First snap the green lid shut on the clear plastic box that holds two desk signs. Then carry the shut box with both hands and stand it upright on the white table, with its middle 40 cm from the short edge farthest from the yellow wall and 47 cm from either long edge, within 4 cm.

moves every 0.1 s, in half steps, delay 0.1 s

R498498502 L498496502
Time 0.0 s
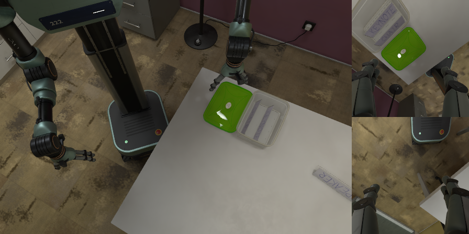C565 R379752314500600500596500529126t500425646i512574647m488574647e356696390 L542730391500600500404500471126t500575645i512426647m488426647e544625455

Lt500502499i500498499m500498499
Lt500510494i500490495m500490495
Lt500519488i500480489m500480489
Lt500523483i500476484m500476484
Lt500518485i500481486m500481486
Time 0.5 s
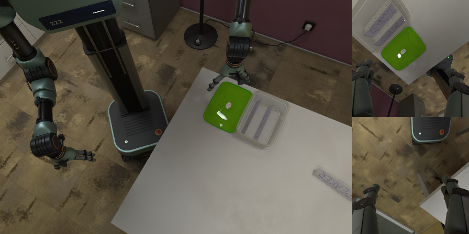C565 R379752314500600500596500529126t500425646i512574647m488574647e356696390 L542730390500600500404500471126t500588638i512413640m488413640e544625456

hold
hold
hold
R498500502500502498500
R502502502503508496500 L502496500500502498500
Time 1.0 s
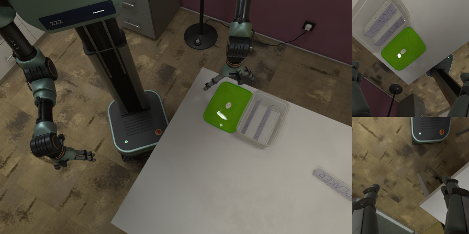C565 R379752314500600500596500528126t500425646i512574647m488574647e356696390 L542730390500600500404500471126t500602626i512400630m488400630e544625456

R507502505507516493500 L506494499498504498500
R513502506511526491500 L510494497498504498500e500498498
R517502506516536488500 L513492496498506498500
R521502509520542487500 L515492492498506498500
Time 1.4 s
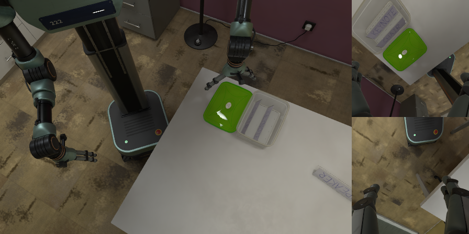C565 R382753315505600506599494514126t500425646i512574647m488574647e355695387 L544729390501600499404501474126t500602626i512400630m488400630e544625455

R523500509524548485500 L519490495501508496500
R523496509528550486500 L521490493499508496500
R521492511530550488500 L523488491499510496500
R521488509532550490500 L528486490499512496500
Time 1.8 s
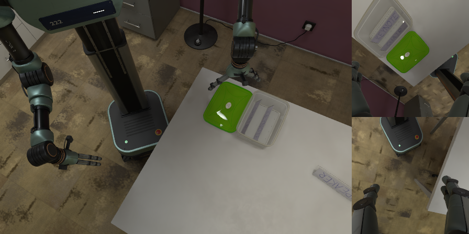C565 R387753317519596519596485478126t500425646i512574647m488574647e353694382 L549728388503600499402503480126t500602626i512400630m488400630e543629457

R521488509531548492500 L528486488498514498500
R521484507531548494500 L532484486500516498500
R523480509535548495500 L534484487500518498500
R523478509535546495500 L536484485501520496500
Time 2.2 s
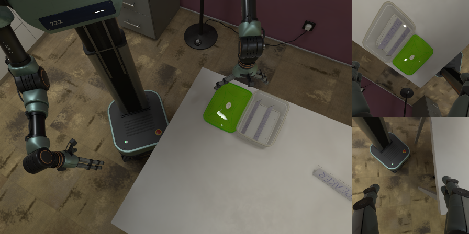C565 R392751319531590530584489447126t500425646i512574647m488574647e352693378 L555725385504600498401504489126t500602626i512400630m488400630e542633458

R525478510535546495500 L536482485501520496500
R527474508537546495500 L537480483500520498500
R527472510539546495500 L539478483500520498500
R529472510541546498500 L538478485500520498500
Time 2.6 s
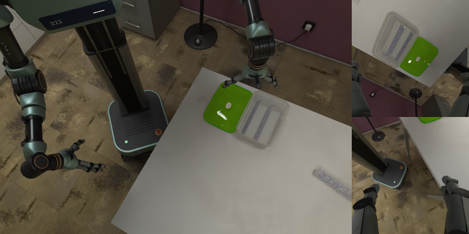C565 R398746320546580539561504421126t500425646i512574647m488574647e351692374 L563722381506600498400506503126t500602626i512400630m488400630e540641457

R531472512541542498500 L538478487501520496500
R535470513541542498500 L538476489502520498500
R533468513543540498500 L536476489502518498500
R535466513545538498500 L536474489502518498500
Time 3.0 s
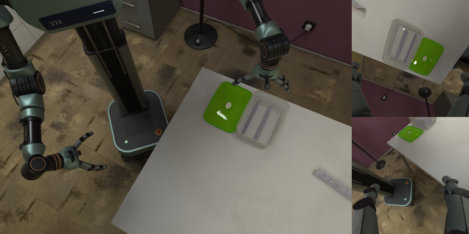C565 R406739323562565544531532410126t500425646i512574647m488574647e350692374 L573717377506600498402506520126t500602626i512400630m488400630e539648451

R535466511545538498500 L536474491502518498500
R535464513547536498500 L533472493502516500500
R534464515549534497500 L531474496502516500500
R534462515551534497500 L527474496502516500500
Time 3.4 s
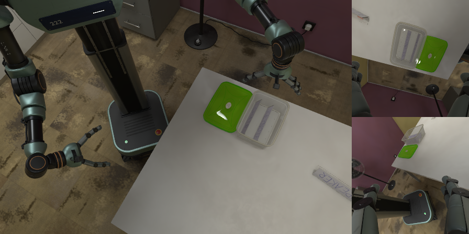C565 R413732325573551545511556418126t500425646i512574647m488574647e351692375 L580713375506600498405506530126t500602626i512400630m488400630e539651447

R533460513551532497500 L523476495502516502500
R529460512551528497500 L517480496502514502500
R527458512553524495500 L514480498502512502500
R523458511553522495500 L508484497502510502500
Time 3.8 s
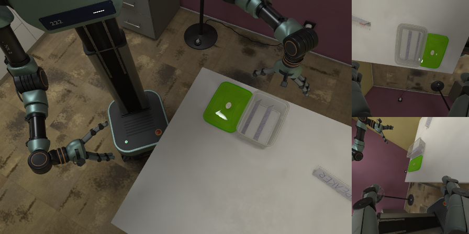C565 R421724327584533542496583444126t500425646i512574647m488574647e351693379 L585709374504600499409504541126t500602626i512400630m488400630e539652441

R521458509555520496500 L506484497502510502500
R515462508549516497500 L504488499502510502500
R513466506543512496500 L504488501500508502500
R507474505531508496500 L500492500500506502500
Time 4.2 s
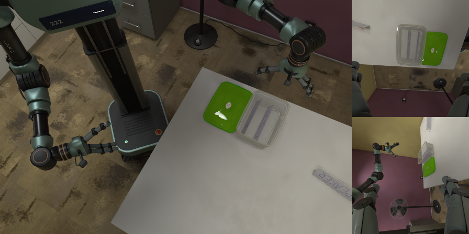C565 R427714329591514539492598483126t500425646i512574647m488574647e352694383 L587706373501600500413501549126t500602626i512400630m488400630e539652436

R503480505523506497500 L500492500500504502500
R500488502512504498500
hold
hold
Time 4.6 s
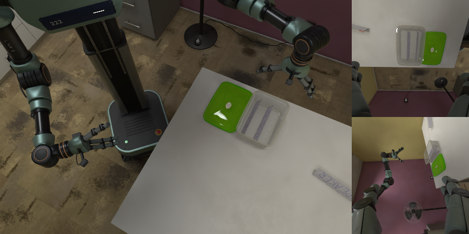C565 R428711329593507537494600497126t500425646i512574647m488574647e352695384 L588705373500600500414500551126t500602626i512400630m488400630e539652435

R498498502500500500500
hold
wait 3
L495496503
R495498503 L495494503
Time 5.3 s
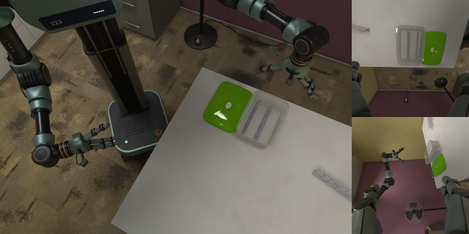C565 R428711329593507537494600497126t500425646i512574647m488574647e352695384 L588705373500600500414500551126t500602626i512400630m488400630e539652436

L495494503
hold
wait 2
L496498501
R496506501e501508496 L496504501e499510496
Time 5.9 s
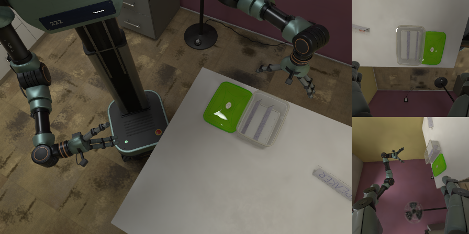C565 R428711330593507537494600497126t500425646i512574647m488574647e352695384 L588705373500600500414500551126t500602626i512400630m488400630e539652436

R496516501e501518496 L496514501e499520496
R498526502e502528498 L498524502e499530496
R498534502e502536498 L498534502e499538496
R498544502e503542496 L498544502e499546496
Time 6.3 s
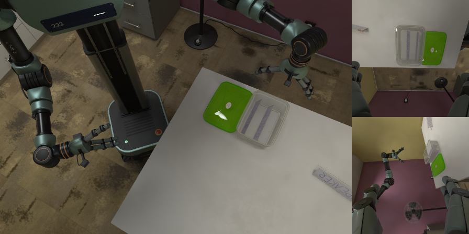C565 R427714330593507537494600497126t500425646i512574647m488574647e352698384 L588708373500600500414500551126t500602626i512400630m488400630e539655436

R498552502e503542496 L496550501e497550495
R498548502e503542496 L496546501e498548498
R498542502e503542496 L497540504e498546498
R498538502e501542496 L497538504e500544498
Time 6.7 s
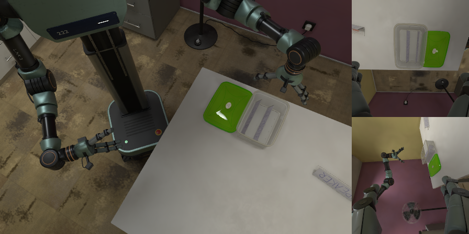C565 R428725330593507537494600498126t500425646i512574647m488574647e352707384 L587719373500600500414500551126t500602626i512400630m488400630e538665436

R498540502e501542496 L497540504e499544496
R498542502e503542496 L498540502e499546496
R498540500e501542496 L498538502e499544496
R498540500e501542496 L496540501e499544496
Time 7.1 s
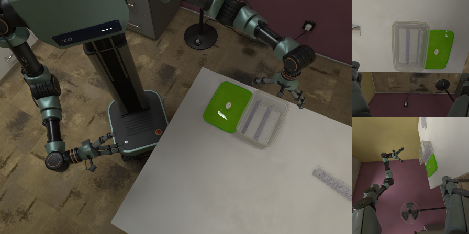C565 R428734330593507537494600497126t500425646i512574647m488574647e352716384 L588728373500600500414500551126t500602626i512400630m488400630e538674436

R498538502e500542498 L496538501e498544498
R496542501e500544498 L496540501e499546496
R498538502e500542498 L498536502e501544496
R498542502e500542498 L498540502e499544496
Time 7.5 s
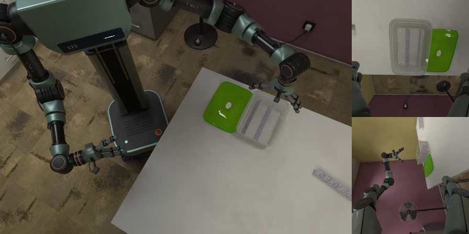C565 R428742329593507537494600497126t500425646i512574647m488574647e352725384 L587736373500600500414500551126t500602626i512400630m488400630e538683436

R498542502e502542498 L498540502e499544496
R498538502e500542498 L498538502e500544498
R498540502e500542498 L498538502e500544498
R498542502e500542498 L498540502e498544498
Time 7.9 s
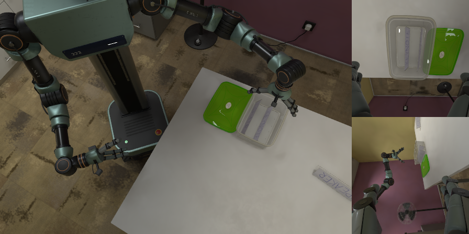C565 R428752329593507537494600497126t500425646i512574647m488574647e352736384 L588746373500600500414500551126t500602626i512400630m488400630e538694436

R498540502e500542498 L498538502e498544498
R498540502e500542498 L498538502e500544498
R498540502e500542498 L498538502e500544498
R498538502e500542498 L496538501e500544498
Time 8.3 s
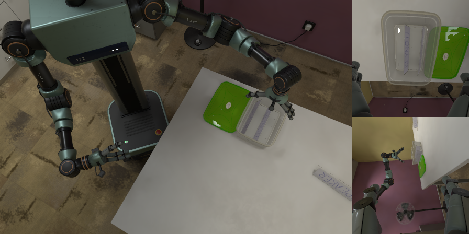C565 R428761330593507537494600497126t500425646i512574647m488574647e352745384 L588755373500600500414500551126t500602626i512400630m488400630e538703436

R498532500e500542498 L496532501e500542498
R498524500e500538498 L498522502e502536498
R498514502e500522498 L498510502e500520498
L498502502
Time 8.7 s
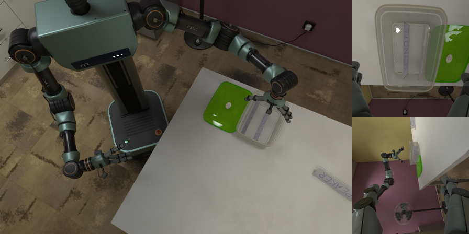C565 R428767329593507537494600497126t500425646i512574647m488574647e352751384 L587762373500600500414500551126t500602626i512400630m488400630e539709436

hold
hold
hold
L498512502
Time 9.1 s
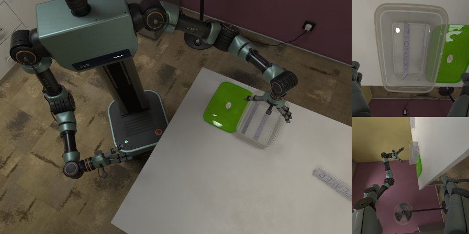C565 R428768330593507536494600497126t500425646i512574647m488574647e352752384 L588762373500600500414500551126t500602626i512400630m488400630e539709436

L498526502
L498540502500498500500
L498546502
L498548502
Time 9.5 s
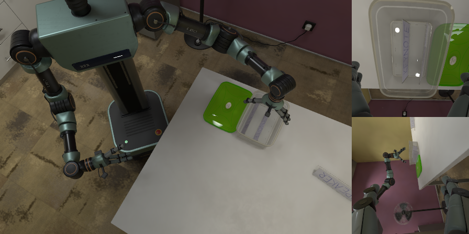C565 R428768330593507536494600497126t500425646i512574647m488574647e352752384 L588768373500600500413500550126t500602626i512400630m488400630e538712435

L498548502
L498544500
L498536502
L498528502
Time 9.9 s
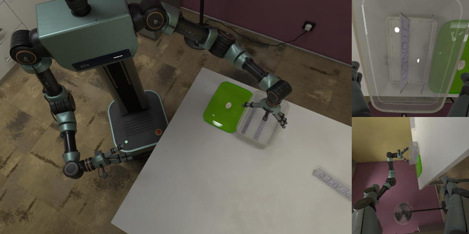C565 R428768330593507536494600497126t500425646i512574647m488574647e352752384 L588779373500600500413500550126t500602626i512400630m488400630e535716433

L497520504i500498498
Lm500498498
Li500498499
L498510502
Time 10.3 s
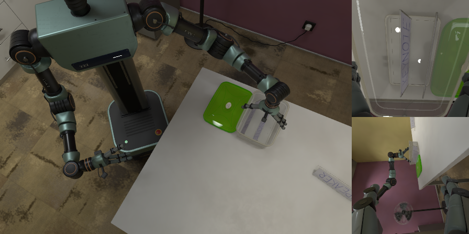C565 R427768330593507536494600497126t500425646i512574647m488574647e352752384 L588781373501600500413501550126t500602625i512398628m488398629e534717432

R500498500 Li500499499m500498498
hold
L496506501t500498502i500502502m500501501
L495504493t500495504i500504503m500504503
L492500485500502500500
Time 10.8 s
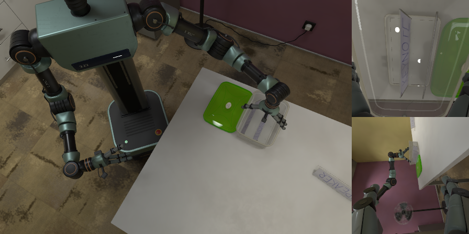C565 R427768330593507537494600497126t500425646i512574647m488574647e352752384 L588781373500600500413500550126t500603625i512396627m488397628e534718432

L489500474500504500500m500505504
L488500468500504500500i500502502
L487500466500504500500
L487500466500504500500
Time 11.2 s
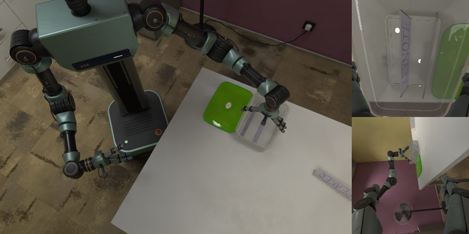C565 R427768330593507537494600497126t500425646i512574647m488574647e352752384 L587781369501600500414500551126t500603625i512398628m488398629e533719427

L483500459500506500500
L479500449500508500500
L473500436500510500500
L466500425500512500500
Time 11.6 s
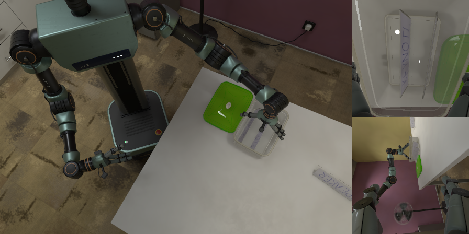C565 R427768330593507536494600497126t500425646i512574647m488574647e352752384 L584781360501600500416500555126t500602625i512397628m488398629e530720419

L456500413500514500500
L446500408500514500500
L438500407500516500500
L432500410500518500500
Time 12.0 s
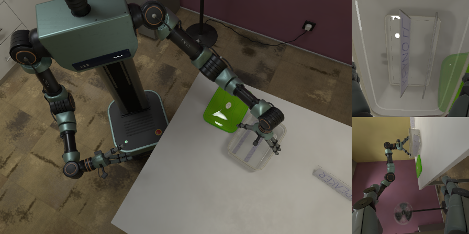C565 R427768330593507536494600497126t500425646i512574647m488574647e352752384 L576781343500600500422500562126t500602625i512397628m488398629e524721404

L428500419500520500500
L422500423500522500500
L415500426500522500500
L411500429500522500500
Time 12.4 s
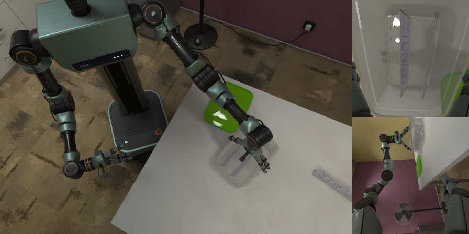C565 R427768330593507537494600497126t500425646i512574647m488574647e352752384 L562781326500600500431500572126t500602625i512397628m488398629e516720391

L410500437500522500500
L405500440500522500500i500502501m500505504
L404500446500522500500
L400500448500522502500
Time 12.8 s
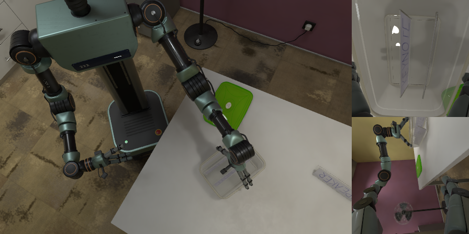C565 R427768330593507537494600497126t500425646i512574647m488574647e352752384 L541781311501600500445501583126t500602625i512398628m488398629e503721381

L399500454500522502500
L397500457502522500500i500499500
L398500462502522500500
L396500465500522500500
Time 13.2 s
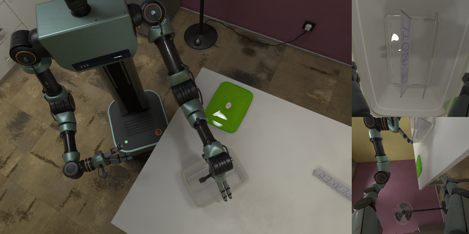C565 R427768330593507537494600497126t500425646i512574647m488574647e352752384 L524781302500600500457500590126t500602625i512397628m488398629e494721376

L393500469500520500500i500502502
L394500475500518500500
L402498480500518500500
L413500486500516502500
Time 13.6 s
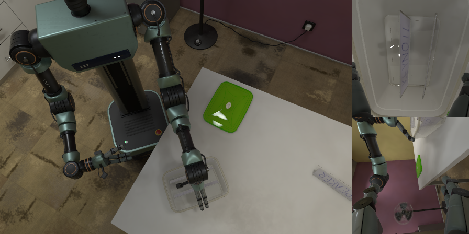C565 R427768330593507537494600497126t500425646i512574647m488574647e352752384 L500781294501600500472501596126t500602626i512396628m488398629e479722372

L428500492502512502500
L440500496502510500500
L454502498502508500500
L466502499
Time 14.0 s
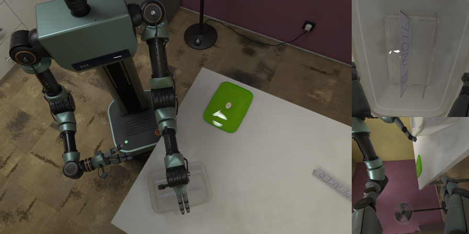C565 R427768330593507537494600497126t500425646i512574647m488574647e352752384 L487781292500600500480500598126t500602626i512396628m488398629e473722371

L482502501
L494502503502502500500
hold
hold
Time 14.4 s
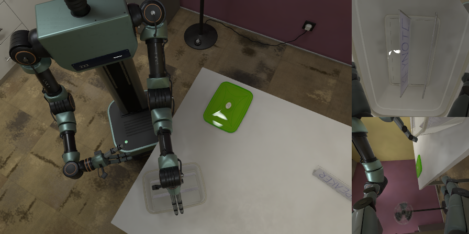C565 R427768330593507537494600497126t500425646i512574647m488574647e352752384 L482781292500600500482500598126t500602626i512396628m488398629e470722371

L499488504500500500500t500497503i500501501m500504504
L501472506496500499500t500499501m500501501
L509452511494498499500t500501499i500499500m500500499
L521444523492494497500m500498498
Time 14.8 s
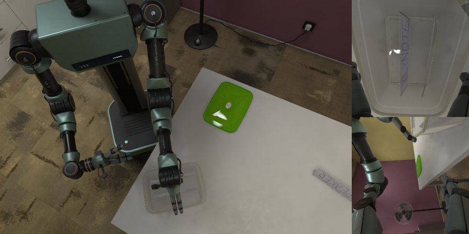C565 R427768329593507537494600498126t500425646i512574647m488574647e352752384 L482779292501600498482502598126t500601627i512397628m488399630e469723372

L545456543493488495500i500501500
L566476562493482495500
L577490569492478497500i500499499
L581496574492476497500i500496496
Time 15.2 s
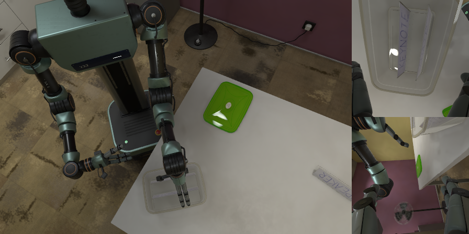C565 R427768329593507537494600497126t500425646i512574647m488574647e352752384 L490770299504600493475508596126t500602625i512399631m488398629e471731379

L575498573494476497500
L574500575497476495500
L572502575497478495500
L568504576498478498500
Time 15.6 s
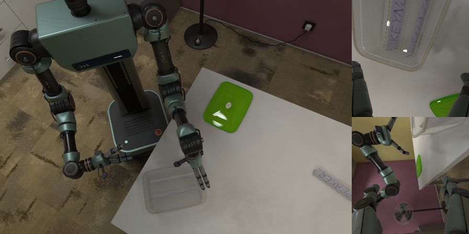C565 R427768329593507537494600497126t500425646i512574647m488574647e352752384 L506770314508599489459514590126t500602625i512399630m488398628e481740392

L565506582500478498500
L563510585500478498500
L557512587502478498500
L552514588504478499500
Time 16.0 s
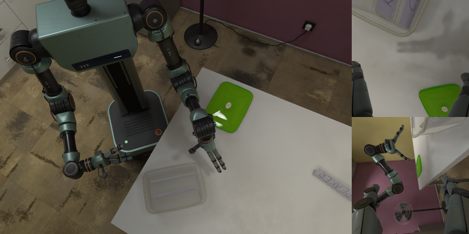C565 R427768329593507537494600497126t500425646i512574647m488574647e352752384 L521772331511599489445515582126t500602625i512399630m488398628e494744408

L546518589506480501500
L544520591508480501500
L540522592510480501500
L537524594510480501500
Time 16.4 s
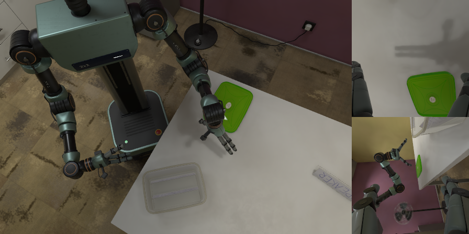C565 R427768330593507537494600497126t500425646i512574647m488574647e352752384 L532776352513599496432512572126t500602625i512399630m488398628e511741431

L535524594510480501500
L533524593510480501500
L531526593512482502500
L531526595512482502500
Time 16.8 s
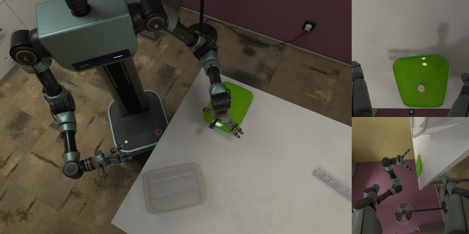C565 R427768330593507537494600497126t500425646i512574647m488574647e352752384 L540782371512599505422506562126t500602625i512399630m488398628e523729449

L529524585510482503500
L526520576508484503500
L518514559506488501500
L512510542506492501500
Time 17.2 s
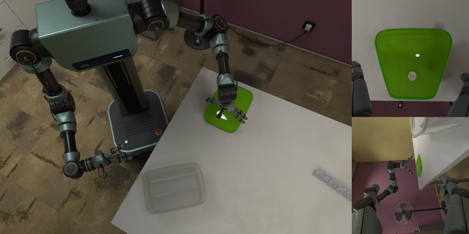C565 R427768330593507537494600497126t500425646i512574647m488574647e352752384 L545787387510599512416501554126t500602625i512399630m488398628e530717458

L507504523
hold
hold
L498498502
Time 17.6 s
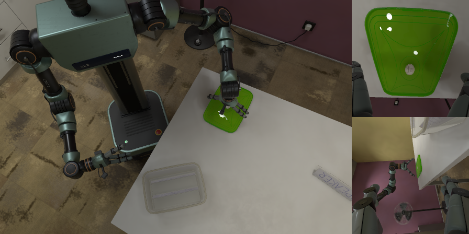C565 R427768329593507537494600497126t500425646i512574647m488574647e352752384 L547788393509598515414500551126t500602625i512399630m488398628e533711460

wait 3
L500498502
hold
hold
L498498502
hold
L499502506498498500500
L504510513496498501500
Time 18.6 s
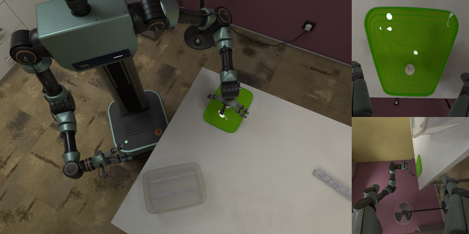C565 R427768330593507537494600497126t500425646i512574647m488574647e352752384 L548789393509598515414500551126t500602625i512399630m488398628e533711460

L508518517494498503500
L509524519491498505500
L510528517492498503500
L506530515492500503500
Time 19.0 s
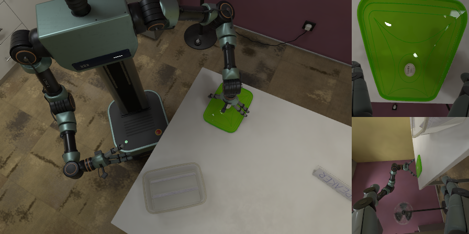C565 R428768330593507537494600497126t500425646i512574647m488574647e352752384 L550793396506599511413500549126t500602625i512399630m488398628e535705462

L503530510494500503500
L501526506496500501500
L499520504496500501500
L499516504i500496496
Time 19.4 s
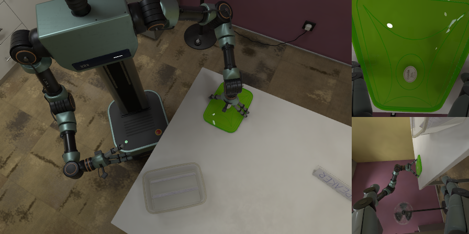C565 R427768330593507537494600497126t500425646i512574647m488574647e352752384 L551800398504600507413501549126t500602625i512398629m488398628e534707464

L499512504i500497496
Li500498497
Li500499497m500501501
Li500500497
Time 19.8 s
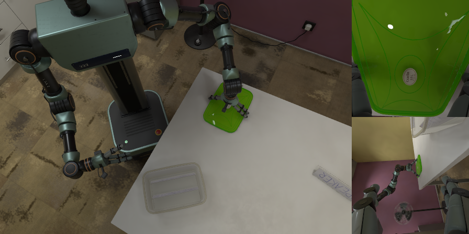C565 R427768330593507537494600497126t500425646i512574647m488574647e352752384 L550801398504600506413501549126t500603625i512395627m488396627e533709465

Li500500497m500502501
L492504499500502502500t500499501i500500497m500502502
L479504489500506502500i500499495m500502502
L465504479500508502500i500497494m500502502
L455502472500512502500i500497493m500504503
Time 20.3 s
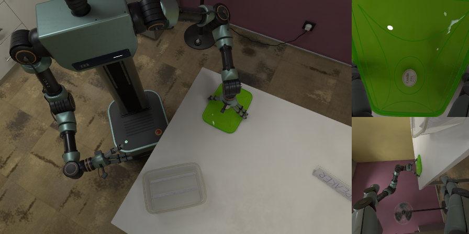C565 R428768330593507537494600497126t500425646i512574647m488574647e352752384 L548801396504600505414501551126t500603625i512394625m488395627e532710465

L446500466499514504500t500498501i500496492
L439500461499516504500i500495491m500505504
L430500454497520504500i500495490
L422500449497522504500i500500499m500505504
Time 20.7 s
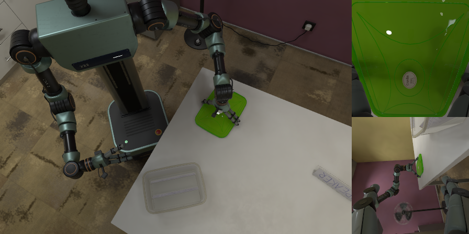C565 R427768330593507536494600497126t500425646i512574647m488574647e352752384 L538801389503600503420501560126t500602625i512391623m488396627e525721463

L419500446499522506500i500503503m500506504
L419500446499522506500i500504504
L417502444499524506500m500506504
L419502446499524506500
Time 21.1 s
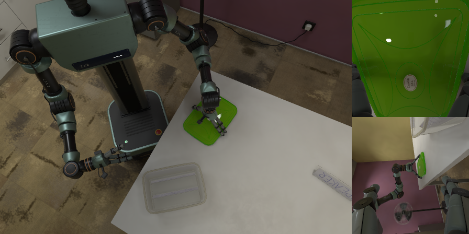C565 R427768330593507537494600497126t500425646i512574647m488574647e352752384 L520801376501600500431501573126t500602625i512394626m488398628e506741454

L415502444499524506500i500501500
L415504446501524506500i500501499
L415504446501524506500i500501499
L417504446501524506500t500498501i500501498
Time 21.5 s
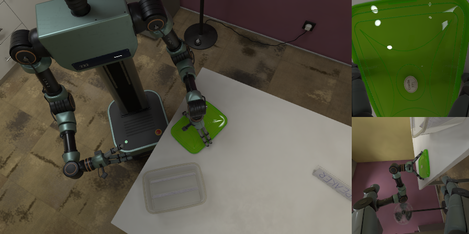C565 R427768330593507536494600497126t500425646i512574647m488574647e352752384 L505801366499600498443501582126t500602625i512395627m488398629e491749446

L422504449501522506500i500501498
L426504451501520506500i500500496
L433504458501520504500i500498494
L442504466501518504500i500496493m500504503
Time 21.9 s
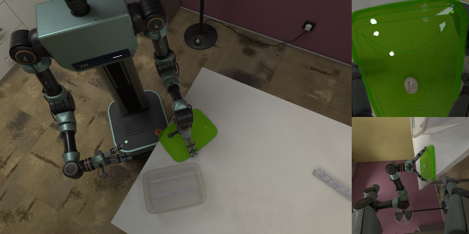C565 R427768330593507536494600497126t500425646i512574647m488574647e352752384 L490801355496600496455502589126t500602625i512395627m488398629e472754434

L452504471501514504500i500495491
L457504474501512504500i500494490
L468504481i500496493
L483504492504504503500t500499501i500501500
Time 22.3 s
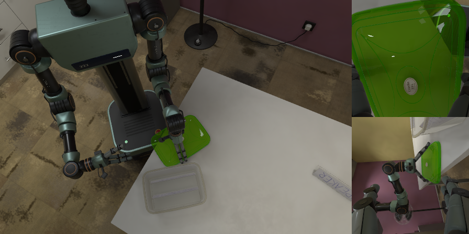C565 R427768330593507536494600497126t500425646i512574647m488574647e352752384 L480801349495600496463502593126t500602625i512392623m488397628e460753426

Li500503503
hold
L497504504502502502500i500501500
Lt500498502m500505504
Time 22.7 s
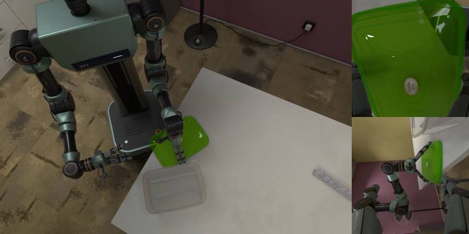C565 R427768330593507537494600497126t500425646i512574647m488574647e352752384 L480801348495600496464502593126t500603625i512395626m488397628e459753425

Li500501499
R502500500 L497496504i500501499
R508500501500498500500 L497482504t500497502i500501498m500506504
R512500502 L497464508498496502500i500500497
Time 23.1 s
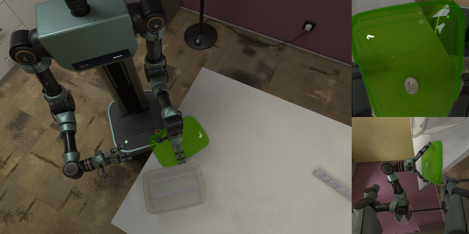C565 R428768329593507537494600497126t500425646i512574647m488574647e352752384 L480800348494600496464501593126t500603625i512396628m488398629e459753426

R516502504500496500500 L498446512490488503500i500498496
R516502504 L497446522488476511500t500501499i500497496m500497498
R518502504500496500500 L498458528493462519500m500495497
R522504503 L500470530500454528500
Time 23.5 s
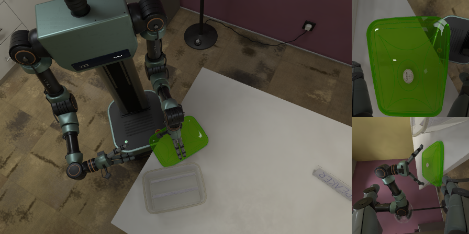C565 R431769330592506539494600498126t500425646i512574647m488574647e355752383 L479790351490599489453505588126t500601626i512398630m488401631e460753429

R526504504498496502500 L502476529504450533500
R526506504498494502500 L505478525505450533500
R528506504500494500500 L507478521507450533500
R530506504500494500500 L511478520507452533500
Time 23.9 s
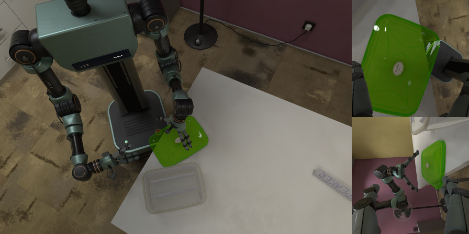C565 R436770330590507542494600497126t500425646i512574647m488574647e360751381 L479785356473595485425489566126t500601626i512399630m488398629e475753438

R532506504500494500500 L518476517507452533500
R532506504500494500500 L522478515509452534500
R528506502 L526480514509450534500
R526506502500496500500 L533482513511450534500
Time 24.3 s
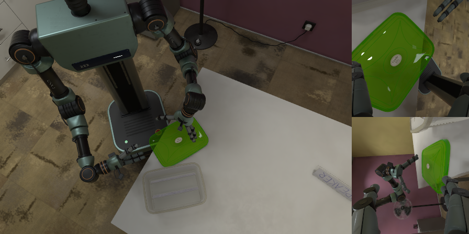C565 R443772331589507546494600497126t500425646i512574647m488574647e365749378 L483781359458588479413467535126t500601626i512399630m488398629e496747447

R524504503500494500500 L537484511511452534500
R522504505 L541486512511452534500
R520504503500496500500 L547488513511452534500
R514504502 L549490513510454532500
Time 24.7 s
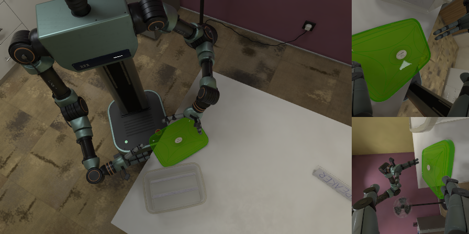C565 R448773331587506549494600497126t500425646i512574647m488574647e370747375 L491778361447579470417444501126t500601626i512399630m488398629e516733457

R512502502498498502500 L547492513508458529500
R510502501498498502500 L539494509507466523500
R510500501500498500500 L531496506506474517500
R506500501 L520496505503484510500
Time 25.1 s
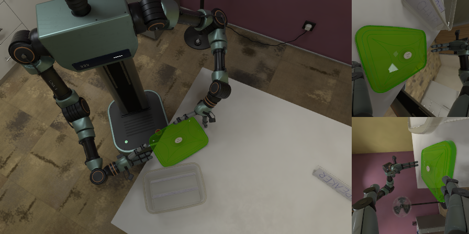C565 R451774331586507550494600496126t500425646i512574647m488574647e372746373 L500776363442571459432431475126t500601626i512399630m488398629e529716463

hold
R498498502 L500498502500498500500
hold
L498498502500500500500
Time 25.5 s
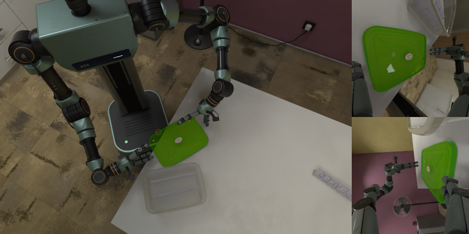C565 R452774331586507551494600497126t500425646i512574647m488574647e373746372 L503776363442569457436429471126t500601626i512399630m488398629e531712464

R500504502500498500500 L492504503
R502516502 L486516502500500502500
R504524503498496498500 L482524500
R507526507 L482524496500498500500
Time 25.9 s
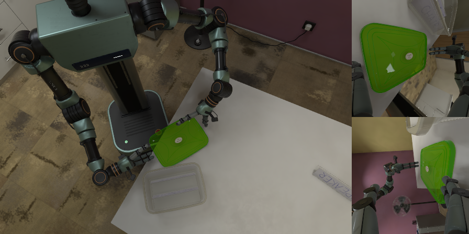C565 R452778332585507552494600496126t500425646i512574647m488574647e374745370 L500780363442569457437428471126t500601626i512399630m488398629e527717465

R511516510 L483516494
R514508512 L481506491
R513496510 L483496494
R505490507 L489490494
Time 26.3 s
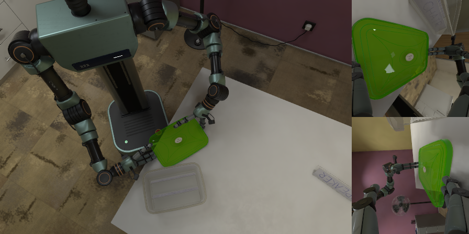C565 R455780333585507552494600496126t500425646i512574647m488574647e375744369 L498782362442569456437428470126t500601626i512397629m488397628e523723464

R501482504 L490480497i500498497
R495470503502502498500 L488468496500502502500i500499497m500503502
R491454505i500497501m500498501 L486454496500504502500i500499497
R487442504502504498500m500497501 L485442494498504502500i500499497m500504503
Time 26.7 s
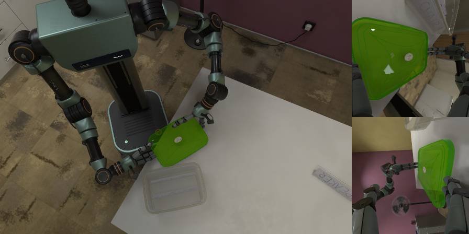C565 R454776333585508551493600496126t500425646i512576646m488576646e375745372 L496778361442570457436429470126t500601626i512396627m488396627e525721464

R485426504i500496502 L481426493498504502500i500499496
R481416505503504496500i500496502m500496502 L479416493498504502500i500498494
R480412497501506496500i500495502m500496502 L480412483498506502500i500496492
R482414485503508496500 L482412467497508504500i500494490m500503502
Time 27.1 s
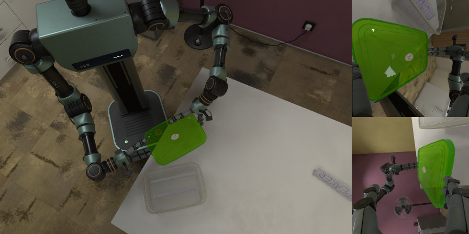C565 R450759333587509548492600495126t500425646i512576646m488575646e373748380 L493761359442570459434430472126t500601626i512396627m488397628e536705460

R488434470503506496500m500496502 L490434454497508504500i500495492
R496462459503506496500i500496502 L498464443497508504500i500499498
R502486456503508496500m500496501 L500488439499508504500i500501501m500504503
R505494452503508496500 L501494432499508504500
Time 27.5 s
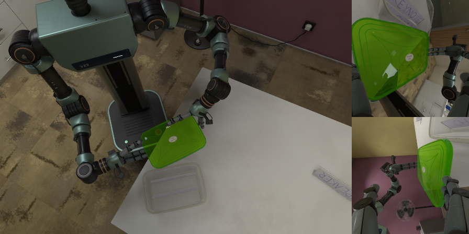C565 R449751325590509543492600496126t500425646i512575647m488574647e371747375 L494753348439570463434429476126t500601626i512396627m488397628e528723449

R504496442501510496500 L505496420498510502500i500499499
R503496432501512496500 L505496408498512502500i500499498
R502500428503514496500i500496501 L501498403498514502500
R500500429503514496500i500496501 L498500401498514502500i500498497
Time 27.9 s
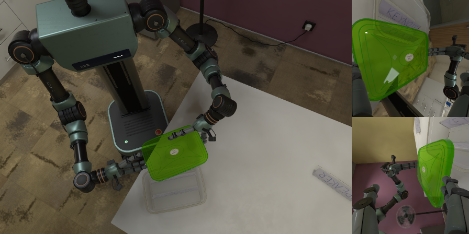C565 R449751312592509537492600497126t500425646i512574647m488574647e370745368 L496753333436570467432429480126t500601626i512396628m488397628e518736430

R497502433501514496500 L495502402498514502500i500498496
R495502435501514496500 L493502406498514502500i500498496
R493502436501516496500 L491504406498514502500i500498495
R494502441501516496500 L488504412498514502500i500497494
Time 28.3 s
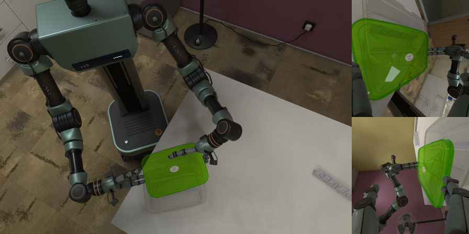C565 R448752297596509528492600497126t500425646i512574646m488574646e368739358 L496754313433570474431429487126t500601626i512396628m488397628e507735403

R495502451501512496500 L488502426498512502500i500496492
R498500459501510496500 L490502438498510502500i500494490m500505503
R500498472501508496500 L490500454498508502500i500493489
R500498484501506496500i500495502m500497502 L490498470i500498498
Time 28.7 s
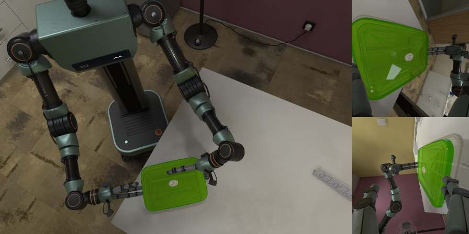C565 R446754286598509520492600498126t500425646i512574646m488574646e367735351 L495755298431570480430429493126t500601626i512394625m488397628e502725384

R503494494i500495502 L490498486i500501501
Li500502502m500504503
R505494505 Li500501501
hold
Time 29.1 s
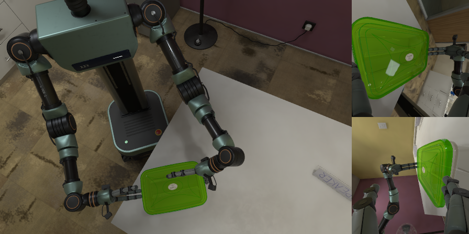C565 R445754284598509518491600498126t500425646i512574646m488575647e367733349 L495755296432570480429430494126t500601626i512396628m488398628e501721380

Ri500495502 Li500499498
R505496505m500495501 L494500501
R505504507 L494506501i500499498
R507508507 L494512501i500499497
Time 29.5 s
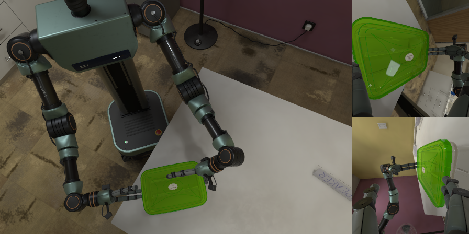C565 R445754284598509518491600498126t500425646i512573647m488574647e367733349 L495756296432570480429430494126t500601626i512396628m488397628e501721380

R505512505 L494516501i500498496
R505510505 L494514503i500498496
R507506509m500497502 L495510505i500498495
R509502511i500496502 L497506508i500496493
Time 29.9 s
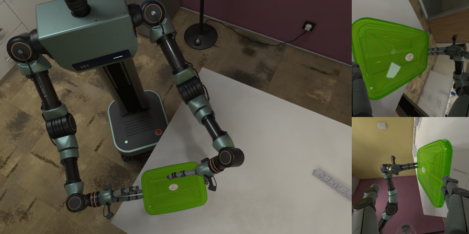C565 R446757284598509518492600498126t500425646i512573647m488573646e367733348 L495759296432570480429430494126t500601626i512396628m488397628e501721380

R507502509 L495504505i500495491
R503502505 L497504504i500493489
R496500501 L504504503i500497496
R486498500i500498501m500499500 L514504504i500500499
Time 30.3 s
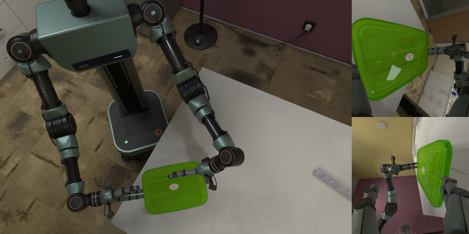C565 R446759285598508518492600498126t500425646i512572648m488572648e368732348 L496760296432570480429430494126t500601626i512393625m488398629e502721380

R474496498 L525502508i500502501
R470496498i500502499m500502499 L527498508
R480496501m500503499 L517496506m500497498
Ri500503498
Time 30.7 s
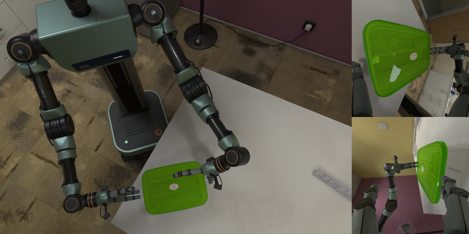C565 R441758284598507518493600498126t500425646i512572648m488572647e365733348 L501760297431569480430428495126t500601626i512398630m488401631e504719380

Ri500502499
hold
Lm500499499
hold
R500496502
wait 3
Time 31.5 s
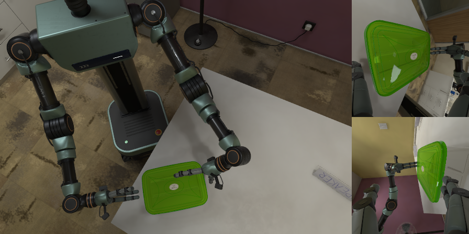C565 R441758284598507518493600498126t500425645i512574647m488574647e365733348 L501760297431569480430428495126t500601626i512399630m488398629e505719380

R499496504 L498476502t500493506i500507503m500508505
L496458501500500498500t500488511i500512507m500513509
L486454500503500490500t500488510m500513508
L472470498507500481500t500489509i500508504m500511508
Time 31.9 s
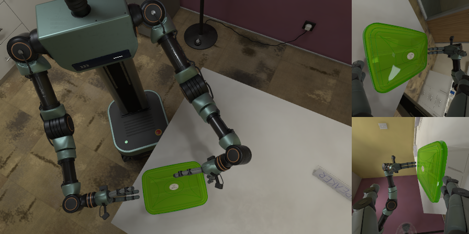C565 R441758284598507518493600498126t500425645i512574647m488574647e365733348 L501754297432571480429430494126t500592635i512409636m488409636e504719380

L463488493510498471500t500488509i500509506m500509506
L461504491511498465500t500488508i500514509m500513509
R498498502 L459514490511498465500t500486506i500513508m500515507
L459520492511498465500t500488503i500514505m500515505
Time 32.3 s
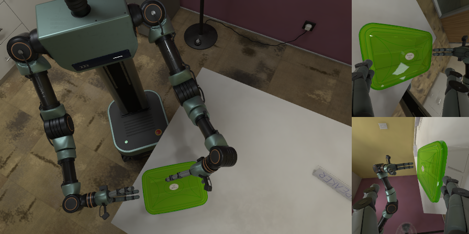C565 R441758284598507518493600498126t500425645i512574647m488574647e365733348 L494754295448584484416446489126t500580643i512419643m488419643e497721378

L461524493513498463500t500498500i500503501m500504501
L463524493513498463500t500494502i500506502m500505502
L465524493511498463500t500504500i500504500m500502500
L467528493511498463500t500497500i500503500m500502500
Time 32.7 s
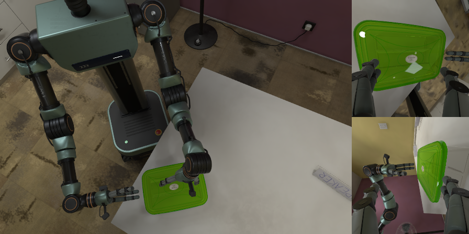C565 R441758284598507518493600498126t500425645i512574647m488574647e365733348 L487760294471595492406470484125t500571646i512428647m488429647e484723374

L471528494511498465500t500494503i500510502m500510502
L475528494510498469500t500499500i500501500m500500499
L482530498507498477500t500496501i500503501m500503501
L488534500504500484500t500490501i500506501m500506501
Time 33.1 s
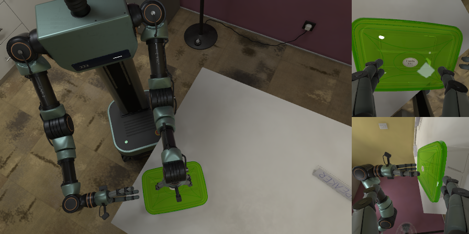C565 R441758284598507518493600498126t500425645i512574647m488574647e365733348 L481767292496600499402496481118t500569647i512435648m488434647e470721370

L495536503501500492500t500501500i500499500m500499500
L499536504t500504498i500496499m500496499
L500534502m500494498
L500534502
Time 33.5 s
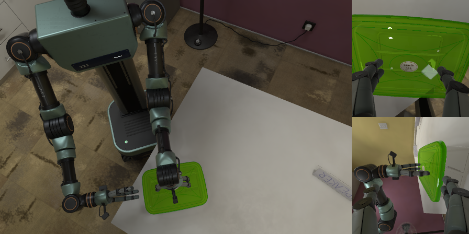C565 R441758284598507518494600498126t500425645i512574647m488574647e365733348 L480772292500600500402500481116t500568647i512434648m488435648e469721371

L501536504i500497499m500496499
Lt500504499
Lt500504499i500497499
Lm500496499
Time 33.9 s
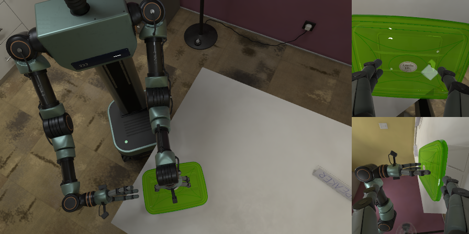C565 R441758285598507518494600498126t500425645i512574647m488574647e365732348 L480773292500600499402500481117t500567646i512433647m488433647e469721370

L503530505t500498500i500502500m500503500
L503510505t500489500i500512500m500512500
L505488505t500488500m500513500
L512458504495498509500i500513501m500514501
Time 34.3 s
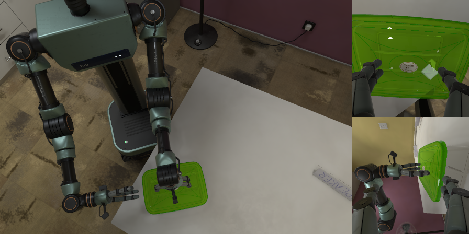C565 R441758284598507518493600498126t500425645i512574647m488574647e365732347 L481773292500600500402500481111t500565645i512436646m488437646e469721370

L523434505487494518500t500493500i500513500m500513500
L541440512478492527500t500496500i500512500m500513500
L555460512473490537500t500496500i500511500m500512500
L563476511472490541500t500494500i500512500m500512500
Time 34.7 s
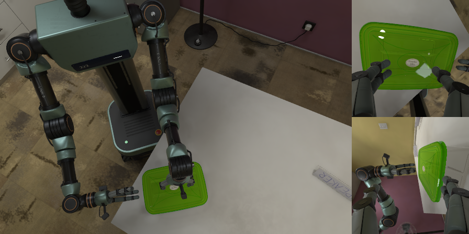C565 R441758284598507518494600498126t500425645i512574647m488574647e365733348 L488762293482598486405480477082t500553646i512454647m488456646e479726375

L567480509470488542500t500492500i500512500m500512500
L565484513470488542500t500490500i500512500m500511500
L563488515470490542500t500490500i500505500m500505500
L567490515470490544500t500491500i500505500m500504500
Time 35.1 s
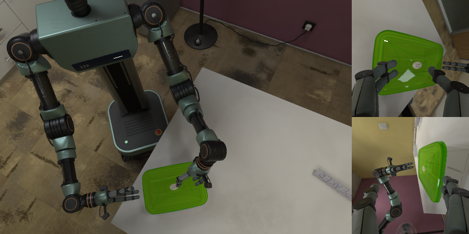C565 R441758284598507518493600498126t500425645i512574647m488574647e365733348 L499759294460586468415452477061t500545646i512466647m488467646e493729383

L567498515470488544500t500489500i500504500
L566510517472488543500t500496499i500505499m500504499
L566524517474488543500t500487498i500512498m500512498
L554538516481490536500t500499500i500501500m500501500
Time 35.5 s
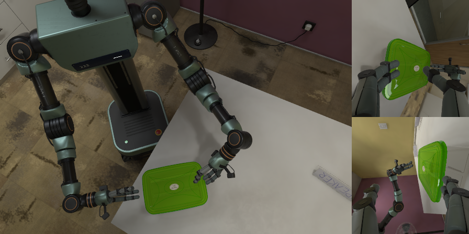C565 R441758284598507518493600498126t500425645i512574647m488574647e365733348 L513759296440562449436425484047t500535645i512470646m488471646e509730396

L541550512488492527500t500491499i500505500m500504500
L523546507494494517500t500501501i500495501m500494501
L511534506496496512500
L504516503
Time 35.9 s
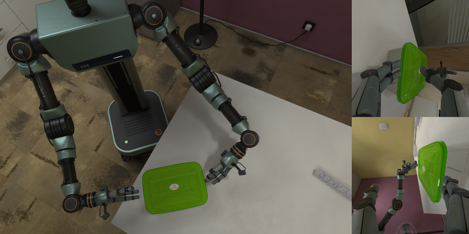C565 R441758284598507518493600498126t500425645i512574647m488574647e365733348 L521769298433546441452413487039t500529645i512473646m488473646e513726396

hold
L498496502
hold
hold
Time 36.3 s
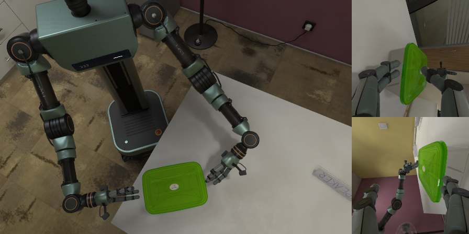C565 R441758284598507518493600498126t500425645i512574647m488574647e365733348 L522770298433544441453412487043t500531645i512470647m488470646e514725395

hold
Re501502496 Le500504498
R498496502
Re500514498 Le504514503
Re500518500 L500494502e501520504
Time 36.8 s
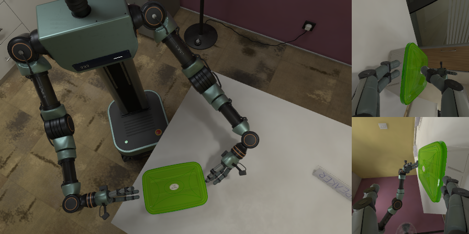C565 R441758284598507518493600498126t500425645i512574647m488574647e365734348 L522770298433545441453413487043t500531645i512470647m488470646e514726395

Re500526502 Le503526505
Re500526502 Le503524505
Re500528500 Le504526503
Re500530500 Le503530505
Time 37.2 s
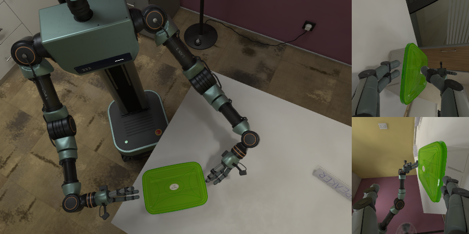C565 R441758284598507518493600498126t500425645i512574647m488574647e364741350 L522770298433545440453413487043t500531645i512470647m488470646e514733397

Re500532500 Le503532505
Re500536500 L498496502e505534505
Re500536498 Le508534503
Re500536498 Le506536503
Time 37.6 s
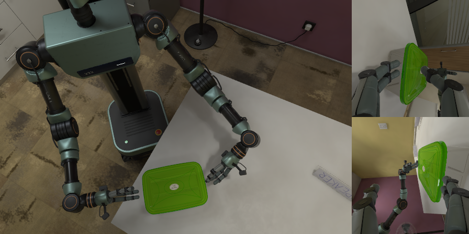C565 R441758284598507518493600498126t500425645i512574647m488574647e364749350 L522770298433545440453413487043t500531645i512470647m488470646e516740399

R498496502e501538496 Le506538501
Re501540496 Le506538501
Re501538494 Le506536499
Re501536494 Le506534499
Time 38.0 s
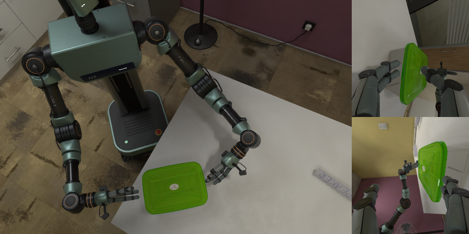C565 R441758284598507518493600498126t500425645i512574647m488574647e363756350 L522770298433545440453413487043t500531645i512470647m488470646e517746400

Re501536492 Le506534499
Re503534492 Le506532497
Re503534492 Le507532495
Re503534490 Le507532495
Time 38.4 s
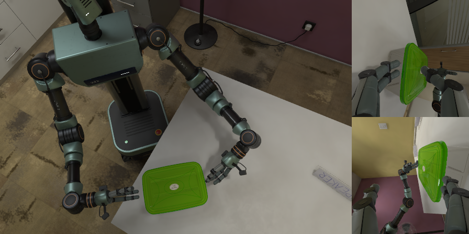C565 R441758284598507518493600498126t500425645i512574647m488574647e363764350 L522770298433545440453413487043t500531645i512470647m488470646e518753400

Re503534490 Le507532495
Re504532488 Le507532495
Re504532488 Le507532493
Re504532488 Le505530493
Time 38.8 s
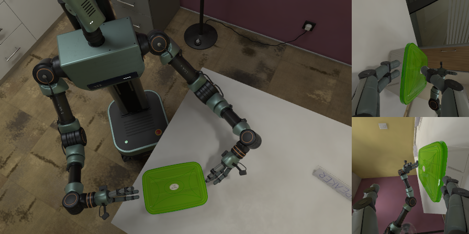C565 R441758284598507518493600498126t500425645i512574647m488574647e363771348 L522770298433545440453413487043t500531645i512470647m488470646e520760399

Re504532488 Le505530491
Re504530486 Le505530491
Re504530486 Le505530491
Re504530486 Le505528491
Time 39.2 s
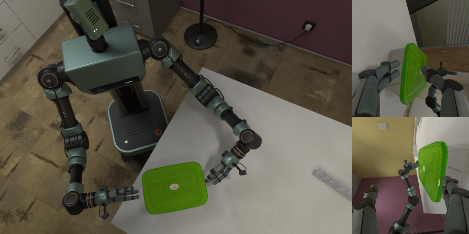C565 R441758284598507518493600498126t500425645i512574647m488574647e364779346 L522770298433545440453413487043t500531645i512470647m488470646e522767398

Re504528486 L498498502e505528491
R498500502e504526486 Le504526488
Re504524488 Le503522490
Re504518488 Le503518490
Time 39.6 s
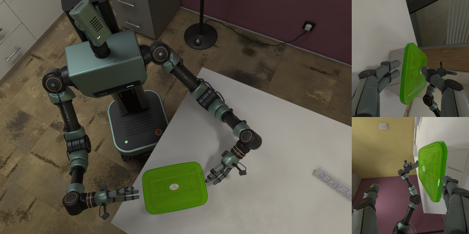C565 R441758284598507518493600498126t500425645i512574647m488574647e364786343 L522770298433545440453413487043t500531645i512470647m488470646e523774396

Re503514490 Le501514492
Re503512492 Le501514492
hold
Re503508494 L498500502e501510494
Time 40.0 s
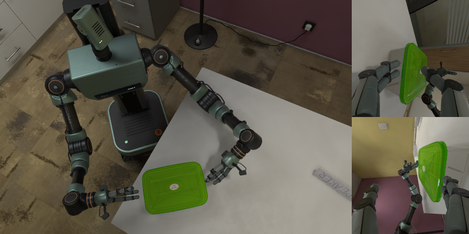C565 R441758284598507518493600498126t500425645i512574647m488574647e365789342 L522770298433545440453413487043t500531645i512470647m488470646e524776395

Le501508496
hold
R500498502
hold
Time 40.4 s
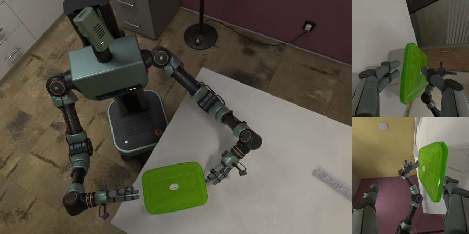C565 R441758284598507518493600498126t500425645i512574647m488574647e365790342 L522770298433544440453413487043t500531645i512470647m488470646e524778395

hold
R498500502
hold
R498500502 Lt500497500i500503500m500503500
R496508501499500496500 L500508500498502500500t500495500i500505500m500505500
R494520503499500490500 L499522496498504500500t500495500
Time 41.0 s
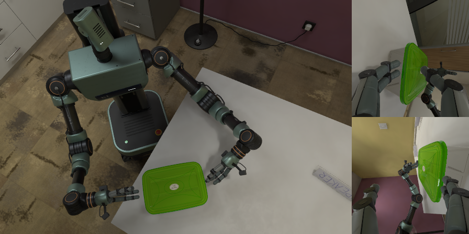C565 R441758284598507518494600498126t500425645i512574647m488574647e365790342 L522770298433544441453413487041t500529645i512472647m488471646e524778395

R495530505498500486500 L493530493500504500500t500495500i500505500m500504500
R499534506496500485500 L485528492500504498500t500495500i500505500m500504500
R513526508496500487500 L477520495t500495500i500505500m500504500
R525512510 L470508496500502500500t500495500i500505500m500504500
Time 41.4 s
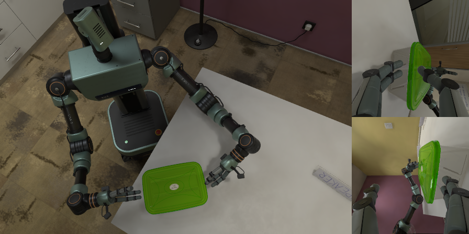C565 R442765285598497518504600496126t500425645i512574647m488574647e364795346 L519777296431545443452413489027t500522645i512478647m488477646e521780394

R527500508 L474500496t500495500i500505500m500504500
R519498507 L482498498t500495500i500505500m500504500
R512498504 L488498498t500495500i500505500m500504500
R506498503 L492496501t500495500i500505500m500504500
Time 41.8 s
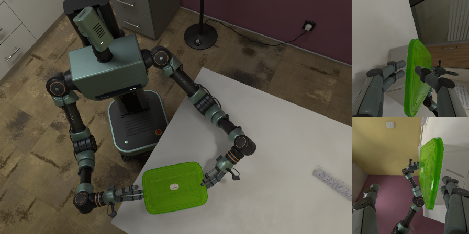C565 R446765286598496518505600496126t500425645i512574647m488574647e367795347 L515777295431544443453413489018t500517645i512483647m488481646e520781393

Lt500495500i500505500m500504500
R502498502 L494498501t500497499i500503499m500502499
R504498503 L492498499t500495498i500505498m500504499
R506498503 L490498499
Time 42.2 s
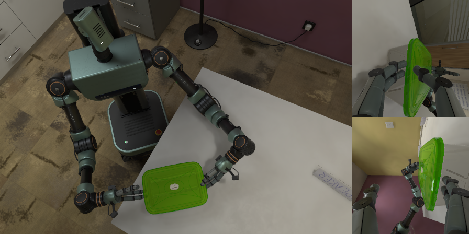C565 R447765286598497518504600496126t500425645i512574647m488574647e368795347 L515777295431545443452413489014t500514646i512485647m488482646e520781393

R506498503m500500499 Lt500496498
R506498503 L488498500
hold
hold
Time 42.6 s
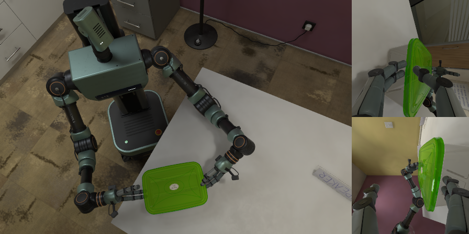C565 R447765286598498518503600495126t500425645i512575646m488574646e368795347 L515777296432545443452413489014t500514645i512485647m488482646e520782393

Rm500500501
hold
L490496499
R507488505i500498501m500499501 L490488499
R509476505 L492474499
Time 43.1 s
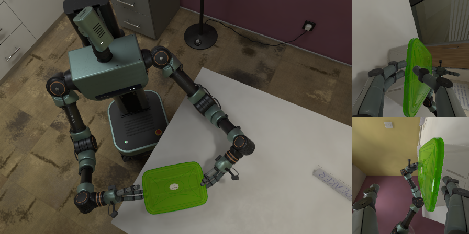C565 R447765286598498518502600495126t500425645i512576646m488576646e369795347 L515777295432545443452413488014t500513645i512484647m488481647e520781393

R513460506 L496458501498500502500
R519448507501498494500m500495502 L503450506
R537448511501496494500i500494502 L522450513498498502500m500506498
R561454514501494494500m500492503 L544456520
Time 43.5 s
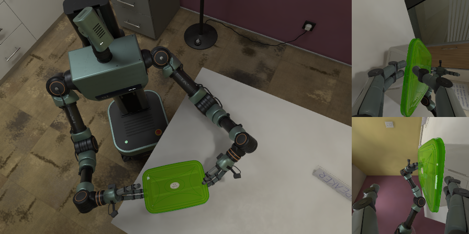C565 R449758286598499519502600495126t500425645i512578645m488579645e370793345 L516769296432545442452413489013t500512644i512484647m488480647e521779392

R582464518501494494500i500493503m500492503 L565464525500496502500
R594472519501494494500i500493503m500491503 L576474531500494502500
R598482522501494494500i500492503m500491503 L580484531500494502500
R600488522501492494500m500491503 L580490531498494502500
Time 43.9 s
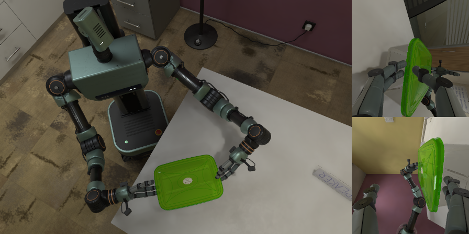C565 R465753289597499523502600496126t500425645i512576646m488577645e381787344 L532764301434545440452413487013t500512644i512484647m488480647e527772395

R598496522501492494500i500493503 L580496531498494502500
R598500522501494494500i500493503m500492503 L580502531500494502500
R598506524501494494500m500492503 L578508531500494502500
R594512523501494494500 L575514529498494502500
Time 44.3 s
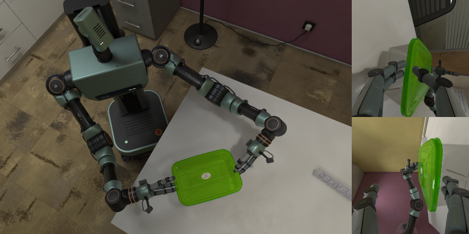C565 R485753292596499527503600496126t500425646i512574647m488575646e393778344 L551764308437545437454413484013t500512644i512484647m488480647e533764398

R582520521501494496500 L563524525498494500500
R570528520501494496500 L550530521500496500500
R548534515 L529538512
R527536512i500495502 L509538505
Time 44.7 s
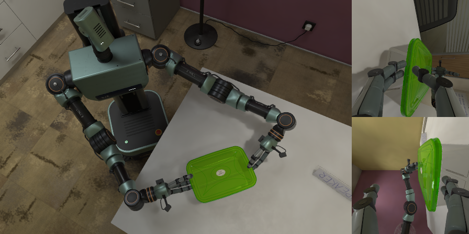C565 R500760295595499532502600495126t500425646i512573647m488574646e400766342 L566772313440545434454413483013t500512644i512484647m488480647e536754397

R513530510503500494500m500493503 L498534500
R509518511 L494520499
R505506511 L490508499
hold
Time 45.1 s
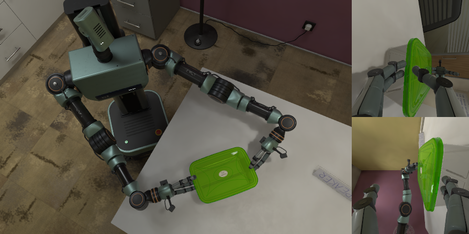C565 R502766295595499531503600496126t500425646i512572647m488572647e400765342 L567777314440545434454413483013t500512644i512484647m488481646e536753396

Ri500497501
Rm500496502
Ri500498501 L488500498
R499496508m500497501 L494498501498500502500
R493496507i500499501m500497501 L501496504
R486496502i500499500m500498500 L512494514500496502500t500497499m500503500
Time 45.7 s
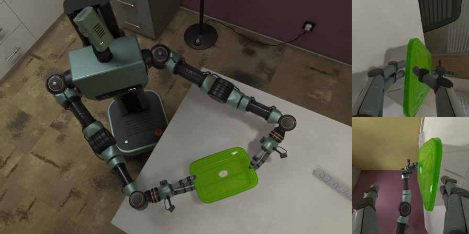C565 R501766295595498531503600496126t500425646i512572648m488571648e400765342 L568777314440544433454413483012t500513645i512485647m488483646e536751396

R476496497m500499500 L521494523500492500500
R465496493i500502499m500502499 L532496535500488500500t500496499i500503499m500503500
R459496492i500503499m500504499 L537496539500486500500t500497499m500503499
R453492489m500504499 L533496539500486500500t500497499i500502499m500503499
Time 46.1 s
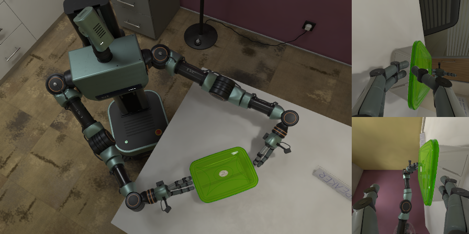C565 R496766293595497531505600497126t500425646i512572647m488571648e397770342 L575777319445544429456413480005t500509644i512489645m488486646e538753401

R457490490 L524496530500490500500t500500502i500501501m500502501
R475492494 Lt500500502i500502501m500502501
Lt500499502m500503501
Lt500497501i500503501m500504501
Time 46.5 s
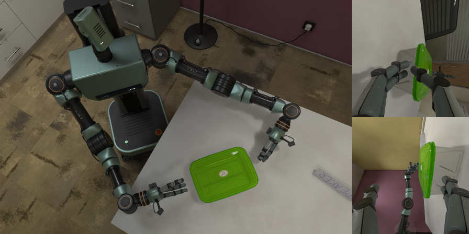C565 R490765291595497531505600497126t500425645i512573647m488574647e395773342 L579776323448544427457412478002t500509645i512491646m488488646e539754404

Lt500496500i500504500m500505500
L495494503i500504500m500505500
R498486502e500486498 L495486503t500497499i500502499m500503499e498488498
R498472502e500470498 L496472501t500489494i500508496m500509496e498472498
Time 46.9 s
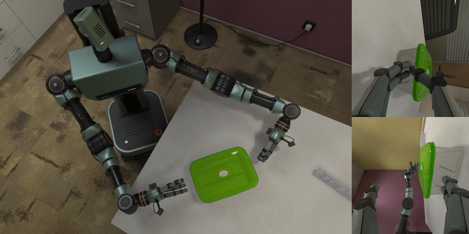C565 R490765292595497531505600497126t500425645i512573647m488574647e395773342 L579776323448544427457412478000t500505645i512494647m488493647e539754404

R495454503e500458498 L496454501t500481489i500514493m500514493e499458496
R495444503e500454498 L494444503i500514493m500514493e500454498
R497446504e500452498 L495446503t500490495i500508497m500508497e500454498
R498454502e500452498 L495454503t500497499i500503499m500502499e498454498
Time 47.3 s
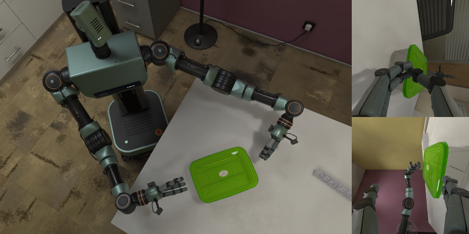C565 R490755292595496531505600497126t500425645i512573647m488574647e395766342 L579767323448544427457412478000t500501643i512496645m488496645e539747404

R498458502e500454498 L496456501t500502501i500499501m500498501e499454496
R496456501e500452498 L496454501t500501500e499456496
R496458501e500454498 L495458503e498456498
R498468502e498454498 L495466503e498458498
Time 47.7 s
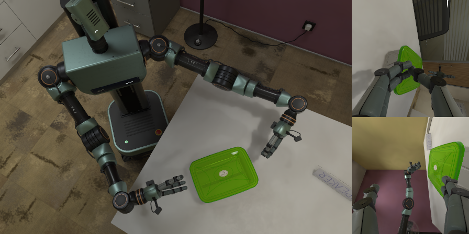C565 R490745291595497532505600497126t500425645i512573647m488574647e395755342 L579757323448544427457412478000t500503644i512495646m488494646e539736404

R498482502e500468498 L495480503e499472496
Lm500501500
hold
hold
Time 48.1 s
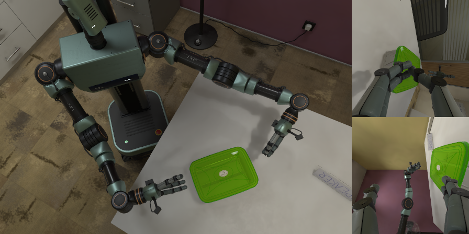C565 R490744291595497531505600497126t500425645i512573647m488574647e395752342 L579755323448544427457412478000t500503644i512495646m488494646e539733404

hold
R479494503 L482496498501500492500
R462496501 L469500492504500484500t500510503i500491502m500491502
R440498498 L453502487507500479500t500528504i500470503m500470503
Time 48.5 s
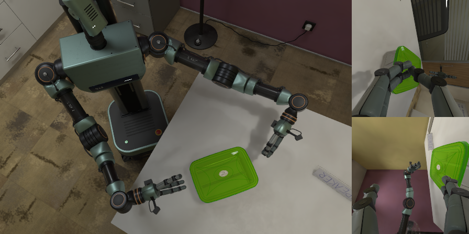C565 R488743291595497531505600497126t500425645i512573647m488574647e394753342 L577756322449547428454414477000t500504644i512495646m488494646e539735405

R420496495 L446500484508502475500t500547502i500455501m500456501
R406498493 L436502479508502471500i500463499
R404498495 L431502476507502467500t500526497i500476497m500476497
R418498497 L427504476509502465500
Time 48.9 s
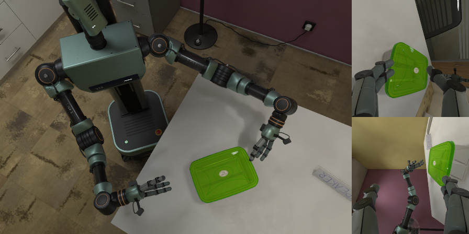C565 R469743290595497531505600497126t500425645i512573647m488574647e384763344 L564757317461562431436428472081t500550647i512451648m488452648e538748414

R438498497 L427506476509502463500
R464498499 L429506476509502465500
L429506476509504465500
L429504474511504463500
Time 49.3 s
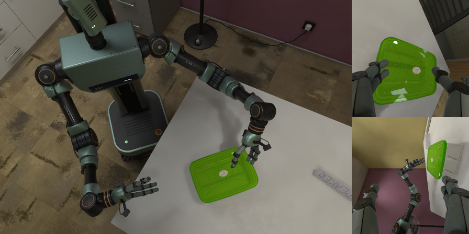C565 R461744289595497531505600497126t500425645i512573647m488574647e379766344 L552759313476573436421447469090t500554646i512447647m488447647e534754413

L427506474511502463500
L427506474509502463500
L429506476509502465500
L427506476511502463500
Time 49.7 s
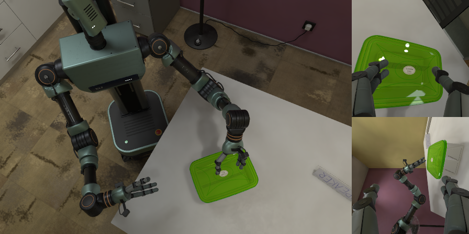C565 R461743289595496532505600497126t500425645i512573647m488574647e379766344 L538761307495581442410471468091t500554645i512447647m488447647e524762403

L427506474511500463500
L427506474511500463500
L429508476511502463500
L434506479509502465500
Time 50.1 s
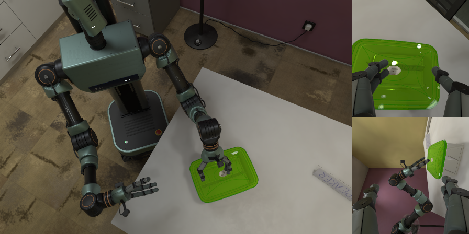C565 R461743289595496532505600497126t500425645i512573647m488574647e379766344 L521763301519584448405501468091t500554645i512447647m488447647e496772385

L438508479509500467500
L448506483508500471500
L454506485508500475500
L469502492504500484500
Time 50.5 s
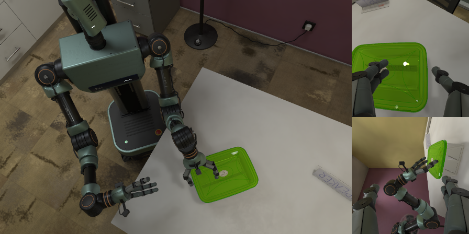C565 R461743289595496532505600497126t500425645i512573647m488574647e379766344 L510765297535581453408523470091t500554645i512447647m488447647e472774379

L486500498503500492500
hold
hold
hold
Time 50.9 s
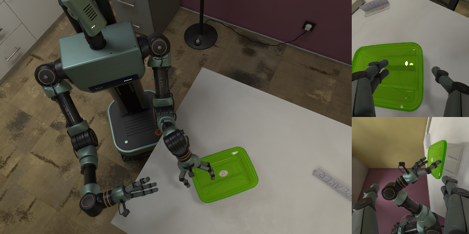C565 R461743289595496532505600497126t500425645i512573647m488574647e379766344 L509765297538580454408526470091t500554645i512447647m488447647e468773378

hold
L500510502
L500524502
L501534504500500498500
L505534505
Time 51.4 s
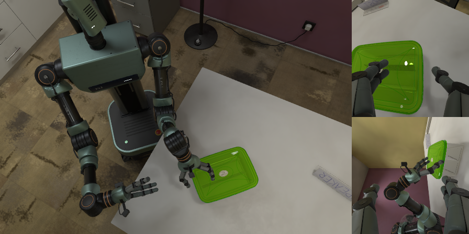C565 R461743289595496532505600497126t500425645i512573647m488574647e379766344 L509770297539580454408527470091t500554645i512447647m488447647e468775381

L513524508500500498500
L523508509
L525500512
L525498512
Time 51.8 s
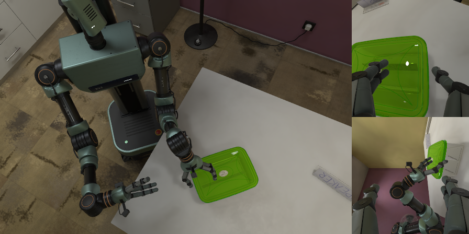C565 R461743289595496532505600497126t500425645i512573647m488574647e379766344 L512773298539580454409528470091t500554645i512447647m488447647e470777383

L527498512
L533498513
L542498516
L546498517
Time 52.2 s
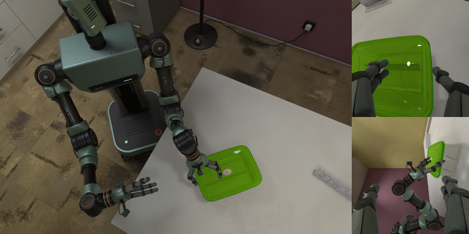C565 R461743289595496532505600497126t500425645i512573647m488574647e379766344 L518773300539580454409528470092t500555645i512447647m488447647e476778385

L542498516
L536498515
L527498512
L521498509
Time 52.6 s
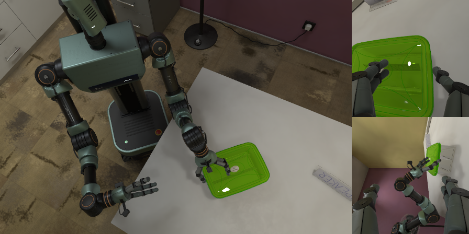C565 R461743289595496532505600497126t500425645i512573647m488574647e379766344 L527773303539580454409528470092t500555645i512447647m488447647e486778388

L511498506
Lt500498500
hold
Lt500499500
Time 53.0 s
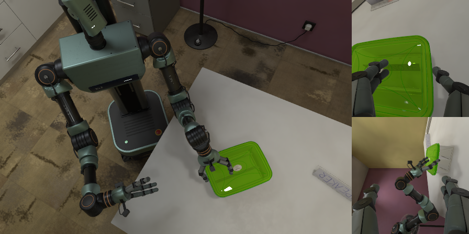C565 R461743289595496532505600497126t500425645i512573647m488574647e379766344 L529773304539580454409528470091t500555645i512447647m488447647e490778389

hold
L498494502t500504500i500496500m500496500
L490486499498500500500t500513499i500488500m500488500
L480474499496500499500t500523498i500481500m500481500
L475454505492500497500t500518499i500483499m500483499
L476434513487500494500t500509500i500489499
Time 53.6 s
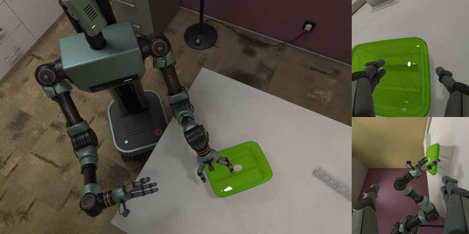C565 R461743289595496532505600497126t500425645i512573647m488574647e379766344 L527770304539579453409527469124t500572645i512431647m488431647e487778387

L479414519481500493500i500496499m500496499
L481404524479500493500
L485404524479500493500m500499500
L485414522480500495500
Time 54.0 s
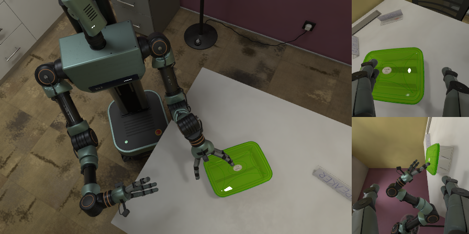C565 R461743289595496532505600497126t500425645i512573647m488574647e379766344 L523754307543571444410527466126t500576645i512425646m488425646e485777385

L487430520482500496500
L490448515486500496500
L495470509
L497488504
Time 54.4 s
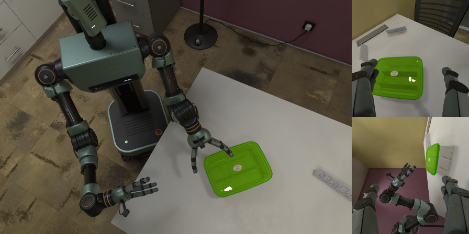C565 R461743289595496532505600497126t500425645i512573647m488574647e379766343 L521740310545562435411526463126t500576645i512425646m488424646e485774382

hold
hold
hold
hold
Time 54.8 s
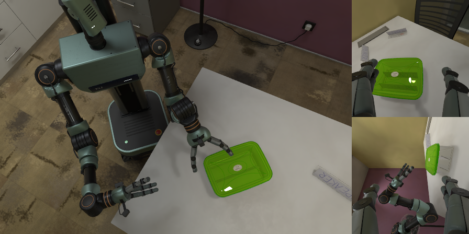C565 R461743289595496532505600497126t500425645i512573647m488574647e379766343 L520738311545561435411526463126t500576645i512425646m488424646e485774382

hold
hold
hold
hold
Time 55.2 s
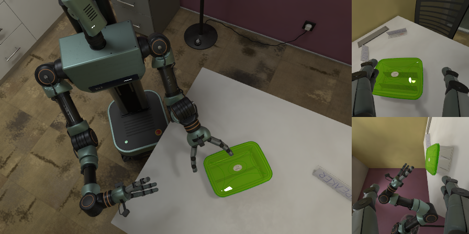C565 R461743289595496532505600497126t500425645i512573647m488574647e379766344 L520738311545561435411526463126t500576645i512425646m488424646e485774382

done
